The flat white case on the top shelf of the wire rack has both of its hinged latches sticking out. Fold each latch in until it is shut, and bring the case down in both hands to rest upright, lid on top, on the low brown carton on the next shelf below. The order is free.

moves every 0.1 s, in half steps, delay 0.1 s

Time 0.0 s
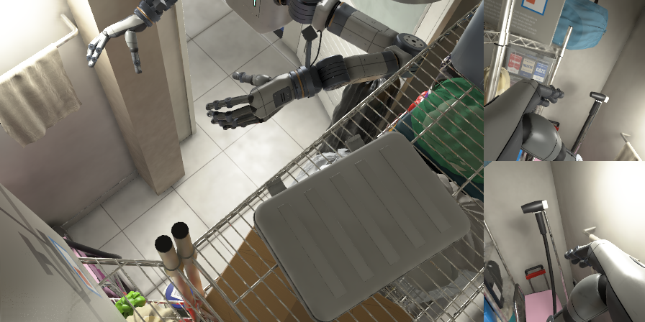C565 R424779445484560422403474500096t515488623i521606624m504606625r487607622l472604602e452805532 L496726395414541530543529585096t515512623i521394624m504394625r487393622l472396602e600744431

hold
R508516502504494500500 L500498500500498498500
R522542505510486501500 L500496498498494496500
R536566506516480503500 L502496498496494494500
R545580507520474503500 L502496498496494494500
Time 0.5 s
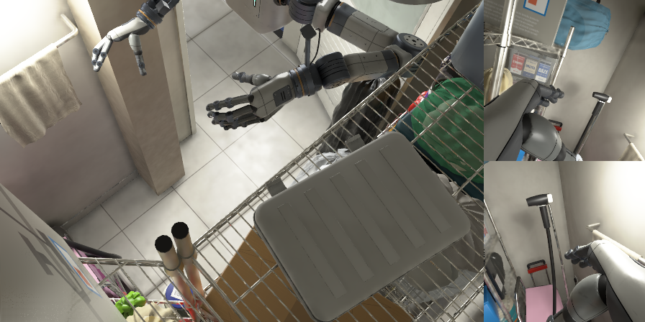C565 R427785446489564424404474492096t515488623i521606624m504606625r487607622l472604602e453806536 L496726394414543527542529586096t515512623i521394624m504394625r487393622l472396602e600744431

R549586507522472501500e501498556 L502494498498492494500
R551588507522472503500e499496550 L502494498498492492500
R551588507522472503500e500496542 L502494496496492492500
R551590507524470503500 L502494496496492492500
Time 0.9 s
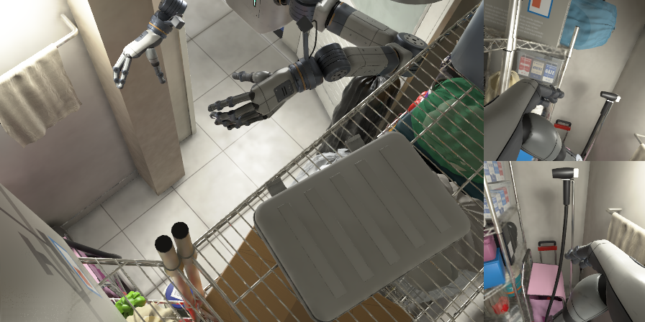C565 R439805448502575434409475468096t515488623i521606624m504606625r487607622l472604602e454806547 L496725394415549521539529587096t515512623i521394624m504394625r487393622l472396602e600743431

R551588507524470503500 L502494498494490492500
R549588507522472503500 L504494496494490492500
R549588507522472501500 L504492498494490492500
R551588507522470501500 L504492498494488492500
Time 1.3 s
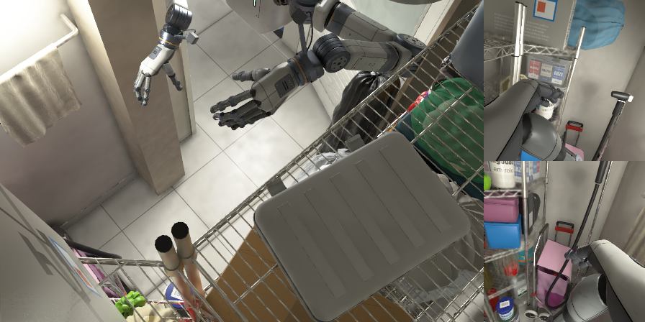C565 R450825450513586450419480445096t515488623i521606624m504606625r487607622l472604602e454806553 L497724393417554513534531589096t515512623i521394624m504394625r487393622l472396602e599742430

R550588505522470503500e494498496 L502494498493488490500
R550588505522472503500e495500488 L502494500491488490500
R550588505522472503500e499502482 L502492500490488493500
R550586505522472503500e503506476 L502494502490488493500
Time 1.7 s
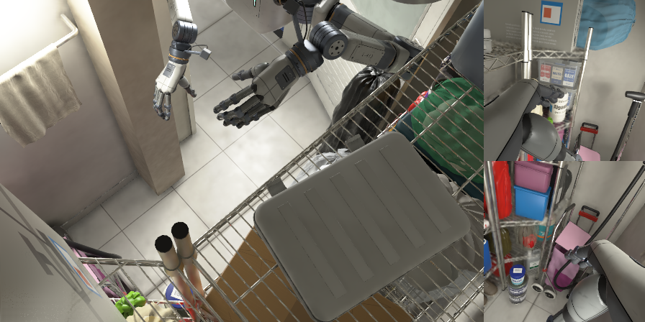C565 R461845452520593470433490426096t515488623i521606624m504606625r487607622l472604602e454805553 L498722392420560502528535589096t515512623i521394624m504394625r487393622l472396602e597742428

R552588505522472503500e504508470 L500496504490486493500
R550588505522472503500 L498498504488486493500
R552590505522470503500 L496496504486486493500
R552588505522470503500 L496496506484486493500
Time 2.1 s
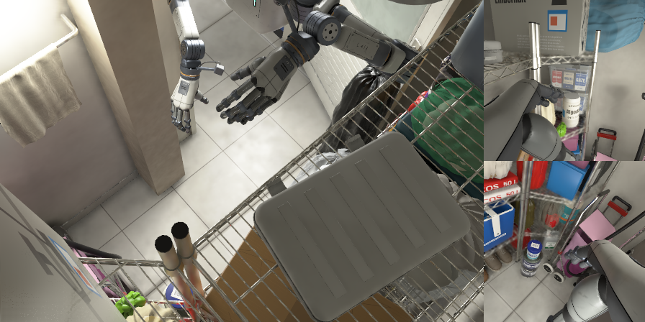C565 R473864454523597491451503413096t515488623i521606624m504606625r487607622l472604602e455807546 L498722392424564488521541588096t515512623i521394624m504394625r487393622l472396602e595742425

R557584511520474499500 L496496504484486493500
R559574521516476493500 L498496502484486493500
R566568530511478487500 L500492498484484493500
R570562536509480483500 L502490494483482491500
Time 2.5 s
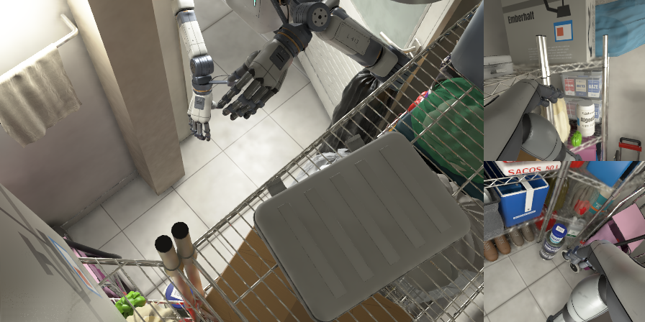C565 R485882458525596509470517406096t515488623i521606624m504606625r487607622l472604602e459809538 L498721392430566472514552584096t515512623i521394624m504394625r487393622l472396602e591742421

R574558538509482481500 L505484486483482491500
R574558538509482481500e519504479 L511480479483480489500
R571536516501482482500e516502471 L518476471485478487500
R567504482493482484500e516500465 L522470465487478487500
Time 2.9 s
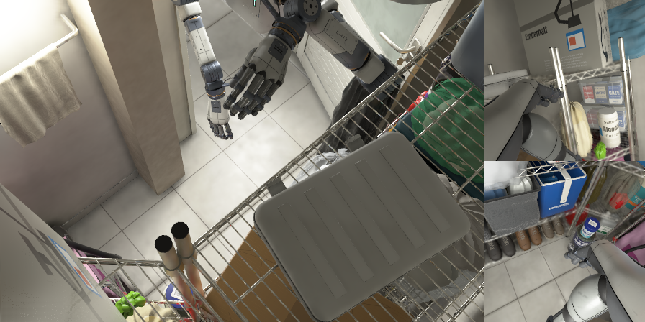C565 R502895466536591519486526404096t515488623i521606624m504606625r487607622l472604602e464810534 L500717388441566454507561579096t515512623i521394624m504394625r487393622l472396602e583742415

R567478454487484487500e515498457 L526466458489476485500
R565464440481484487500 L531462454489476485500
R552454433479488489500 L535458454491476485500
R538444428479492489500 L537456454491476485500
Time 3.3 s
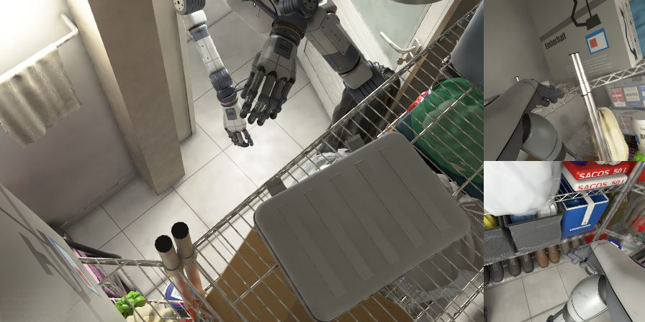C565 R517890456543589514501515401096t515488623i521606624m504606625r487607622l472604602e467810525 L507709378457567439500568574096t515512623i521394624m504394625r487393622l472396602e574741410

R528436424479496489500 L537454456491476483500
R520436425481500491500 L537454456493476484500
R520434425481500491500 L538452458493476486500
R518432427479500491500 L538454462493478486500
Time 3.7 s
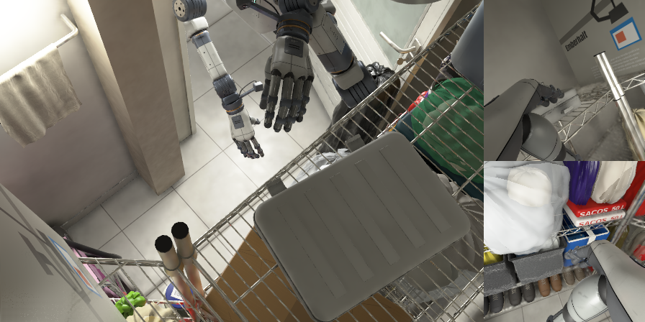C565 R523876439549587502504501400096t515488623i521606624m504606625r487607622l472604602e468808517 L516698367477567429495572569096t515512623i521394624m504394625r487393622l472396602e567737407

R516426429478500493500 L536456466493478486500
R514422435478498493500 L534456468493480486500
R512420437478496493500 L532456470493480486500
R510420439480496495500 L530458472495482488500
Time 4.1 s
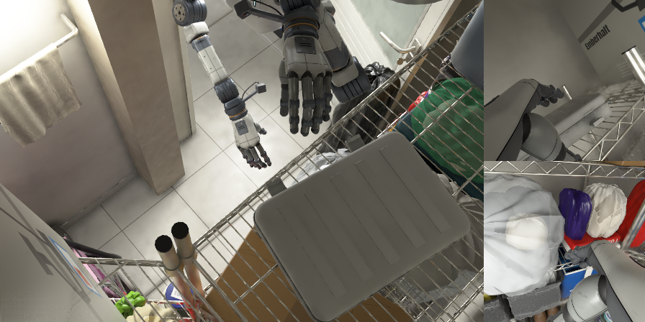C565 R526859423554583489505484401096t515488623i521606624m504606625r487607622l472604602e469805510 L525688360496565424492576565096t515512623i521394624m504394625r487393622l472396602e562732406

R511426445482498495500e492476464 L531458474495482490500
R509436453484498495500e494476468 L531458476495484490500
R506458470488498497500e497484478 L521470483496488492500
R503482486 L510486493
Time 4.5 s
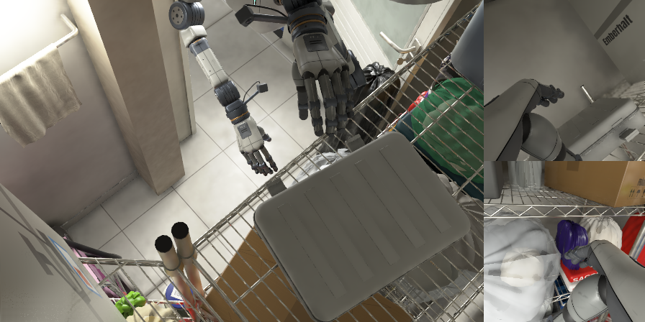C565 R529844411557579480506471405096t515488623i521606624m504606625r487607622l472604602e467800502 L532679354511563423490578562096t515512623i521394624m504394625r487393622l472396602e558727407

hold
hold
hold
Le490504497
Le478512493
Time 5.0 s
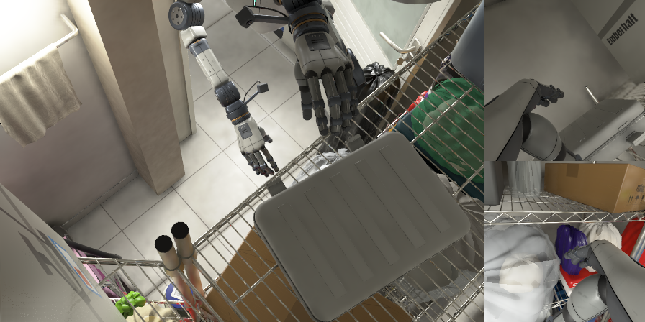C565 R529843411557579479506470405096t515488623i521606624m504606625r487607622l472604602e467799501 L533678354512562422490579561096t515512623i521394624m504394625r487393622l472396602e557726407

L496502498e469514492
Le463514492
L498502500e457516493
L500502500e456514495
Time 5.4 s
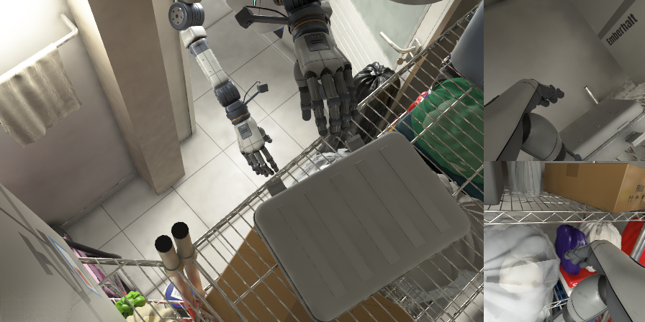C565 R529843411557579479506470405096t515488623i521606624m504606625r487607622l472604602e467799501 L533678354512562422490579561096t515512623i521394624m504394625r487393622l472396602e551729405

L498502500502500498500e454514497
L498502498e450512499
Le450512501
L498502500500500500500e456510503
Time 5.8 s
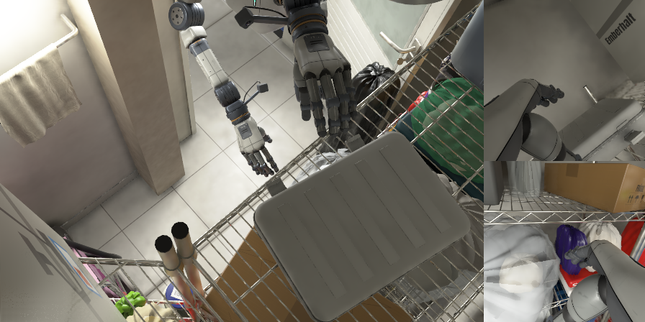C565 R529843411557579479506470405096t515488623i521606624m504606625r487607622l472604602e467799501 L533678354513562422490579561096t515512623i521394624m504394625r487393622l472396602e541732405

Le476506501
L500500500
hold
hold
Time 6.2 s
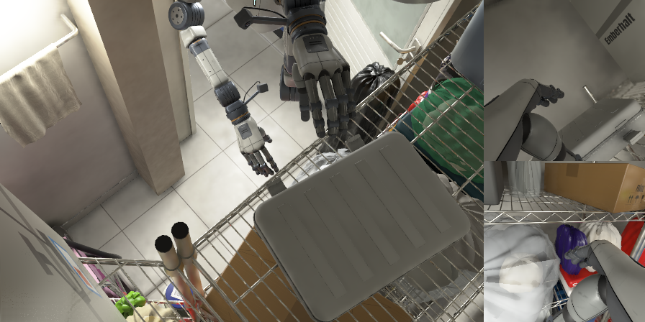C565 R529843411557579479506470405096t515488623i521606624m504606625r487607622l472604602e467798501 L533678354513562422490579561096t515512623i521394624m504394625r487393622l472396602e535733405

L500500500
R498498498
R492494492498502500500
R477486479492504502500
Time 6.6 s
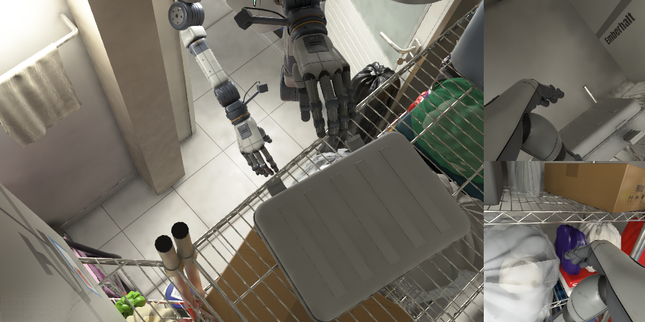C565 R529843410557579478506470405096t515488623i521606624m504606625r487607622l472604602e467798501 L533678354513562422490579561096t515512623i521394624m504394625r487393622l472396602e535733405

R460474460488506503500
R443458445484508503500
R428440432478512505500
R415422421472514506500
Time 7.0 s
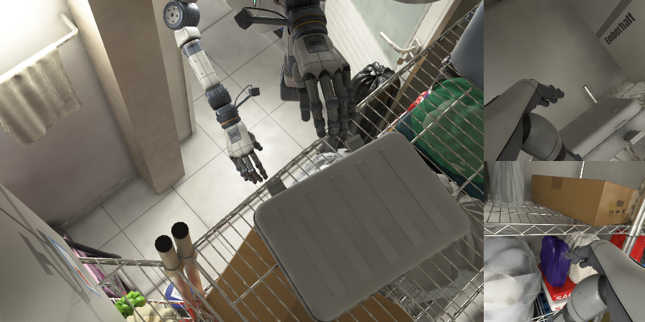C565 R519835400554577467502460408096t515488623i521606624m504606625r487607622l472604602e464795498 L533678354513562422490579561096t515512623i521394624m504394625r487393622l472396602e535733405

R405400415468514506500
R397376412464516506500
R395356414460516506500
R397334422456516509500
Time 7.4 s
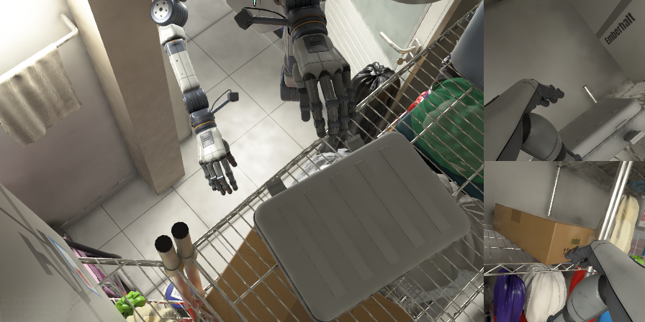C565 R497811381546568443494439421096t515488623i521606624m504606625r487607622l472604602e457783491 L533678354513562422490579561096t515512623i521394624m504394625r487393622l472396602e535733405

R404320434454514509500
R411306447450512507500
R424296464450510507500
R437294480450510507500e491422485
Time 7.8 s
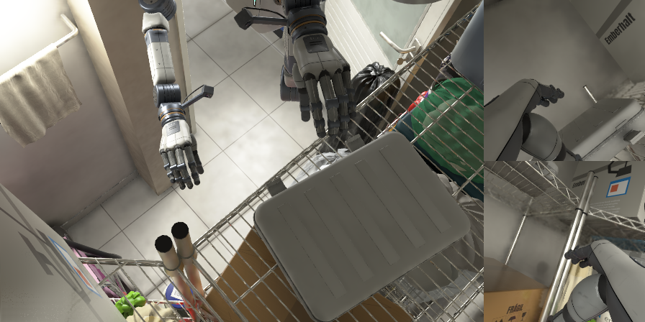C565 R477769367536546419493415448096t515488623i521606624m504606625r487607622l472604602e451765484 L533678354513562422490579561096t515512623i521394624m504394625r487393622l472396602e535733405

R452302495452506509500
R464316508456504509500
R475332520460504506500e502438498
R485362523466502504500e504446498
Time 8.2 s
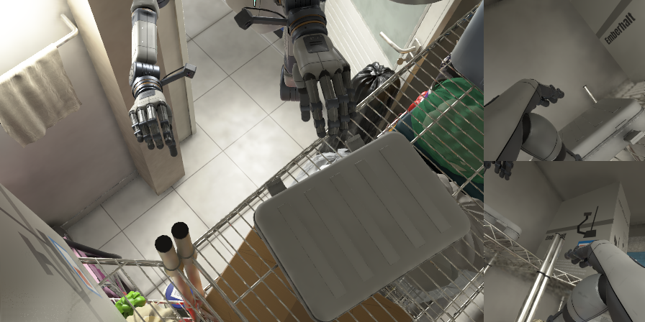C565 R467726367531518407497402480096t515488623i521606624m504606625r487607622l472604602e450748481 L533678354513562422490579561096t515512623i521394624m504394625r487393622l472396602e535733405

R489386523472500504500
R497416520478500503500
R499448514486500503500
R498478506
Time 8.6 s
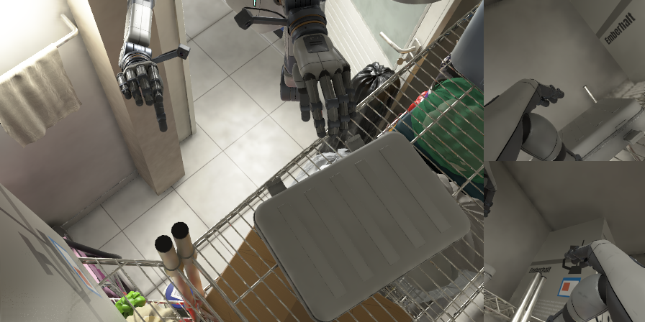C565 R465703372530501405500400499096t515488623i521606624m504606625r487607622l472604602e451738481 L533678354513562422490579561096t515512623i521394624m504394625r487393622l472396602e535733405

hold
hold
hold
L498500496
L489502477502500500500
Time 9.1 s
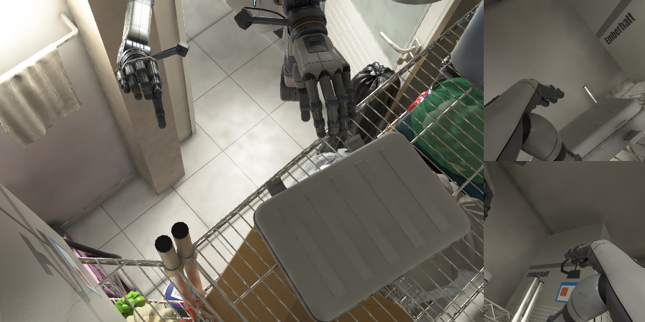C565 R465701372530500405500400500096t515488623i521606624m504606625r487607622l472604602e451737482 L533678354513562422490579561096t515512623i521394624m504394625r487393622l472396602e535733405

L475504451504500500500
L462506430504500500500
L457508418504500502500
L455508415506500502500
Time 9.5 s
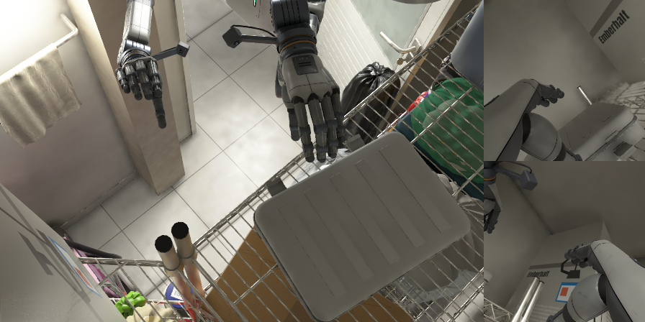C565 R465701372530500405500400500096t515488623i521606624m504606625r487607622l472604602e451738481 L527679342513564424490577563096t515512623i521394624m504394625r487393622l472396602e533732406

L459510420
L476518439502500500500
L493526456
R502500500 L504528474
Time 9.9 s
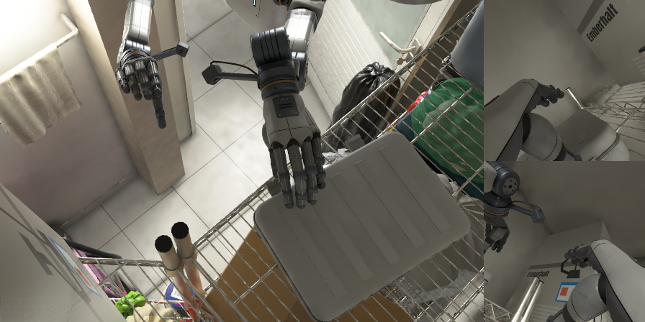C565 R465701372530500405500400500096t515488623i521606624m504606625r487607622l472604602e451738481 L520683327512567427489574566096t515512623i521394624m504394625r487393622l472396602e529726408

L505528486
L504522496
L500516500
L500508500
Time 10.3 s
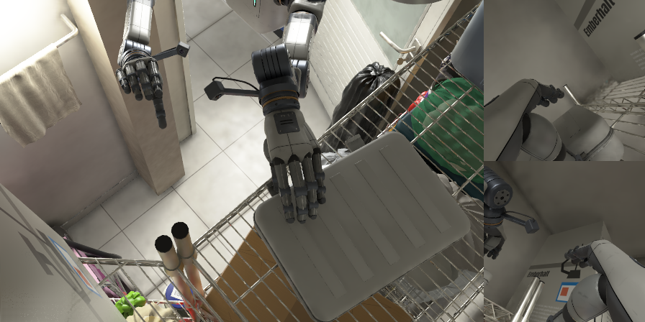C565 R465701372530500405500400500096t515488623i521606624m504606625r487607622l472604602e451738482 L521688324512567427489574566096t515512623i521394624m504394625r487393622l472396602e530731406

hold
hold
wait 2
L494502508
L489502519
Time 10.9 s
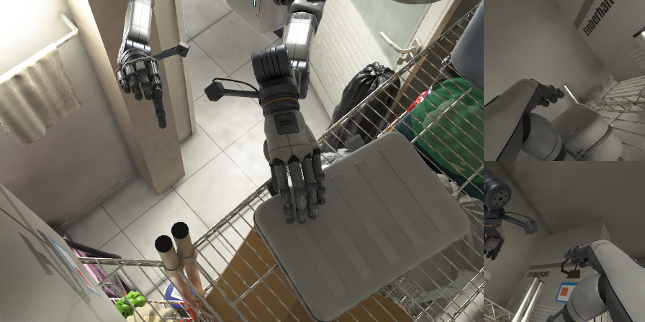C565 R465701372530500405500400500096t515488623i521606624m504606625r487607622l472604602e451738482 L521688324512567427489574566096t515511623i521394624m504394625r487393622l472396602e530732406

L482500533t500502499
L475498548t501505499
L471498558t502507498
L474498562t502507498
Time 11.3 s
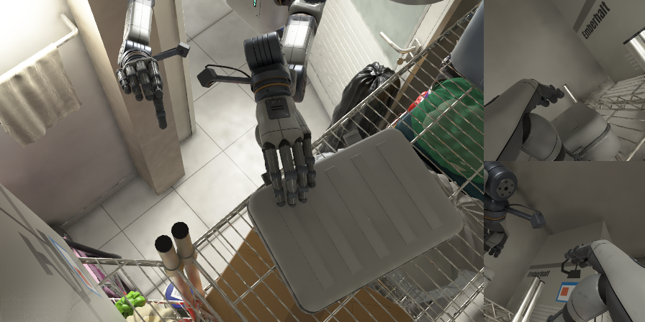C565 R465701372530500405500400500096t515488623i521606624m504606625r487607622l472604602e451738482 L517688332512567426489575566096t513509624i521394624m504394625r487393622l472396602e528734406

L478500561t502507498
L480500561t502506498
L482500561t503506498
L485498559
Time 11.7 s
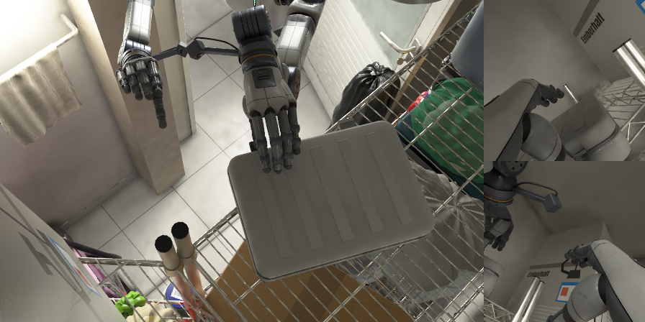C565 R465701372530500405500400500096t515488623i521606624m504606625r487607622l472604602e451738481 L512688345512566426490575566096t515513623i521394624m504394625r487393622l472396602e525737406

L489498553e494498502
L493500545t501503499e494496502
L498500526t500501499e496498502
Le500498500
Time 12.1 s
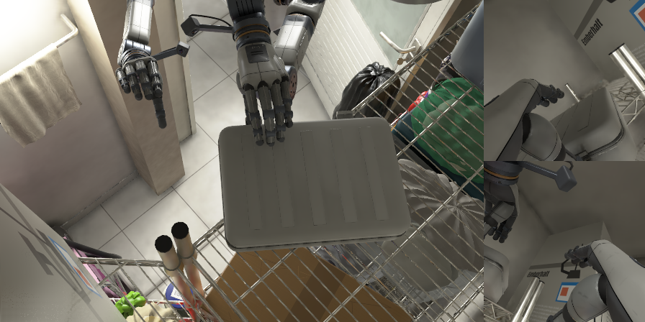C565 R465701372530500405500400500096t515488623i521606624m504606625r487607622l472604602e451738481 L510688356512567426490575566096t516514622i521394624m504394625r487393622l472396602e523737407

Lt500501500
Lt502501500
L500498502t499491502i500505501m500505500r500505500l500503502
L508488508494506502500t499492502
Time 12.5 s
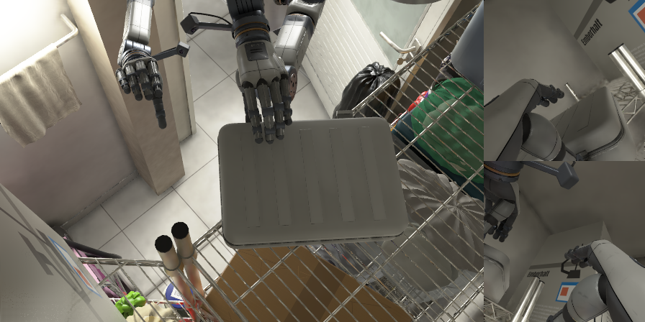C565 R465701372530500405500400500096t515488623i521606624m504606625r487607622l472604602e451738482 L510688356512567427490574566096t517514622i521395624m504394625r487393622l472396602e523737407

L517480515484512503500t498492502i500507501m500505500r500505500l500503502
L526488527478518505500t499495501i500505500m500505500r500505500l500504502
L532500536474520506500m500505500r500505500
L534510540472522506500i500499500m500501500l500503501
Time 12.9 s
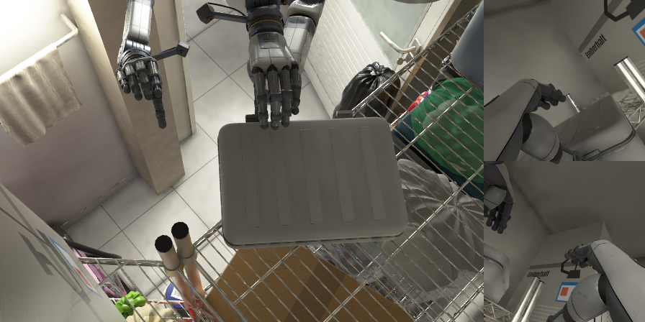C565 R465701372530500405500400500096t515488623i521606624m504606625r487607622l472604602e451738482 L513685361502557418494582557087t515504625i521403626m504401625r488401622l472401605e526740406

L532516536472522506500t500490501i500506501m500503500
L527526524474522506500t501500500i500501500m500501500
L525536513474522506500t501489501i500507501m500504500
L522538507472522506500t500504499i500497499m499500500
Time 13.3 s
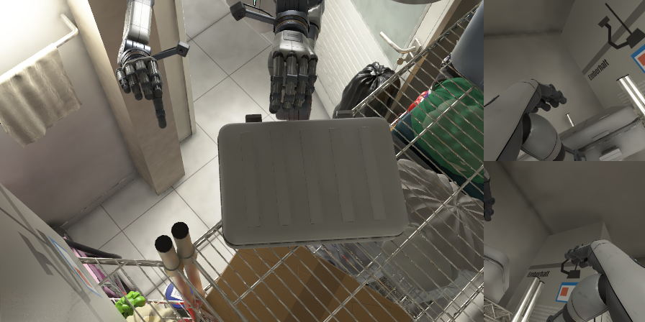C565 R465701372530500405500400500096t515488623i521606624m504606625r487607622l472604602e451737482 L519689368486538409499592539079t515499625i521406626m504404625r488403622l472403606e535754404

L520538505472522504500m500499500
L520540505472522504500
L520540501474520506500
L515532485474520506500
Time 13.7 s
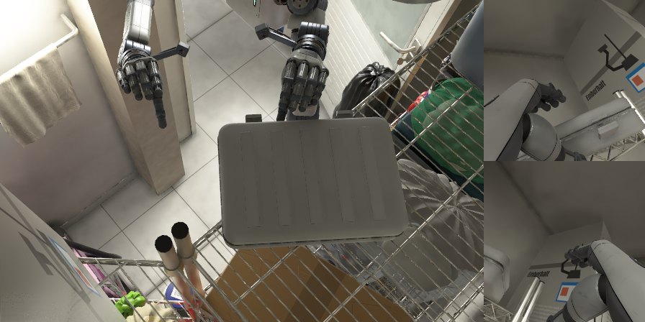C565 R465701372530500405500400500096t515488623i521606624m504606625r487607622l472604602e451737482 L522696370469517407502598517083t515502625i521404625m504403625r488403622l472403606e543776410

L508526467474520504500t500501500
L501516456480514503500
L497508454488508503500
L496504458
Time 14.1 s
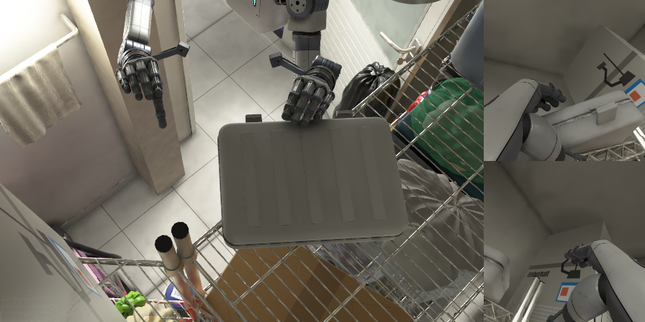C565 R465701372530500405500400500096t515488623i521606624m504606625r487607622l472604602e451737482 L523700363457501410501600501084t515503625i521404625m504403625r488403622l472403606e548789419

L496500466
L497500480l500497499
L497502490
Ll500499500
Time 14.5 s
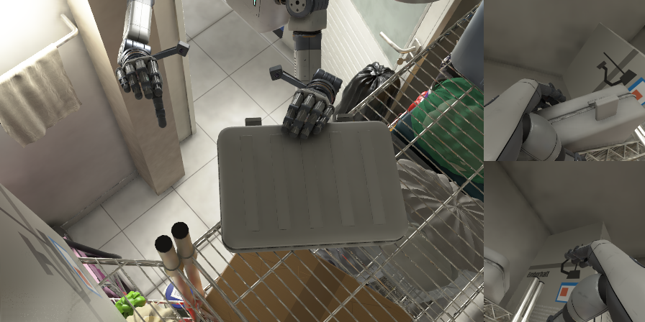C565 R465701372530500405500400500096t515488623i521606624m504606625r487607622l472604602e451737482 L522700358456500410500600500084t515503625i521404625m504403625r488403622l472399604e549789418

Ll500504502
Lt500496500i500506500m500505500r500505500l500501500
Ll500499499
Lt500496500i500506500m500505500r500505500
Lt500496500i500506500m500505500r500505500l500496498
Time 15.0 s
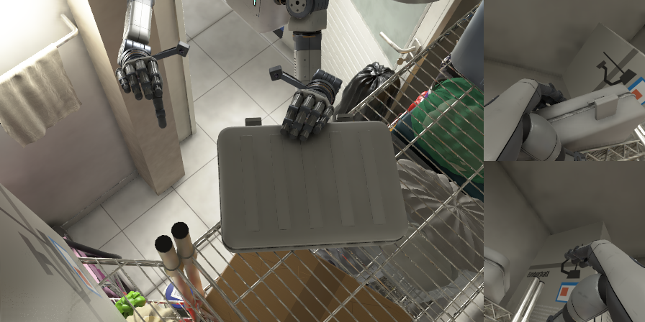C565 R465701372530500405500400500096t515488623i521606624m504606625r487607622l472604602e451738482 L522700357456500410501600500076t515499625i521409625m504408625r488407622l472399603e549789418

Lt500496500i500506500m500505500r500505500
Lt500496500i500506500m500505500r500505500
Lt500496500i500506500m500505500r500505500
Lt500496500i500501500m500505500r500505500
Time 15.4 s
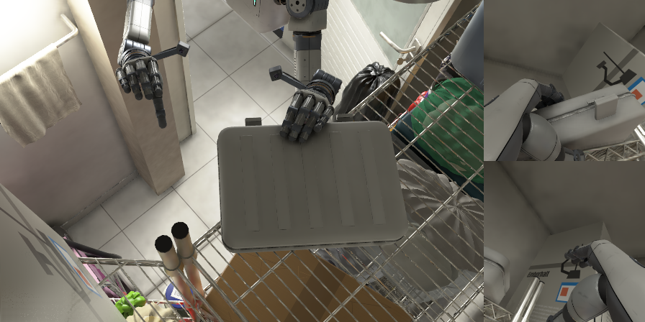C565 R465701372530500405500400500096t515488623i521606624m504606625r487607622l472604602e451737482 L522700357456500410500600500066t515495625i521415625m504413625r488413622l472395602e549789418

Lt500496500m500501500r500505500
Lt500497500m500499500r500499500
Lt500497500m500499500r500499500
Lt500497500
Lt500497500
Lt500497500
Lt500497500
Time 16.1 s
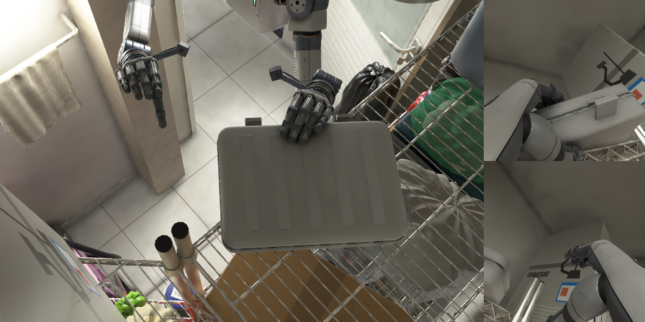C565 R465701372530500405500400500096t515488623i521606624m504606625r487607622l472604602e451738482 L522700357456500410500600500059t515488625i521415625m504414625r488414622l472395602e549789418

Lt501483498i500511500m500505499r500502500l500501501
Lt503464491i500521498m500511498r500505500l500502501
Lt505451482i499529495m500516497r500508500l500504502
hold
Lt505450481i499530494m500516497r500508499l499504502
Lt505449480l500504502
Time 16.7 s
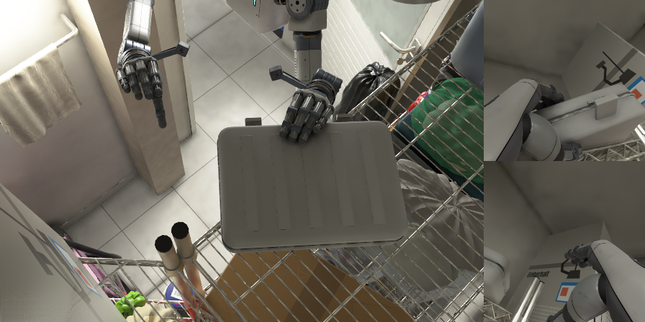C565 R465701372530500405500400500096t515488623i521606624m504606625r487607622l472604602e451737482 L522700357457501410502600500055t515486625i521417625m504416625r487416622l472398603e550788418

hold
hold
R528498506500498500500t500505501i500495501m500494500r500494500l500496502 L509504519500504504500
R559496515500494500500t500506502i500494502m500499500e483500509 L522502541500508506500
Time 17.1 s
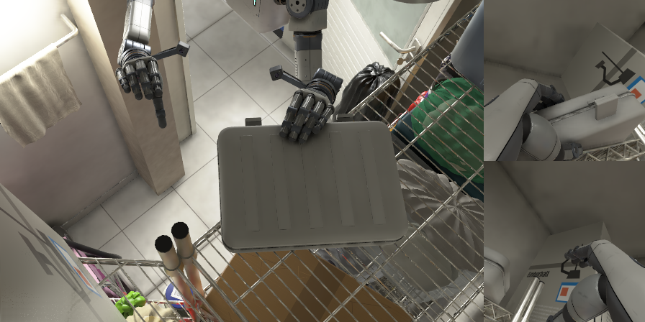C565 R466701372530500405500400500096t515488623i521605624m504606625r487607622l472604602e451738482 L522700358457501410502600500054t516486625i521417625m504417625r487417622l472399604e550788418

R584494523498490500500t500524504i500487503m500492500r500492500l500495503e486490509 L538502560500510506500
R596492526500488500500t500506500i500495500m500495500l500496502e492488508 L550502569500512506500
R602492528500486502500r500496500e500484502 L550500565500512506500
R596494524500488502500t500494498i500502498m500496500e506482500 L541500552500508506500
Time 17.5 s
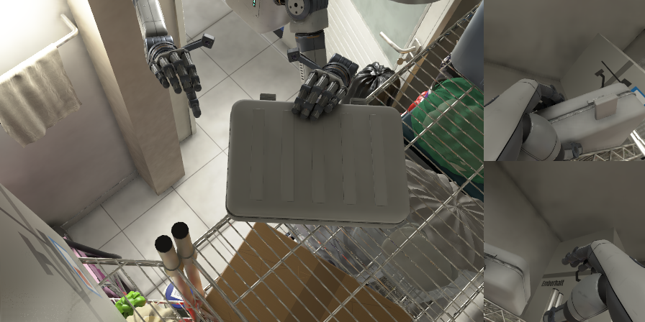C565 R484700377538500407500400500078t515503626i521594627m504598625r488598622l472598606e448737483 L529700371449501414502600500055t516486625i521417625m504417625r487416622l472400605e556790420

R579498513500490500500t500509501i500496501m500495500e517480491 L524502529498504506500
R562500500500492500500t501531499i499484501m500489500 L509502510
R554498493500492500500t500498500i500500499m500499500l500499500
R548500491500494500500i500505499m500503500 Lt503449480l501500500
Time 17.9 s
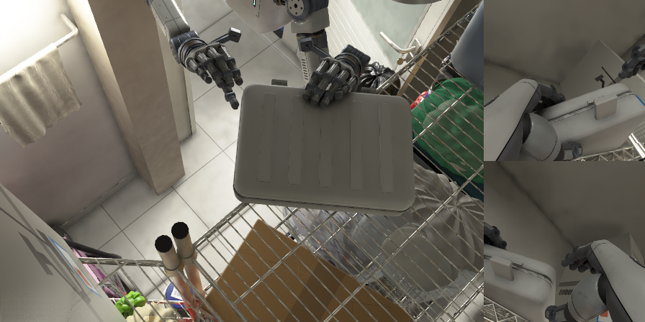C565 R501699379544500410500400500056t515517626i521586627m504590625r488596622l472597606e451733482 L533700376446501416502600500055t516487625i521417625m504417625r487416622l472400605e560791422

R544500493500494500500t502479499
R544504491500494500500t507484498l500501500
R534504494t511487499 Lt508448480i500526494m501513497l500499499
R522506497t515489499 L494498502
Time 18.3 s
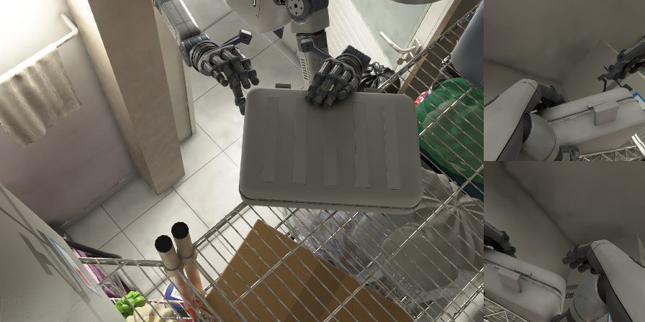C565 R507699378546500411501400501080t504500623i521595626m504595625r488596622l472597606e457733479 L534700375447500415501600500055t509489624i521420625m504418625r487416621l472398604e559791422

R516506499502496498500t518492500 Lt512446480i500524495m501512498l499499500
Rt520494500
Rt522495500 Lt513446480i499523495m500511498
R514506501t523493500i500503500m500503500r500502500l500502499 Lt514446480l499498499
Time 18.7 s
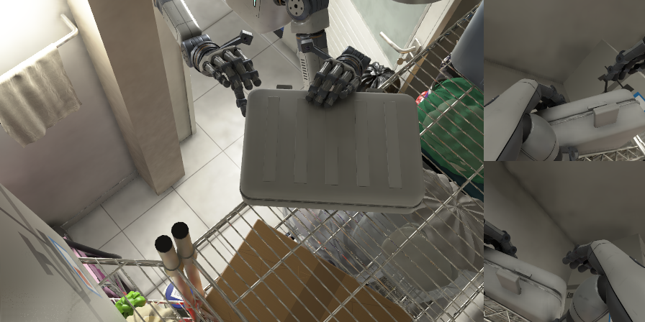C565 R507699378546500411501400500084t506496623i521595626m504595625r488596622l472597606e457733479 L534700375447500415501600499055t508489624i521421625m504418625r487416621l472396603e559792422

R500508502t524493500 L490496503
R486508503t523495500r500502500 L490494503t516446479
R464504498t495504501 L498494500t508449480i499529494m500514497
R470504500t488506502 L498492500
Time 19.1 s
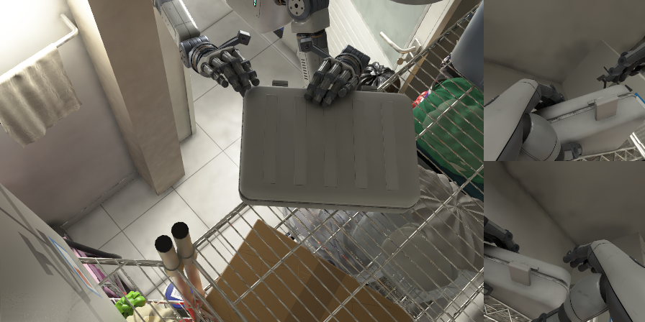C565 R505700378547500412501400500094t530489623i521598626m504598625r488598622l472599605e456733479 L533700376447500415501600500055t516487624i521418625m504417625r487416621l471394601e559791422

R482502501t487506501
Rt493503500
hold
R500500500
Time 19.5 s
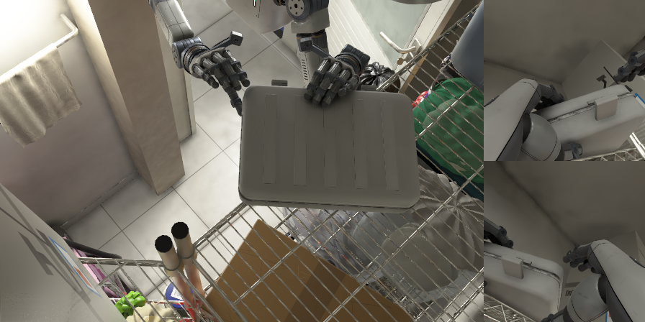C565 R502700378548500412500400500088t516495624i521598626m504598625r488599622l472599605e455733480 L533699376447500415501600500055t516487624i520418625m504417625r487417621l471394601e559790421

R502500500
R516500499
R530500498
R532500498
R526500498
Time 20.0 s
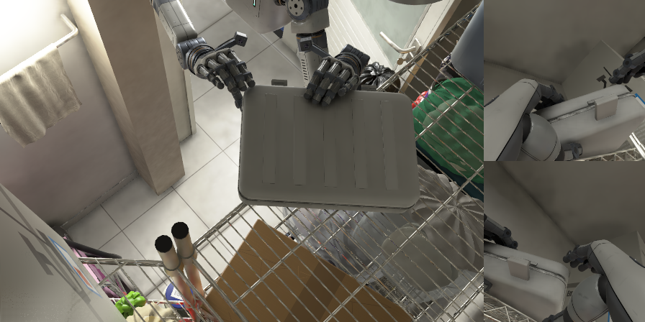C565 R505700378548500412500400500088t515495624i521598626m504598625r488599622l472599605e457734479 L533699376447500415501600500055t516487624i520418625m504417625r487417621l471394601e559790421

R514500499e510496495
Re504492500 Lt506449480l501501500
hold
Ll500503502
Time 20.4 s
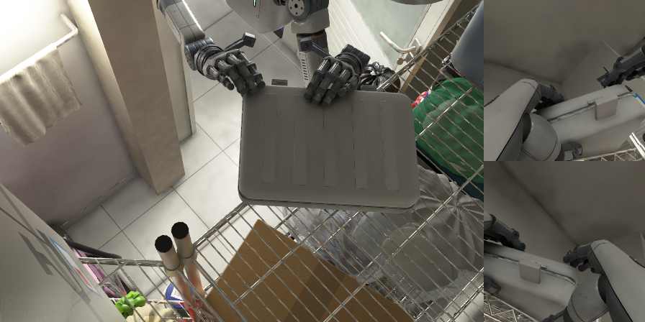C565 R509700377547500412500400500088t515495624i521598626m504598625r488599622l472599605e459733478 L533699376447500416501600500055t516487624i520418625m504417625r487417621l471395602e559790421

hold
hold
Rt500506500i500496500m500495500r500495500
hold
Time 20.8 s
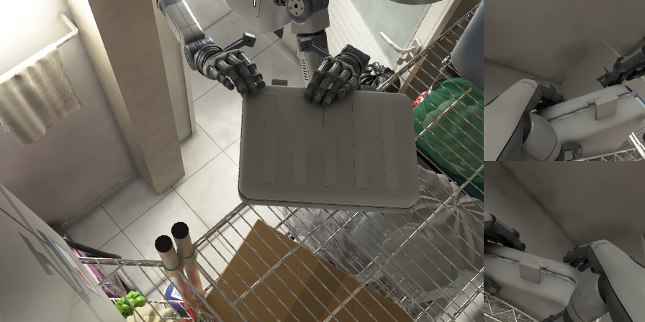C565 R509700377547500412500400500088t515495624i521598626m504598625r488599622l472599605e459733479 L533699376447500416501600500055t515487624i520418625m504417625r487417621l472397603e559790421

Rt500506500m500495500r500495500
Rt500506500i500497500m500495500r500495500
Rt500506500i500496500m500495500r500495500
Rt500506500m500495500r500495500l500503498
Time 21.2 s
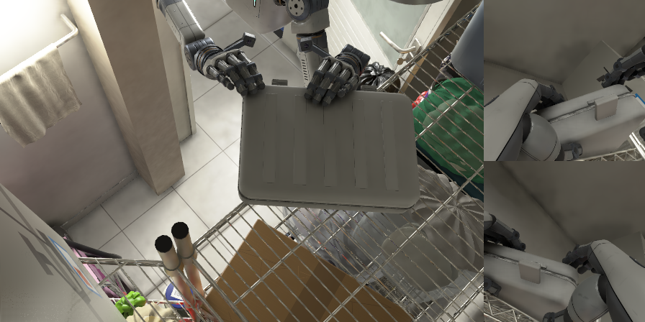C565 R509700377547500412500400500075t515503624i521593626m504592625r488592622l472599605e459733479 L533699376447500415501600500055t515487624i520418625m504417625r487417621l471397603e559790421

Rt500505500i500497500m500495500r500495500
Rt500505500i500496500m500495500r500495500l500504498
Rt500505500m500501500r500495500l500504498
Rt500504500i500496500m500501500r500501500l500502499
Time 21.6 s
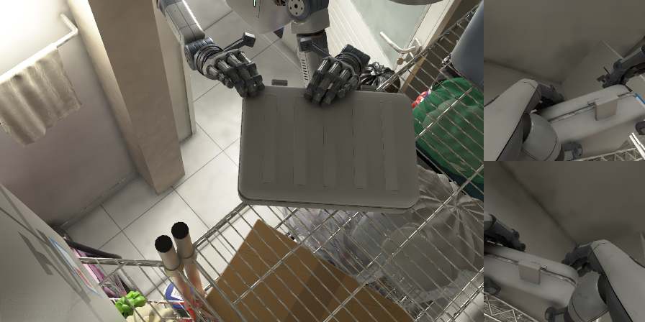C565 R509700377547500412500400500063t515509624i521589626m504587625r488586622l472602603e459733479 L533699376447500416501600500055t515487624i520418625m504417625r487417621l471397603e559790421

Rt500504500i500496500r500501500
hold
Rt500507500i500496500m500497500r500499500 Lt505449481m501514498l501501501
Rt502527495i500486499m500492499r500496500l500499501
Rt504544486i500475497m500486498r500493500l500498501
Rt505548481i499472495m500485497r500492500 Ll500499499
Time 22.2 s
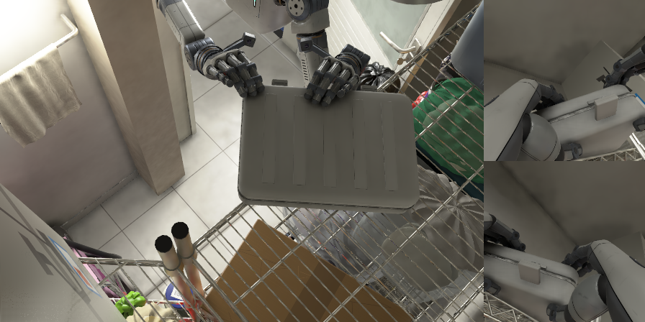C565 R509700377547500412500400500056t515515624i521586626m504587625r487587622l472604602e459733479 L533699376446500416501600500055t515487624i520418625m504417625r487417621l472398603e559790421

Rt505549481i499469495m500483497
Ri499469494m500482497r501492499
Ll500501501
Rt504548480 L500500502500500502500
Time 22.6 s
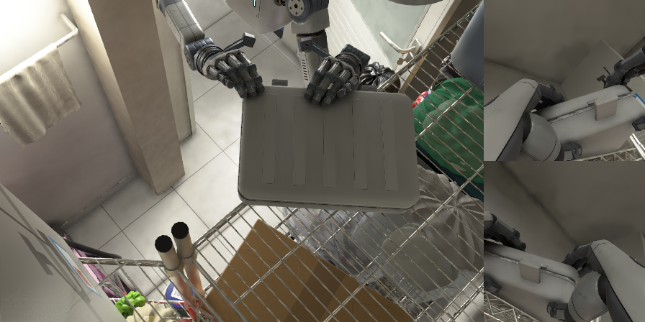C565 R509700377547500412500400500054t516516625i520585625m504586625r487586622l472602603e459733479 L533699376446500416501600500055t515487624i520418625m504417626r487417621l472397602e559790421

hold
hold
hold
R505496512498500498500 L505496512498500500500
R507494522498500496500 L507492524
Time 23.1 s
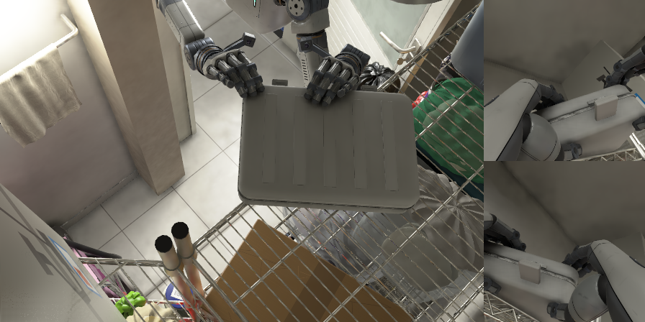C565 R509700377547500412501400500054t515516624i520585625m504586625r487586621l472602603e458733479 L533699376447501415501600500055t515487624i520418625m504417626r487417621l472397603e559790421

R502492528498498496500 L502488532496498500500
R488492529496496496500e475498512 L488484533496496498500
R455492517496494496500e475488514 L453484523496494498500
R422496503496492496500e477484515 L422488511496492498500
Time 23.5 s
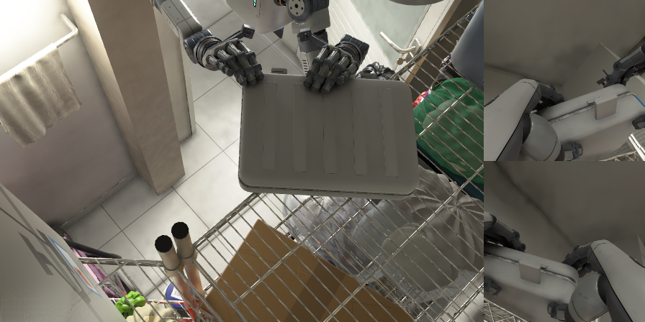C565 R508699383549498413499400502054t515516624i520585625m504586626r487586621l472602603e453734481 L532697382448500414503600498054t516487624i520418625m504417626r487417621l472398603e560789420

R406498496496488496500 L404492508496490500500
R406496498496486496500 L403490512496488500500
R410496501496486496500e496510502 L405490518496486500500
R414496505498486498500e502520496 L407492524496486500500
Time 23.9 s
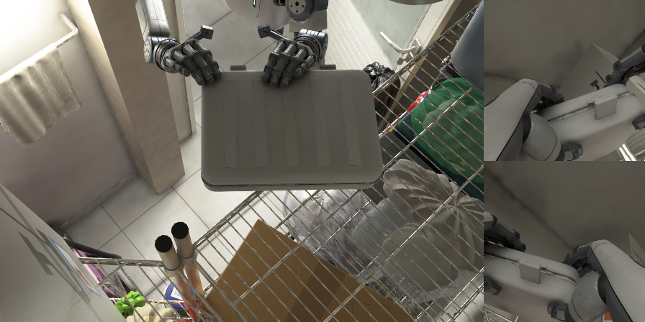C565 R488698382556496417498400503054t515516624i520585625m503586626r487586621l472602603e449730484 L512696383455499411504600497054t516487624i520418625m504417626r487417621l472398604e551787417

R419500515498484498500 L410496533498486500500t503449481i500528494r501507500l500501501
R425502526498484498500 L415496545498484500500
R434502536498484498500 L421496555498484500500
R442500541498484498500 L429496560496486498500r501507499l499499499
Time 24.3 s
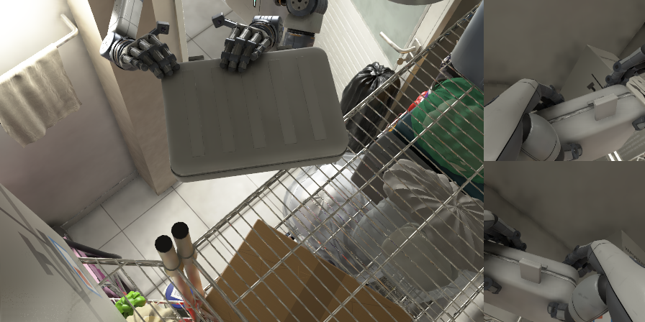C565 R470697386565496424498400503054t515516624i520585625m503586626r487586621l472602603e448732484 L495696390467499406503600497054t515487624i520418625m504418626r487417622l472399604e532784416

R454500539498486498500 L441496558496490498500
R468502532498490498500 L455498547498492500500l499497499
R485502517498494498500 L473498524l500504502
L488498509498500498500
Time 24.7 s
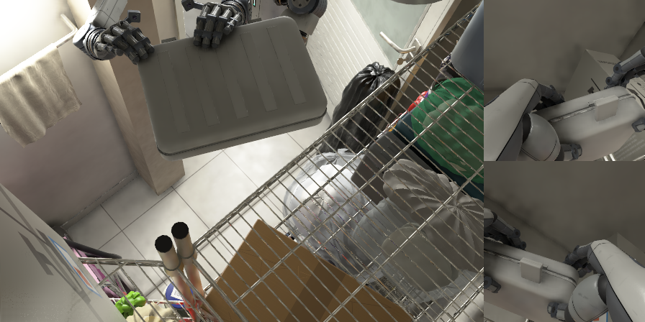C565 R460697395571495430497400503054t515517624i520586625m503586626r487586621l472602603e445733486 L484696400474498403503600497054t514487624i520418625m504418626r487417622l471397603e515782422

R508502498 Ll501500500
Ll501513505
hold
R506506500 L496504500l499500500
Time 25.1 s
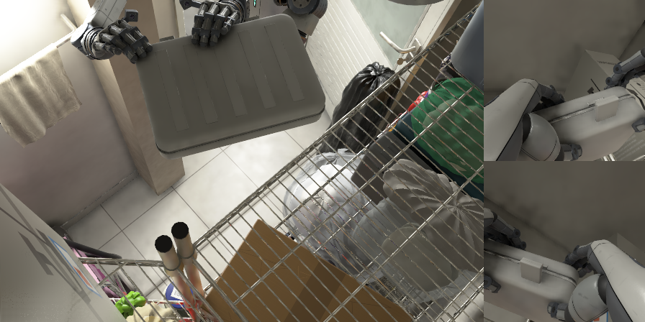C565 R460697395572496430497400503054t515516624i520585625m503586626r487586621l472602603e445733486 L484696401475498403503600497055t515488624i520419625m504418626r487418622l472405607e513781422

R508516500e500520498 L496514500t504447481i501527494r501507499l500502501e502518502
R508528498e502534498 L498526498e500530500
R508538498e504542498 L498536498e500538500
R508544498e502544498 L496542500e504546500
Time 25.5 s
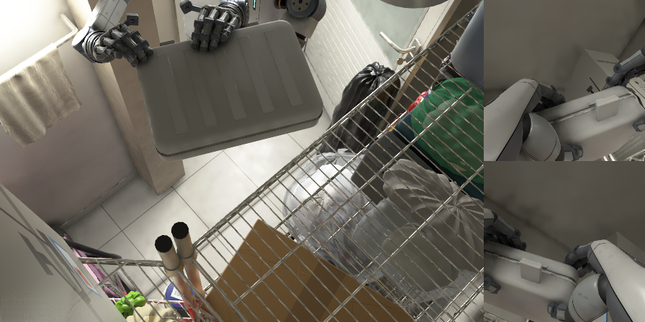C565 R459702395572496430497400503054t515516624i520585625m503586626r487586621l472602603e445737486 L484700400475498403503600497055t516489624i521420625m504419626r488419621l472407608e514785423

R508554498e498550500 L496552500l500502501e510554503
R508552498e498548500 L496550500e510552503
R508544498e502544498 L496542500r500506500l500501500e506546502
R510538497e504542498 L498536500l500496498e502540498
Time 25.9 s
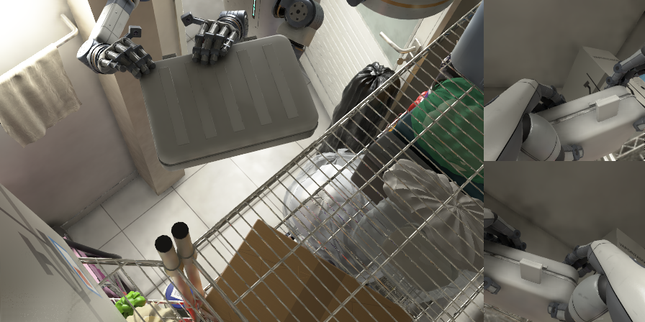C565 R459713395571496430497400503054t515516624i520585625m503586626r487586621l472602603e444747487 L484711400475498403503600497055t516490624i521421625m504420626r488420621l472405607e514796423

R510540497e504542498 L498538500r500506500l500497499e502540498
R510542497e502544498 L496538500e502542500
R508540498e502544498 L496538500i499525494m501510497l499497499e502542500
R508540500e502542498 L496540500l499496498e504542500
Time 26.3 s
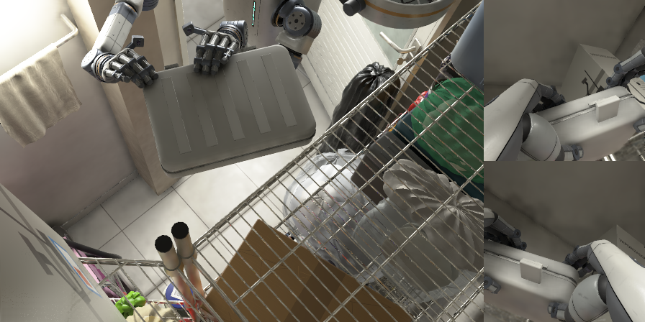C565 R459721395572496430497400503054t515516624i520585625m503586626r487586621l472602603e444756487 L484719400475498403503600497054t515490624i521421625m504420626r487420622l472402606e514804423

R508542500e502544498 L496542500e504544500
R508540498e504544496 L498538500e502542498
R508538498e504542496 L496538500m500510498l500497499e502540498
R508540498e504542498 L498538500e502542498
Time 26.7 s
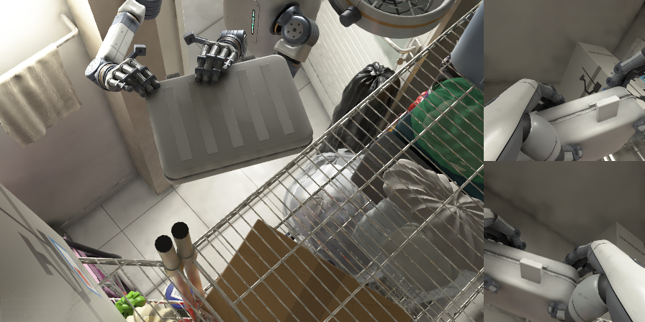C565 R459730395572496430497400503054t515516624i520585625m503586626r487586621l472602603e444765487 L484728401475498403503600497055t515489624i521420625m504420625r487420622l471399604e514813423

R508542500e502544498 L496540500l500497498e504544500
R508540500e502542498 L498538498t503446480i500526494m501511497r501507499l501500500e504542498
R508542498e504544498 L496540498e504542498
R508540498e504544496 L498540498e504542498
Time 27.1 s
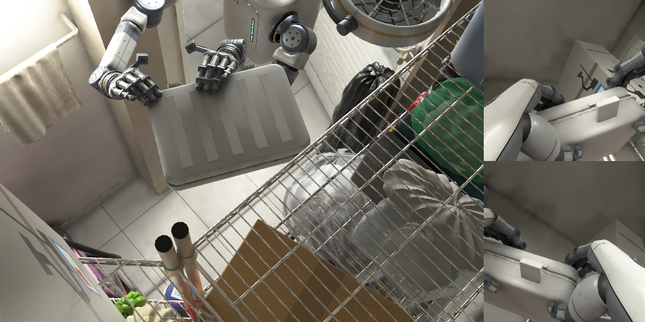C565 R459739395572495430497400503054t515516624i520585625m503586626r487586621l472602603e444773487 L484737401474498403503600497055t515489624i521420625m504419625r487419622l471396603e514822423

R508540498e504544498 L498540500e504542498
R508536500e504540498 L498534500e500538498
R508526500e508536496 L496526500e496530494
R506516500e508524496 L496516498e500520496
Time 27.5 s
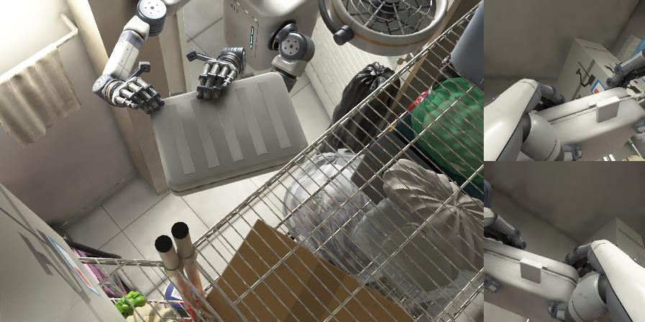C565 R460748395572495430497400503054t515516624i520585625m503586626r487586621l472602603e444782486 L484746401474498403503600497055t514489624i521420625m504419625r488419622l472397603e514831423

hold
R508500498
hold
hold
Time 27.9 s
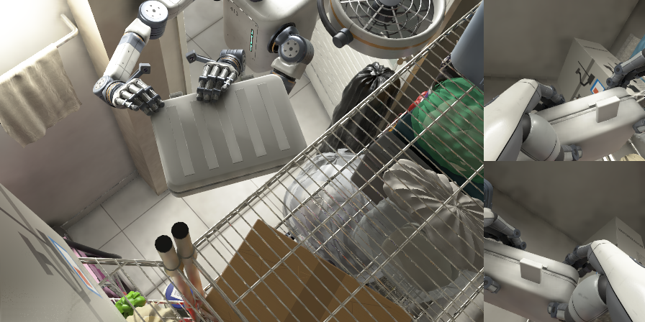C565 R460749395572495430497400503054t515516624i520585625m503586626r487586621l472602603e445785486 L484747401474498403503600497055t514489624i521420625m504419625r488419622l472397603e513833423

R515520485500504498500 L505518482498504498500
R522538473500508498500 L516538461498508498500
R532552460500512498500 L527552444500514498500
R539558456498516500500 L534560438500516498500
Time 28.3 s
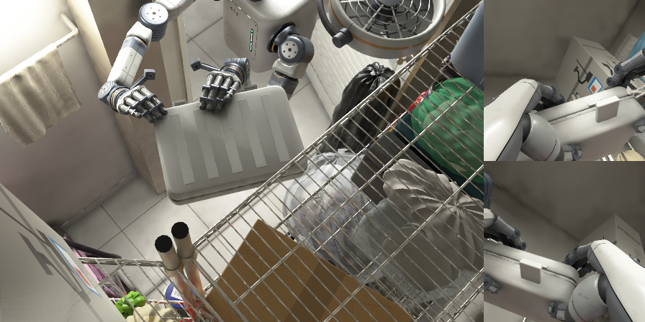C565 R461754391569496427497400503054t515516624i520585625m503586626r487586621l472602603e445787485 L486752396470498405503600497055t514489624i521420625m504419625r488419622l472397603e519837422

R546562459498516500500 L541562441498516498500
R552562465500516498500 L549562445498514498500
R562560468500516498500 L559560448498514500500e633538546
R568556472500518498500 L567558452498516500500e630526556
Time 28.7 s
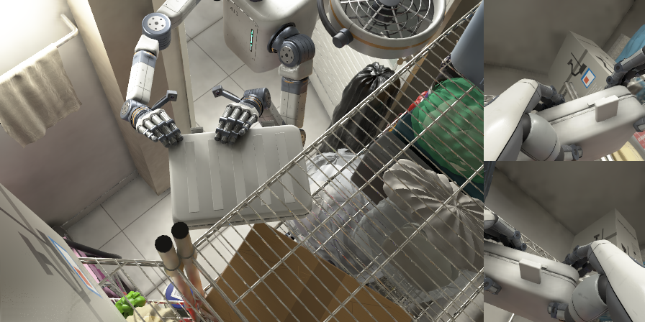C565 R470767382559496420497400503054t515516624i520585625m503586626r487586621l472602603e447794483 L494765384459499409503600497054t514489624i521420625m504419625r488419622l472397603e544849427

R577552475500518498500 L577554455500516498500e622514561
R581548479500518500500 L584550457500516498500e610502564
R581544479500518500500 L584546457498516500500e600490562
R575540480500516500500 L578542459498514502500e583482551
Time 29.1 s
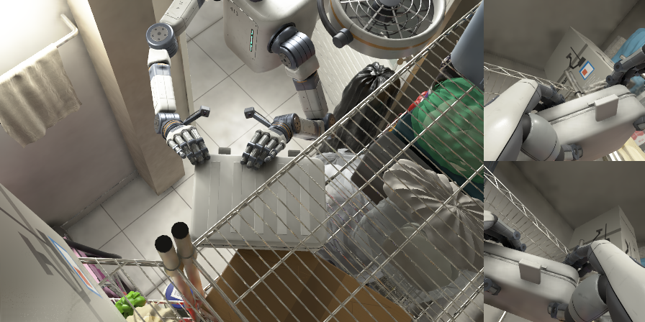C565 R485778376548497412498400502054t515516624i520585625m503586626r487586621l472602603e450803482 L509776375446500416503600498054t515489624i521420625m504419625r488419622l472397603e570852439

R551532485502512500500 L556534473500510502500e550488537
R526524492502508500500 L531526486502506502500
R508518498502504500500 L514520493
R502514500 L508518496500500502500
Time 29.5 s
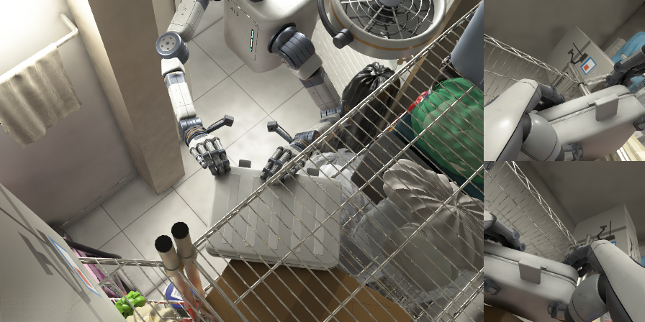C565 R495785373541500409500400500054t515516624i521585625m504586626r487586621l472602603e457810479 L518784370440500420501600500054t516489624i521420625m504419625r488419622l472397603e582849448

R500508500500500500500 L506510498500498502500
hold
hold
Rt503539488i500477497m501487497r500494500
R496500502t500514498i500492500m500495499r500498500
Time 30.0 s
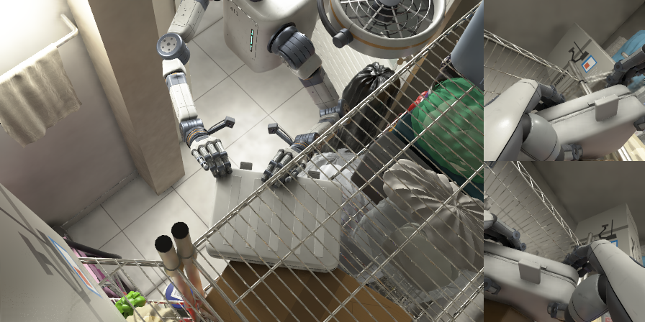C565 R496787373541500409500400500054t515516624i521585625m504586626r487586621l472602603e458811479 L519785370440500420500600500054t515488624i521419625m504419625r488419622l472397603e582850450

Rt500499500i500501500m500501500r500501500
Rt500497500i500503500m500503500r500503500
Rt500496499i500505500m500505500r500506500
R498500500t500483499i500513500m500514500r500512500l500501500
Rt500483499i500510500m500509500r500507500l500502499
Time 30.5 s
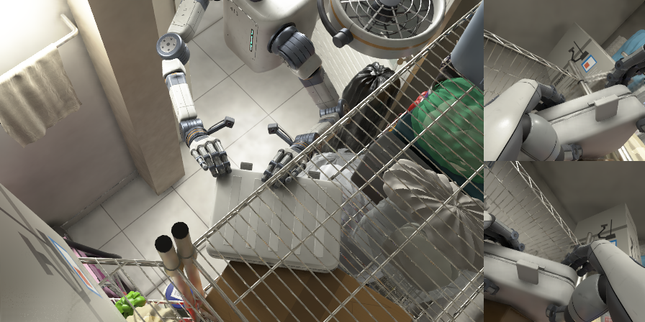C565 R495787373540500409500400500062t516512624i521588626m504589625r487589621l472602603e457811479 L519786369440500420500600500055t515489624i521420625m504419625r488419622l472397603e582850450

Rt500490500i500502500m500501500r501500500
Rt500500501i500495500m500495500r500496500
R500504502t500504501l500502499
R502506500502500502500l500502499 L502496500t504447481r500507499
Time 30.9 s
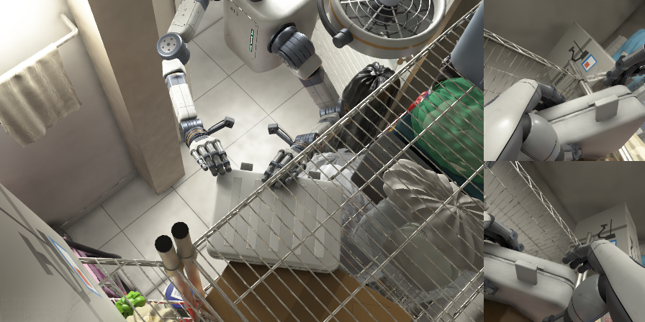C565 R495787373540500409500400500082t515497624i521595626m504595626r488594621l472602604e457811479 L519786369440501420500600501055t515489624i521420625m504419625r488419622l472397603e582850450

R504506492510500505500l500499500 L505496488
R507500486521500509500l500496502 L508498473
R509496479529500512500l500494503e488458499 L512498465
R509492479531500514500l500494503 L512500465
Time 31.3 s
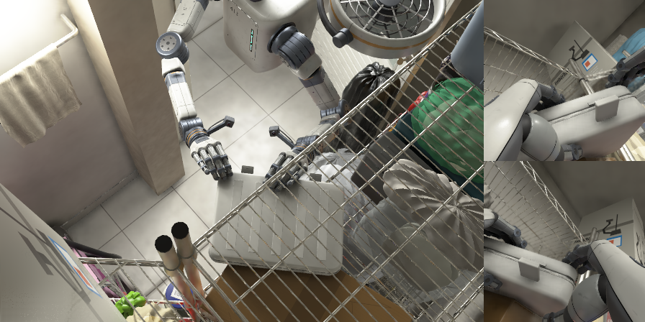C565 R496788371540509409503400492077t515500625i521593626m504593626r487593622l472601604e457809479 L520786366440501420501600500055t515489624i521420625m504419625r488418622l472397603e582849448

R507490484533500516500 L512498469
R507490488535500516500l500497502 L508498473498500502500
R506490494535500514500 L507498480
R498488498531502512500 L503498484
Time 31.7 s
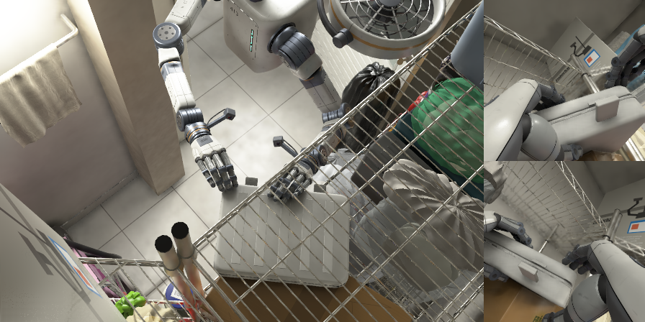C565 R498788367538536415515407468077t515501625i521593626m504593626r487593622l472595607e455797479 L522786359440500420500600500055t515489624i521420625m504419625r488418622l472397603e583847444

R482482507519504509500i500499500 L491498488498492500500
R467480514506506504500 L479498491498482500500
R443486511500510500500 L467500490500474500500
R420496501500514500500 L459500490500470500500
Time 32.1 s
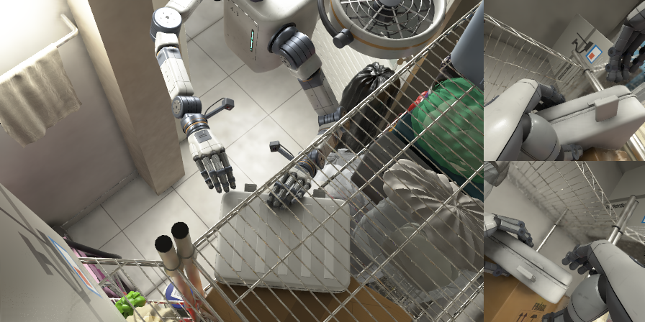C565 R495785368533550420519414454077t515501625i521592626m504593626r487593622l473592608e453785481 L521786356445500416500600500055t515489624i521420625m504419625r488418622l472397603e577849442

R407504489500516500500 L452500497500468500500t505447481
R399508482498518500500 L448500499500468500500
R399516482498520500500 L449500493500468500500
R401522484500520500500e498520496 L455500481500468500500
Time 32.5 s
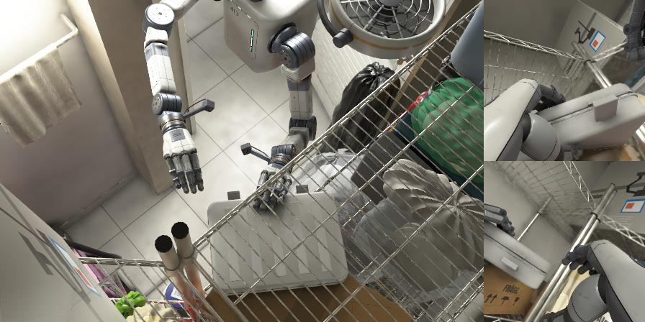C565 R475785366524550417514413452077t515501625i521592626m504593626r487593622l473592608e449785483 L513786354467500406500600500055t515488624i521419625m504418625r488418622l472397603e553858441

R405536488500520500500e496532498 L462500474500470500500
R409548493500520500500e492542498 L468500474500470500500
R412556497500520500500e494544498 L475500475500472498500
R414558499500520500500e500542496 L479500481500478498500
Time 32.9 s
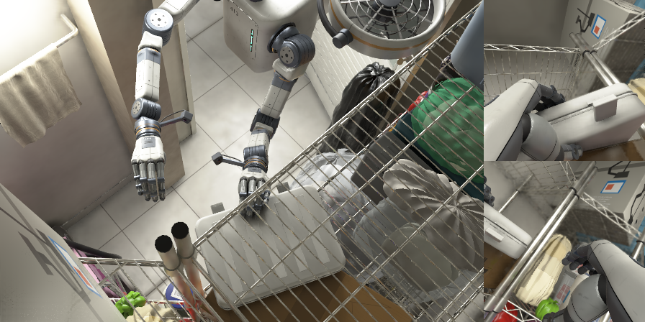C565 R454793364511550414506413451077t515501625i521592626m504593626r487593622l473592608e448791483 L507786348491500400499600500055t515488624i521419625m504418625r488418622l472397603e523855444

R430572502500516500500 L487500491500488500500
R450584507500512500500
R464582508500510500500
R472568508500510502500
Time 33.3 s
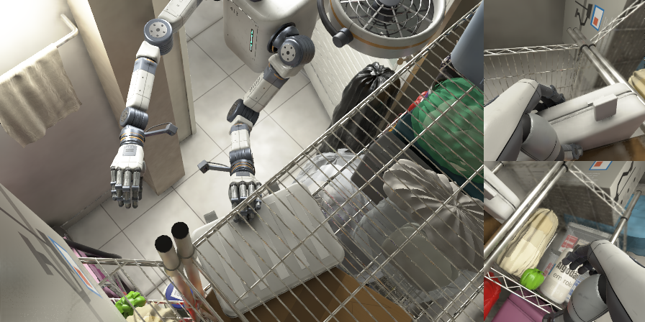C565 R438808364501550413500413450077t515501625i521592626m504593626r487593622l473592608e448801483 L505786345502500400500600500055t515488624i521419625m504418625r488418622l472397603e509850447

R486540505 L502498500
R496514502
hold
hold
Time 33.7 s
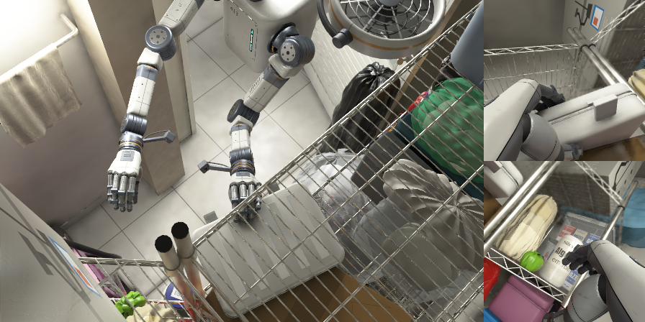C565 R434818365497550413498413450077t515501625i521592626m504593626r487593622l473592608e449807483 L505786345501500400500600500055t515488624i521419625m504418625r488418622l472397603e510850447

hold
L502498500500498500500
R500498500
hold
R502498500
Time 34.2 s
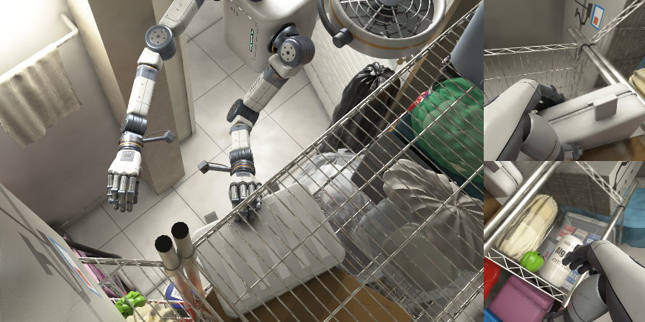C565 R434818365497550413498413450077t515501625i521592626m504593626r487593622l473592608e449807483 L505786345502500400500600500055t515488624i521419625m504418625r488418622l472397603e509850447

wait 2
L500500502t503458489i499521496m500509499r500506499
Lt501485499i500507500m500503500r500502500
Lt500501500i500499500m500499500r500499500
Lt500503500i500497500m500497500r500497500
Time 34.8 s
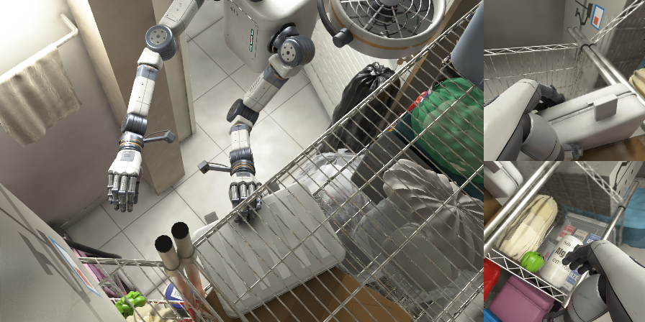C565 R434818365497550413499413450077t515501625i521592626m504593626r487593622l473592608e449807483 L505786345502500400500600500056t515489625i521419625m504418626r487418622l472397603e509850447

L500500500502500500500t500504499i500495500m500495500r500495500
Lt500516498i500483499m500484499r500484500l500499499
Lt500516499i500484500
Lt500510500i500492500m500493500r500492499l500498499
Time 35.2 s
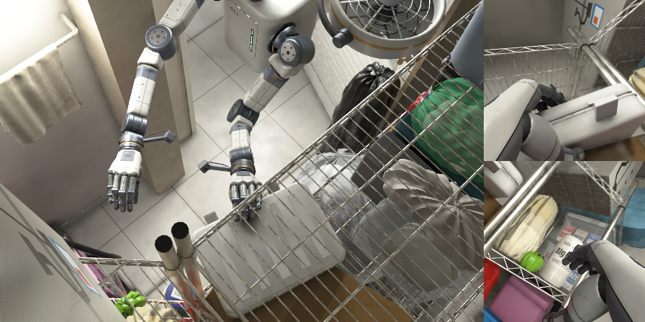C565 R434818365497550413499413450077t515501625i521592626m504593626r487593622l473592608e449807483 L505785345502500400500600500070t515496624i521411626m504410626r487410623l472397603e509850447

Lt500501501i500501500l500500501
Lt500497501l500500501
Ll500499500
hold
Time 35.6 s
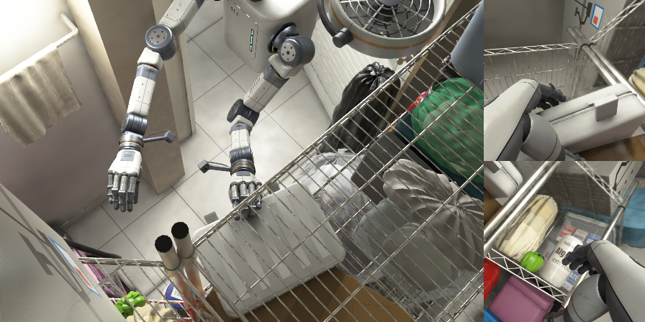C565 R434818365497550413499413450077t515501625i521592626m504593626r487593622l473592608e449807483 L505786345502500400500600500087t515505624i521403625m504403626r487402622l472396603e509850447

L500500502
L501498518508496500500l500502501e512510505
L502496534516494501500l500504503e519516509
L502494542518492503500l500505503e518516507
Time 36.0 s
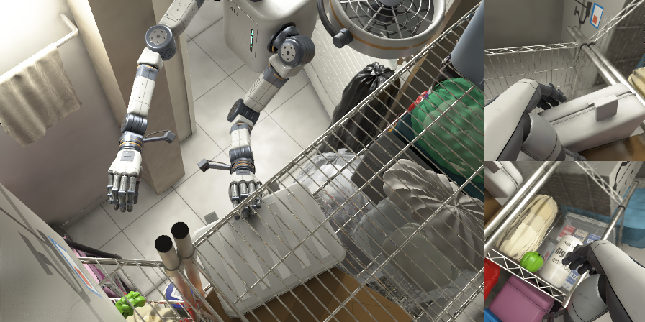C565 R434818365497550413499413450077t515501625i521592626m504593626r487593622l473592608e449807483 L505786347503503400500600503085t515504624i521404625m504403626r487402622l472396602e510851448

L500496540518492503500l500505503e514510505
L501498524512496501500e508504502
L500500508e502502500
hold
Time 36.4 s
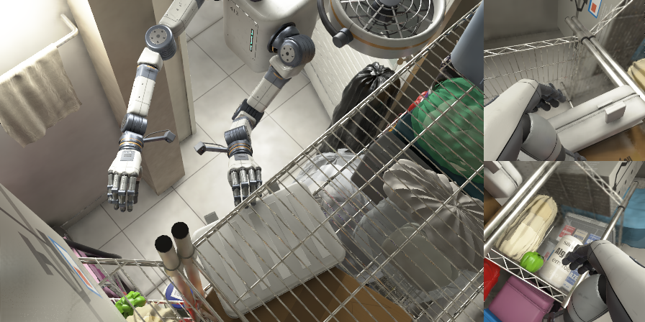C565 R434817365497550413499413450077t515501625i521592626m504593626r487593622l473592608e449807483 L505785354507515401497599515085t515503624i521404625m504403626r487402622l472402606e513853449

hold
L502492498508498502500e507494480
L504486496518496501500e510486459
L504482494526496502500e501474448
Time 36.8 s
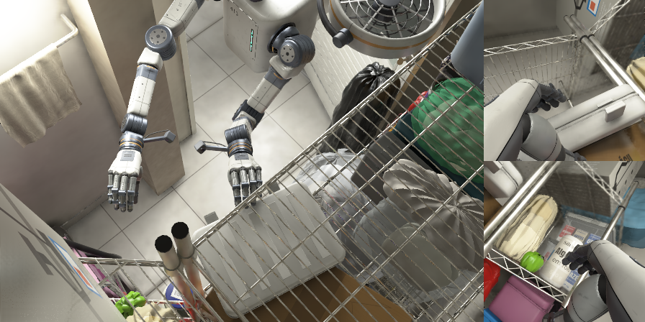C565 R434817365497550413498413450077t515501625i521592626m504593626r487593622l473592608e449807483 L505785354507518402497598517085t515503624i521404625m504403626r487402622l472402606e514853447

L502480492530494504500e491462442
L502478492532494502500e484452441
L504478492534496502500e483446443
L505478490534496504500e485440445
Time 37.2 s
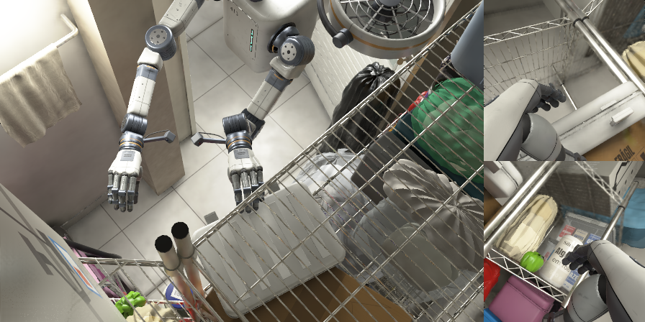C565 R434818365497550413499413450077t515501625i521592626m504593626r487593622l473592608e449807483 L506782353511538408494592538085t515503624i521404625m504403626r487402622l472402606e513845435

L507478488532496504500e487436449
L509480485530496502500e493436450
L511482483528496502500e499440456
L517490475518496503500e506456468
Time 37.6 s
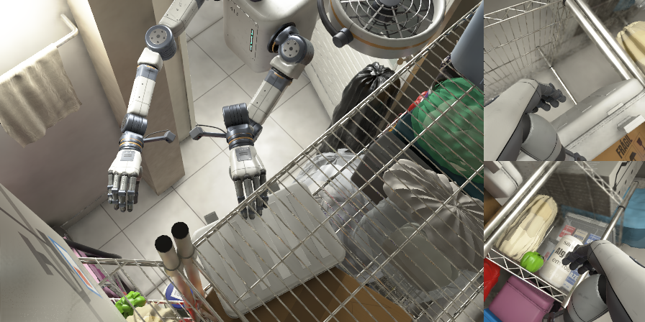C565 R434818365497550413499413450077t515501625i521592626m504593626r487593622l473592608e449807483 L508778350512560421490580559085t515503624i521404625m504403626r487402622l472402606e510832424

L520496465508498502500e511476479
L522500461e515488483
L524500461
L522502463
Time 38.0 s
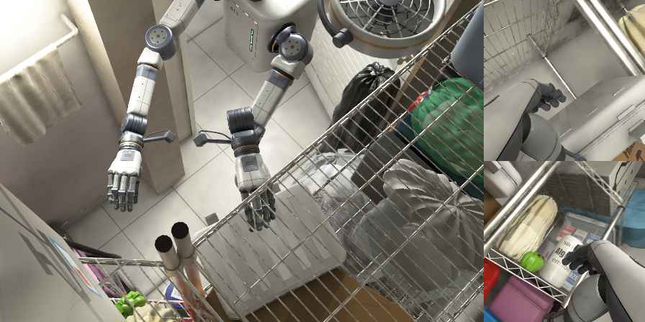C565 R434817365497550413499413450077t515501625i521592626m504593626r487593622l473592608e449807483 L512777344513567427488574566086t515505624i521404625m504403626r487402622l472402606e512825418

L518502469t499498500
L509500481t499497500
L504500494
Lt500499500
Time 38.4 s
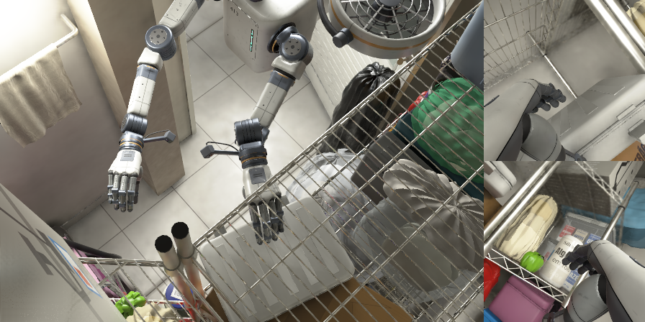C565 R434818365497550413499413450077t515501625i521592626m504593626r487593622l473592608e449807483 L516777337513567427488574566085t515503624i521404625m504403626r487402622l472402606e515823416

hold
L496500502
L481504511500496500500
L461510520498490498500
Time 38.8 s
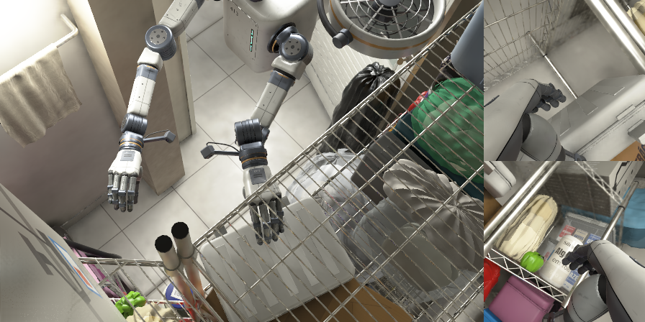C565 R434818365497550413499413450077t515501625i521592626m504593626r487593622l473592608e449807483 L516777338513567427488574566084t515503624i521404625m504403626r487402622l472402606e515824416

L435518516498490498500
L420522501e488500509
L427520482502498500500t500501500e494486496
L446516469508498502500e488470493
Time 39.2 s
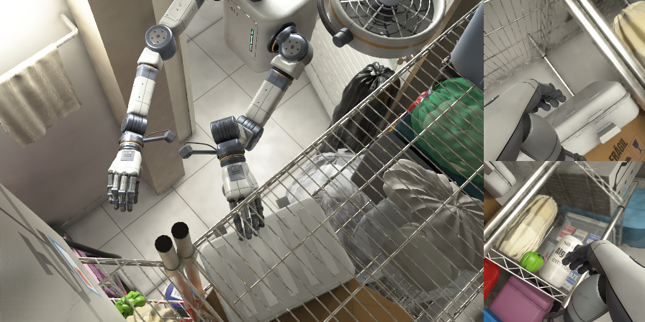C565 R434817365497550413498413450077t515501625i521592626m504593626r487593622l473592608e449807483 L503780340517566427485575564084t515503624i521404625m504403626r487402622l472402606e511825419

L468504466514500505500
L488494469520502507500
L499490476528502506500
L501486484532502506500t500498501
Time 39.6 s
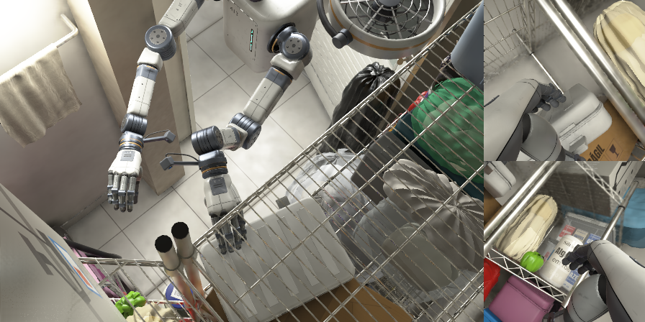C565 R434818365497550413498413450077t515501625i521592626m504593626r487593622l473592608e449807483 L495782333516574435482567572086t515505624i521404625m504403626r487402622l472402606e508816417

L503484486535500508500
L503486486535500508500t500497501
L505490486535500508500t501497500
L505496486533500508500t501497500
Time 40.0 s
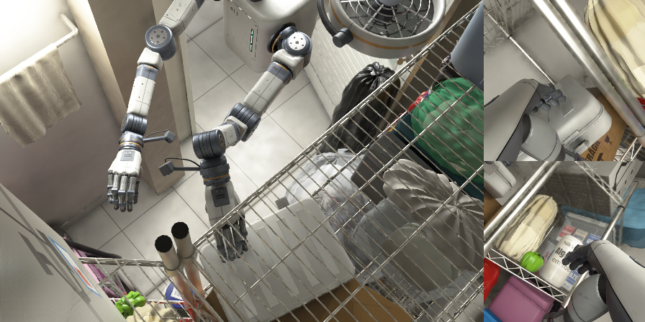C565 R434818365497550413499413450077t515501625i521592626m504593626r487593622l473592608e449807483 L496780330511589456479545587086t515504625i521404625m504403626r487402622l472402606e507797415

L503500490524500507500
L502500492516502503500
L502504492514500501500
L502508494510500501500
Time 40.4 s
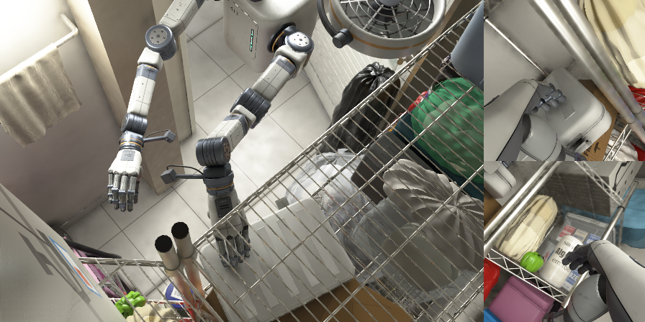C565 R434817365497550413499413450077t515501625i521592626m504593626r487593622l473592608e449807483 L497779328506596474477527594084t516502624i521404625m504403625r487402622l472402606e512778415

L502510498
Lt499501500m499500500
L500512498504500500500
hold
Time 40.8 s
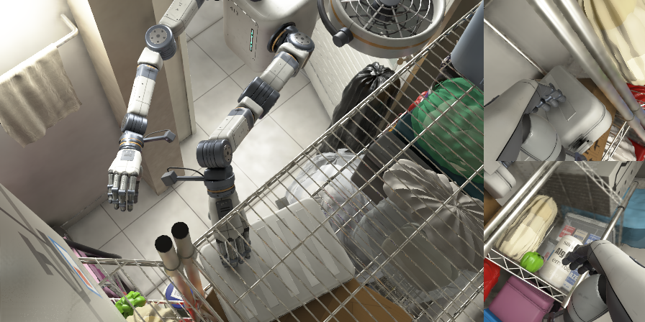C565 R434817365497550413499413450077t515501625i521592626m504593626r487593622l473592608e449807483 L497779328505597477477523594084t515502624i521404625m504403625r487402622l472402606e516770416

hold
Lm499501501
hold
L502518498506500502500
L502520498m499502501
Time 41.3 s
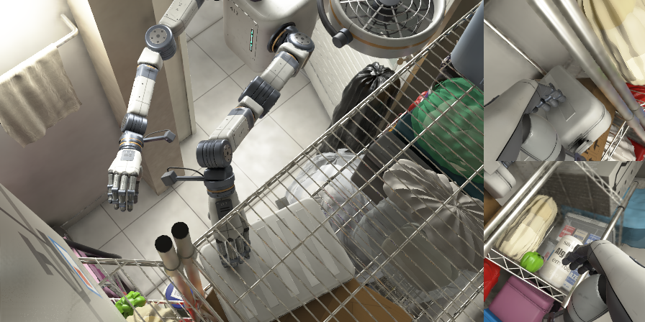C565 R434817365497550413499413450077t515501625i521592626m504593626r487593622l473592608e449807483 L497779328505597477477523595085t515503624i521403625m504402625r487402622l472402606e516769416

hold
hold
Lt500495500i500505500m500507501r500505500l500503502
hold
Li500505500r500505500l500504502
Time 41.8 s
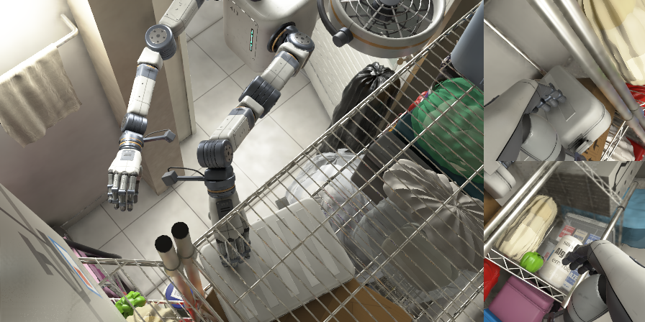C565 R434817366497550413499413450077t515501625i521592626m504593626r487593622l473592608e449807483 L497779328504597478477523595082t515501625i521406625m504402625r487405622l472404607e516769416

Lt500502500i500505500r500505500l500504501
Lt500502500i500505500
hold
Lt500489501i500506501m500503501
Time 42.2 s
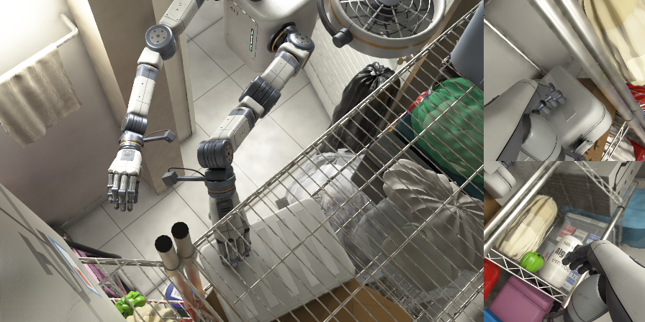C565 R434817366497550413499413450077t515501625i521592626m504593626r487593622l473592608e449807483 L497779328504597477477523595081t515502624i521408625m504403625r488411621l472410608e517769416

L500522500t501467499i499517501m500509501
Lt502459496i499522500m500512500r500501500l500500501e502498498
hold
Lt503468492i500524497m500514499r500505500l500505501
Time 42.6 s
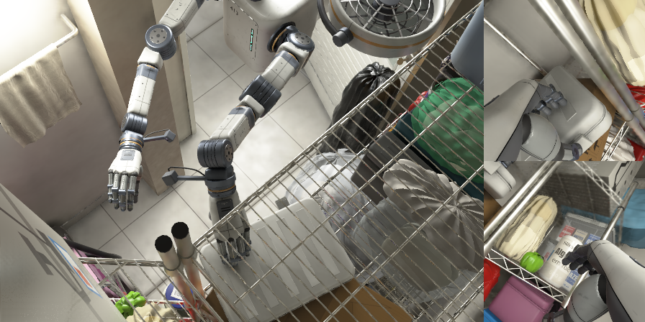C565 R434817366497550413499413450077t515501625i521592626m504593626r487593622l473592608e449807483 L497779328504597477477523594059t514484625i521412626m504408625r488411622l472409608e517769416

Lt503469491i500526496m500514499r500510500l500510501
Lt502476493i500523497m500512499r500512500l500512500
Lt500491498i500515499m500508500r500512500l500511500
Lt499499500i500510500m500503501
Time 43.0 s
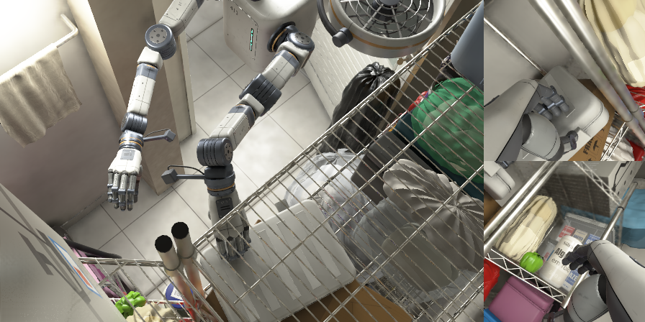C565 R434817366497550413499413450077t515501625i521592626m504593626r487593622l473592608e449807483 L497778328504597477476523594032t517470623i521423625m504423624r488422622l473421609e517768417

Lt499501500i500508500m500501501
L502530496t499508501i500501500m500495501r500495501l500496500
L502528498t498521502i500488501m500486501r500483501l499484499
Lt498529501i500480500m500481501r500481501l500481498
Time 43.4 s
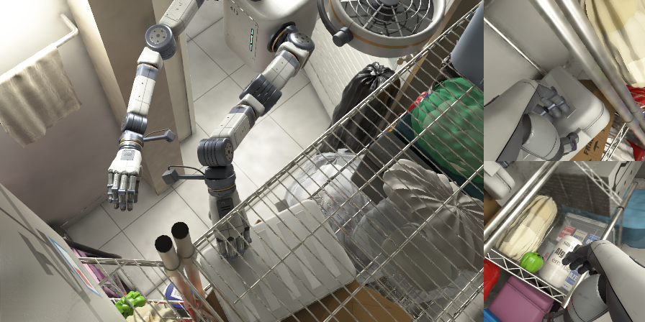C565 R434817366497550413499413450077t515501625i521592626m504593626r487593622l473592608e449807483 L497778328503597477477523594037t516475623i521425625m504423625r488424622l473423610e517768417

Lt499524500i500479500m500483500r500482499l501486497
L502526494i500482499l501493498
Li500494500m500493501l500496498
Li499500500
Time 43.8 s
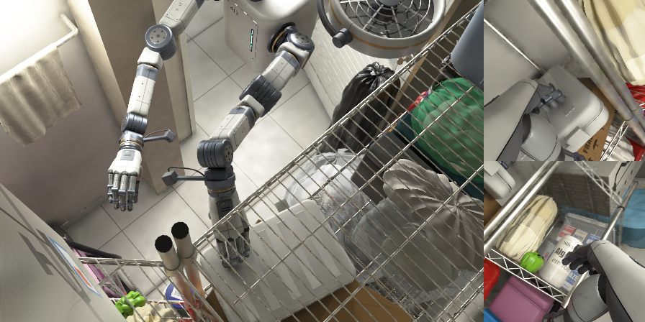C565 R434817366497550413499413450077t515501625i521592626m504593626r487593622l473592608e449807483 L497779328504597478477523595085t515502624i521400625m504405624r487404622l473406607e517768416

L500516494502502500500i500504500m499496502e483540489
L502518498498506500500
L500516502496508498500
L502514504494508498500m500501501
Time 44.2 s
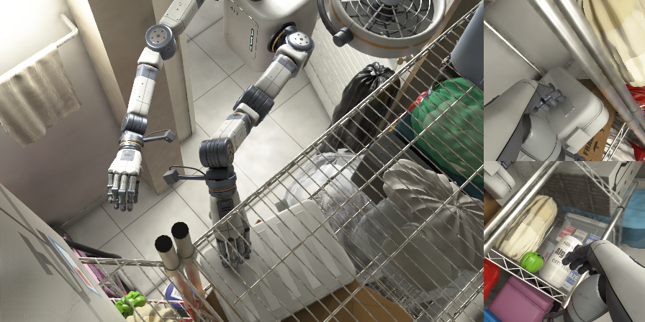C565 R434817365497550413499413450077t515501625i521592626m504593626r487593622l473592608e449807483 L497780328504597474479526594087t515503624i521403625m504400625r487403622l472402606e513777415

L502510506488514497500
L505506510480518495500m500503500
L517506523474514496500m501503500
L534508536472510496500
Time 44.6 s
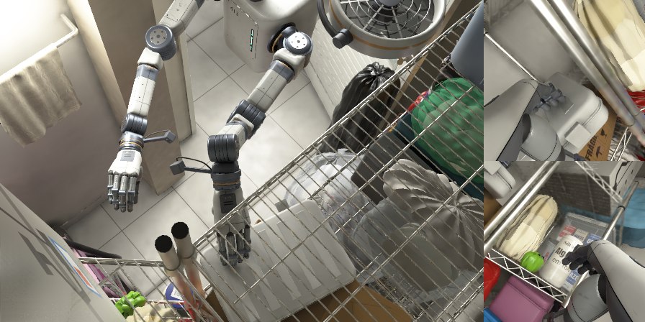C565 R434818365497550413499413450077t515501625i521592626m504593626r487593622l473592608e449807483 L498780330504592461490539592086t515503624i521403625m503401626r487403622l472402606e509792413

L547514545474506498500m500501500
L557520553474502498500
L568522558472500498500
L579522555472498500500
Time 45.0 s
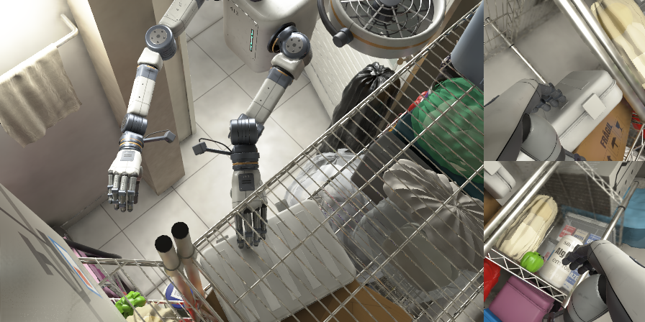C565 R434817365497550413499413450077t515501625i521592626m504593626r487593622l473592608e449807483 L509782340505581442494558581085t515503624i521403625m504403626r487403622l472402606e510815416

L587522547474498500500
L582518529484500499500
L569512510
L548504491512498499500m500503500
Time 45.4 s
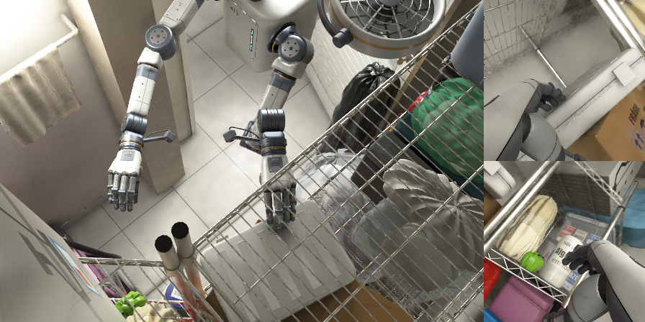C565 R434817365497550413499413450077t515501625i521592626m504593626r487593622l473592608e449807483 L526785349505570429495571570087t515503624i522402625m504401625r487403622l472402606e518832419

L527498480526498500500i499502501
L511494479534500502500i499503501
L505494480538500502500m500503500
L501494480540500504500m500504500
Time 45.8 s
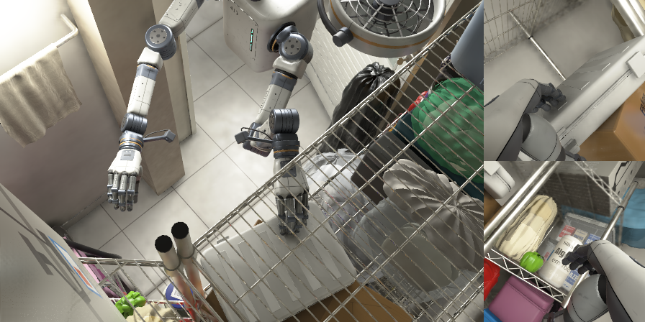C565 R434817366497550413499413450077t515501625i521592626m504593626r487593622l473592608e449807483 L531783346505581442495559581087t515504624i521402625m504401625r487403622l472402606e520824414

R500502498 L501498480542500504500i500503501
L501504478542500502500m500504501
L501512478540500502500
L501522480536500502500t500498501
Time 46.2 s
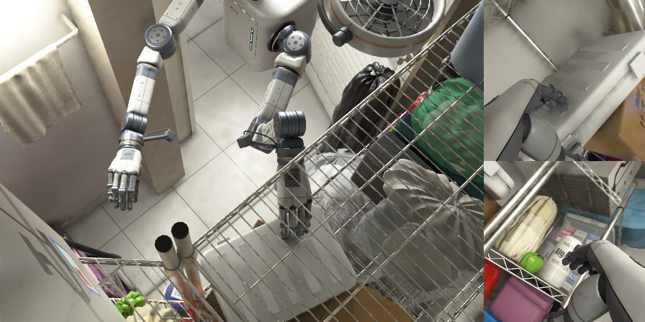C565 R434817366497550413499413450077t515501625i521592626m504593626r487593622l473592608e449807483 L531781344503593464493536593085t515504624i521405626m504403624r487403622l472402606e520807408

L501528482532500500500i500499500m500503502
L501534484524500501500t500499500
Lt500501500m500502503
Li500499499
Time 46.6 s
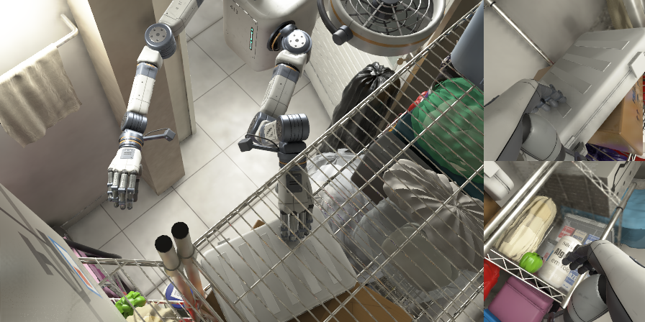C565 R434817367497549413498413451077t515501625i521592626m504593626r487593622l473592608e449807483 L532779344502597474493526596083t515502625i521405626m504404624r487403622l472402606e522798407

Lt500501500
Lt500493499i500503499m499508502r500505500l500507503
L499538486t500491500i500505500m499507502
Lt500497500i500506500r500505500
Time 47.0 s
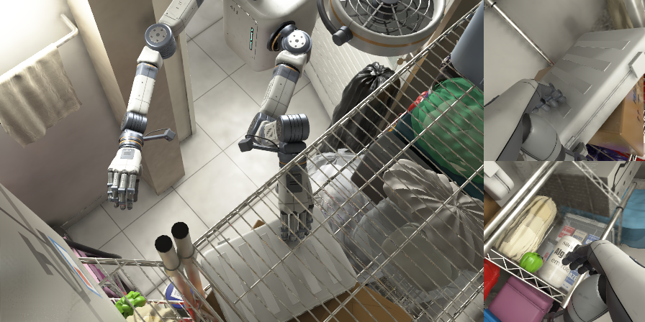C565 R434817366497550413498413450077t515501625i521592626m504593626r487593622l473592608e449807483 L532780343503596473493527596079t515500625i521406625m505405623r488406622l472406607e522799407

Lt500496500m500504502r500507500l500503501
Lt500492500i500506501m500505502l500503501
hold
Lt500492500i500508501m499506502r500499500l500499500
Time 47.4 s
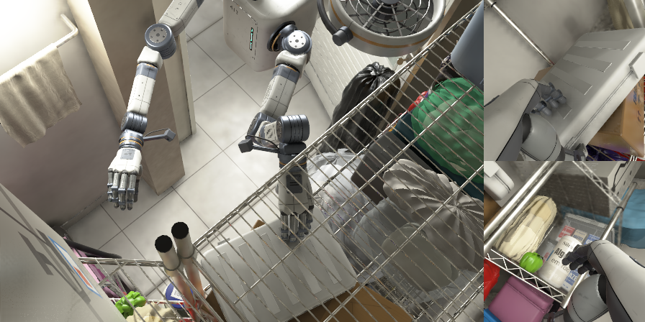C565 R434817366497550413499413450077t515501625i521592626m504593626r487593622l473592608e449807483 L532780343502596473493527596075t515496624i521406625m505406623r488413622l472411609e522799407

Lt500494500i500507501r500502500l500501500
hold
L499536488m500505502r500501500l500501500
L499530488t500499501i500504501m500503502r500497500l500497499
L499524490t499505500i500499500m500499502r500492500l500493498
L499516490t499508500i500497500m499497502r500490500l500493498
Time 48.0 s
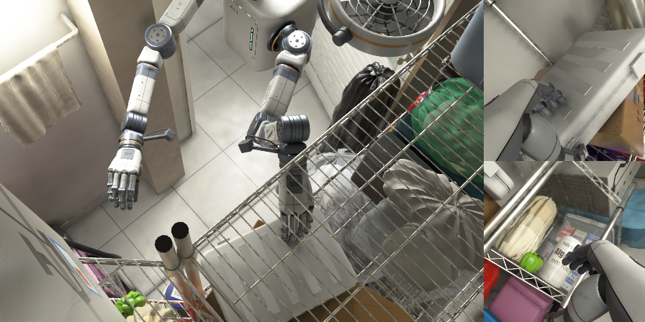C565 R434817366497550413498413450077t515501625i521592626m504593626r487593622l473592608e449807483 L532779343502597474493526596074t516495624i521407625m505406623r488413622l473411609e522798407

L500512492t499508499i500496500l500494498
L500512492i500496500m499496502
Lt500502500i500498500m500495502
Li500501500m500495502
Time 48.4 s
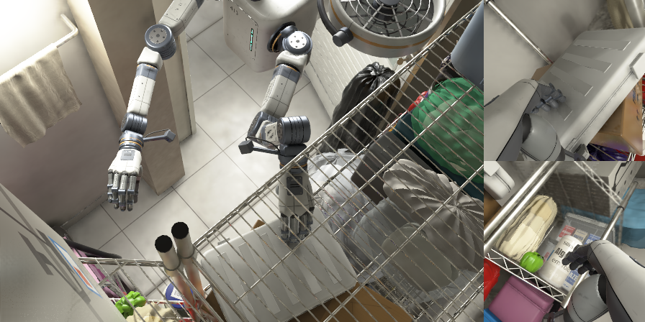C565 R434817366497550413498413450077t515501625i521592626m504593626r487593622l473592608e449807483 L532779343502597477493523597084t514503624i521403625m504405624r487403622l473403606e522796407

Li500501500m500496502
L500516496504498500500t501508499i500494499m500488501r500491500l499493496
L498520502494494500500i500493500m500486501r500490500
L498524506486492499500t500507499i500493499m500488500
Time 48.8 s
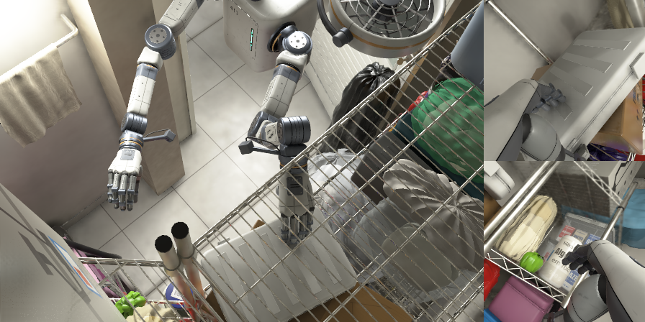C565 R434817366497550413499413450077t515501625i521592626m504593626r487593622l473592608e449807483 L532779343502597477493523597090t515506624i521402625m504399625r487401622l472401605e522796407

L500526506478494499500i500496499m500495500l500498499
L504526500476496499500l501500500
L507524490484498499500m499501500
L509522481m499503500l500499500
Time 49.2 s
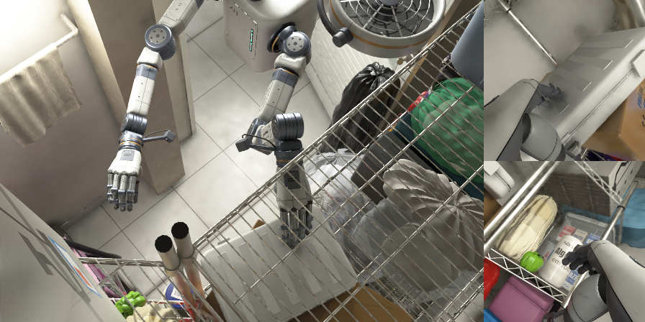C565 R434817366497550413498413450077t515501625i521592626m504593626r487593622l473592608e449807483 L532782344504592460489540591096t515512623i522393623m504386625r487393622l472396602e521809409

L505520484510498499500m499505500
L501520486516498501500i499503501m499505501
Lm499507501
L501522490i499505501m499508501
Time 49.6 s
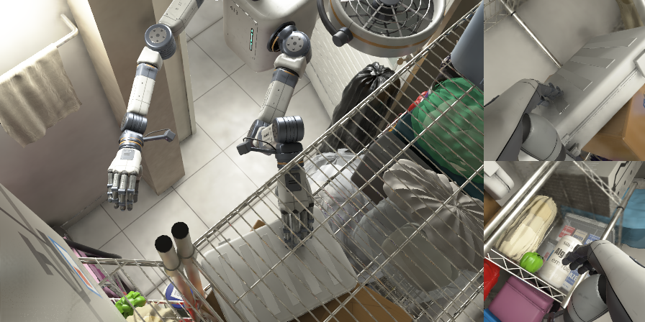C565 R434817366497550413499413450077t515501625i521592626m504593626r487593622l473592608e449807483 L533783342505591459489541590096t515513623i521391623m504387624r488393621l472396602e521810409

Lm499509502
Li499505501m499510502
Li499507502m499511502
Lt500495501i500510504m499513502r500503500l500502501
L502520492516500501500t500492502i500511504m500507502r500510500l500506503
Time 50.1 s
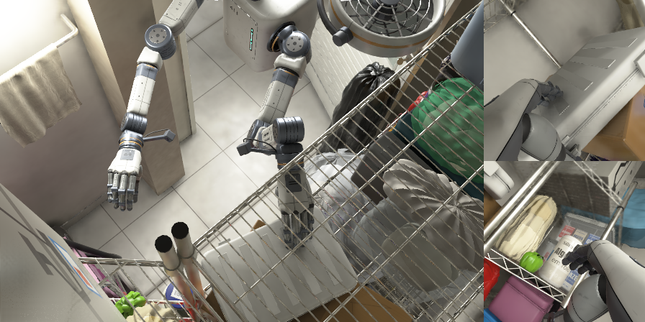C565 R434817366497550413498413450077t515501625i521592626m504593626r487593622l473592608e449807483 L533783342505591458489542590096t515513623i521392623m504388624r488393621l472396603e521810409

L501518490520500503500t501471504i500521504m500512502
L499518488522498503500t502452501i499531504m500517503
L499518486526498502500t503444494i499536502m500520502
L499520488526500502500
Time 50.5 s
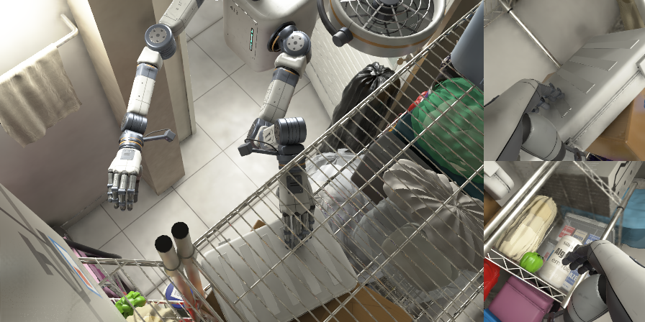C565 R434817366497550413499413450077t515501625i521592626m504593626r487593622l473592608e449807483 L533782341504593463489538592083t515493627i521397625m504392624r488401621l473405607e522806408

L501522486524500501500t503455491i499534501m500519502r500502500l499498499
L501524484524500501500
L499526484522498501500t502457490i499533501
L499528486m500518502r500501500
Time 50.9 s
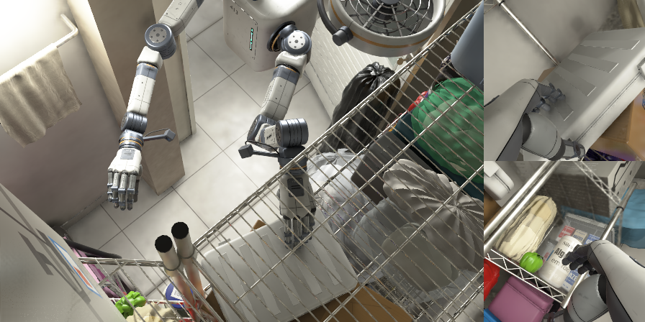C565 R434817366497550413498413450077t515501625i521592626m504593626r487593622l473592608e449807483 L533780340503595470489530595075t517487627i521401625m504394625r488403621l473406607e522801407

L499530488518500501500t503455479i500547493m500535497r500511500l499505502
Lt499475488i500535497m500526499r500514501l499512502
Lt498482491i500533496m501524498r500519500l500515501
Lt497491496i500524497m501512500r500512500
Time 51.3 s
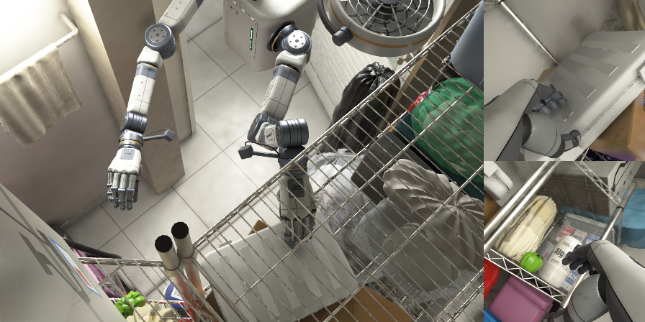C565 R434817366497550413498413450077t515501625i521592626m504593626r487593622l473592608e449807483 L533779340503596471488529595044t520470624i521412626m503410624r488412621l472412610e522799407

L501536488t496496499i500518499m501508501r500504500l500501500
L502530492t495511502i500504501m500499501r500491501l499490500
L502522494t495526502i500491501m500491502r500482500l499483497
L502514494t495530500i500487500m500489501r500483500l500487497
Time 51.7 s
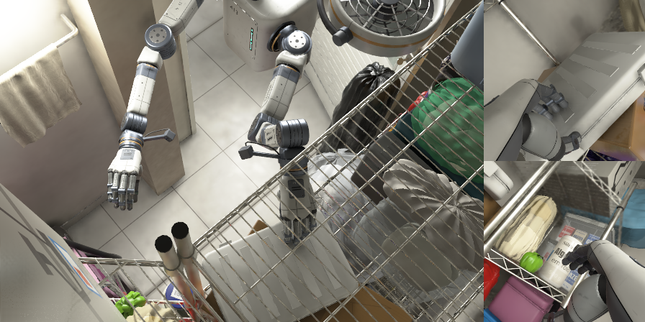C565 R434817366497550413498413450077t515501625i521592626m504593626r487593622l473592608e449807483 L533779340503596472488529595044t520474624i521416626m504414624r488420622l472418610e523798407

L502508492t494530498i500486499m500488500r500489499
L502500492508500500500t498512498i500491498m500491500
L502490506498500498500t499502500i500498500m500494501l500498499
L506478526486500499500i500501501m500498501
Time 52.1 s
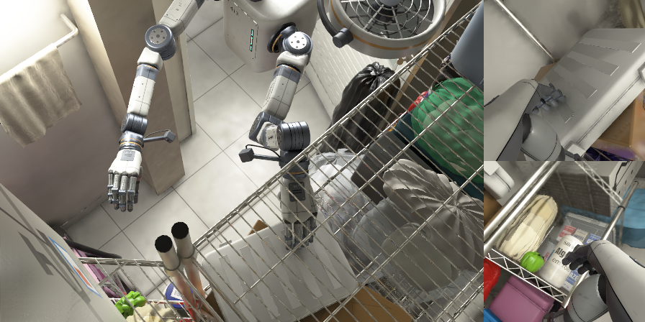C565 R434818365497550413499413450077t515501625i521592626m504593626r487593622l473592608e449807483 L533779339503597477488524596090t515506624i521401625m504401625r488403622l472405607e523795407

L504470540474500498500i500503500m500503500
L503470546468498496500i500502500l500499500
L499472548466498496500m500503500
L495474548466498496500
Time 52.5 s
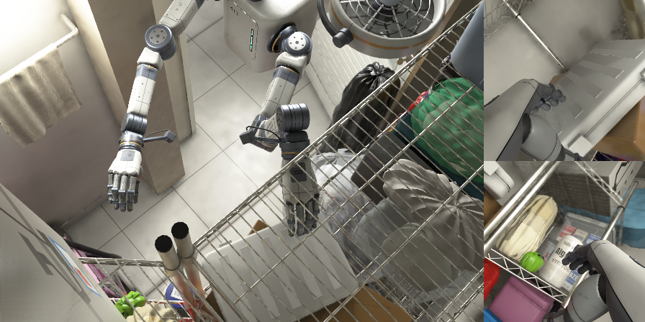C565 R434817365497550413499413450077t515501625i521592626m504593626r487593622l473592608e449807483 L534773346506591459488541590086t514504625i521403625m504402625r487402622l472403606e521801407

L495476544468498496500
L494480538472498498500
L497486524482498499500
hold
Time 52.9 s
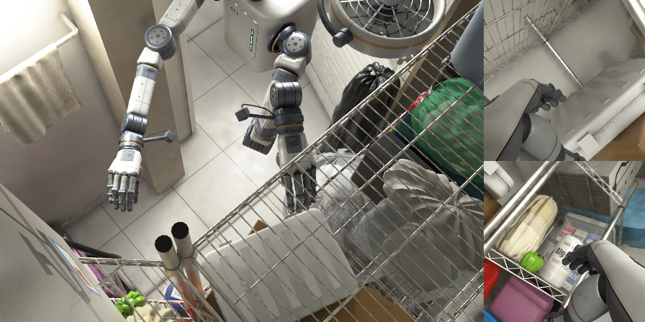C565 R434817365497550413499413450077t515501625i521592626m504593626r487593622l473592608e449807483 L533767355509578438489562577086t514504625i521403625m504403625r487402622l472402606e519809409

L500500500
hold
hold
hold
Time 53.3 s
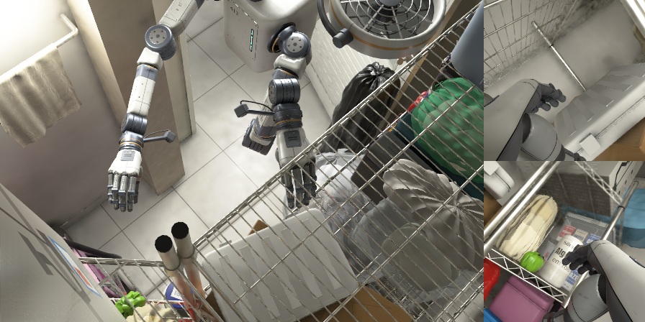C565 R434818365497550413499413450077t515501625i521592626m504593626r487593622l473592608e449807483 L533766356509576436489564576086t514504625i521403625m504403625r487402622l472402606e519810409

hold
hold
hold
hold
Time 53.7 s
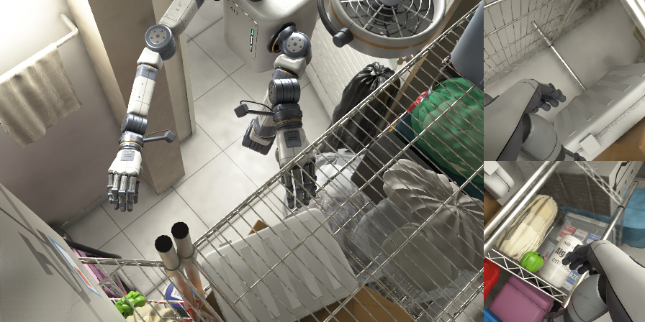C565 R434818365497550413499413450077t515501625i521592626m504593626r487593622l473592608e449807483 L533766356509577436489564576086t514504625i521403625m504403625r487402622l472402606e519810410

hold
hold
hold
hold
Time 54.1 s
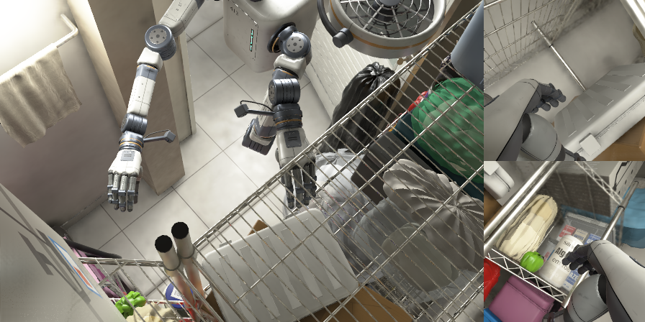C565 R434818365497550413499413450077t515501625i521592626m504593626r487593622l473592608e449807483 L533766356509577436489564576086t514504625i521403625m504403625r487402622l472402606e519810409

done
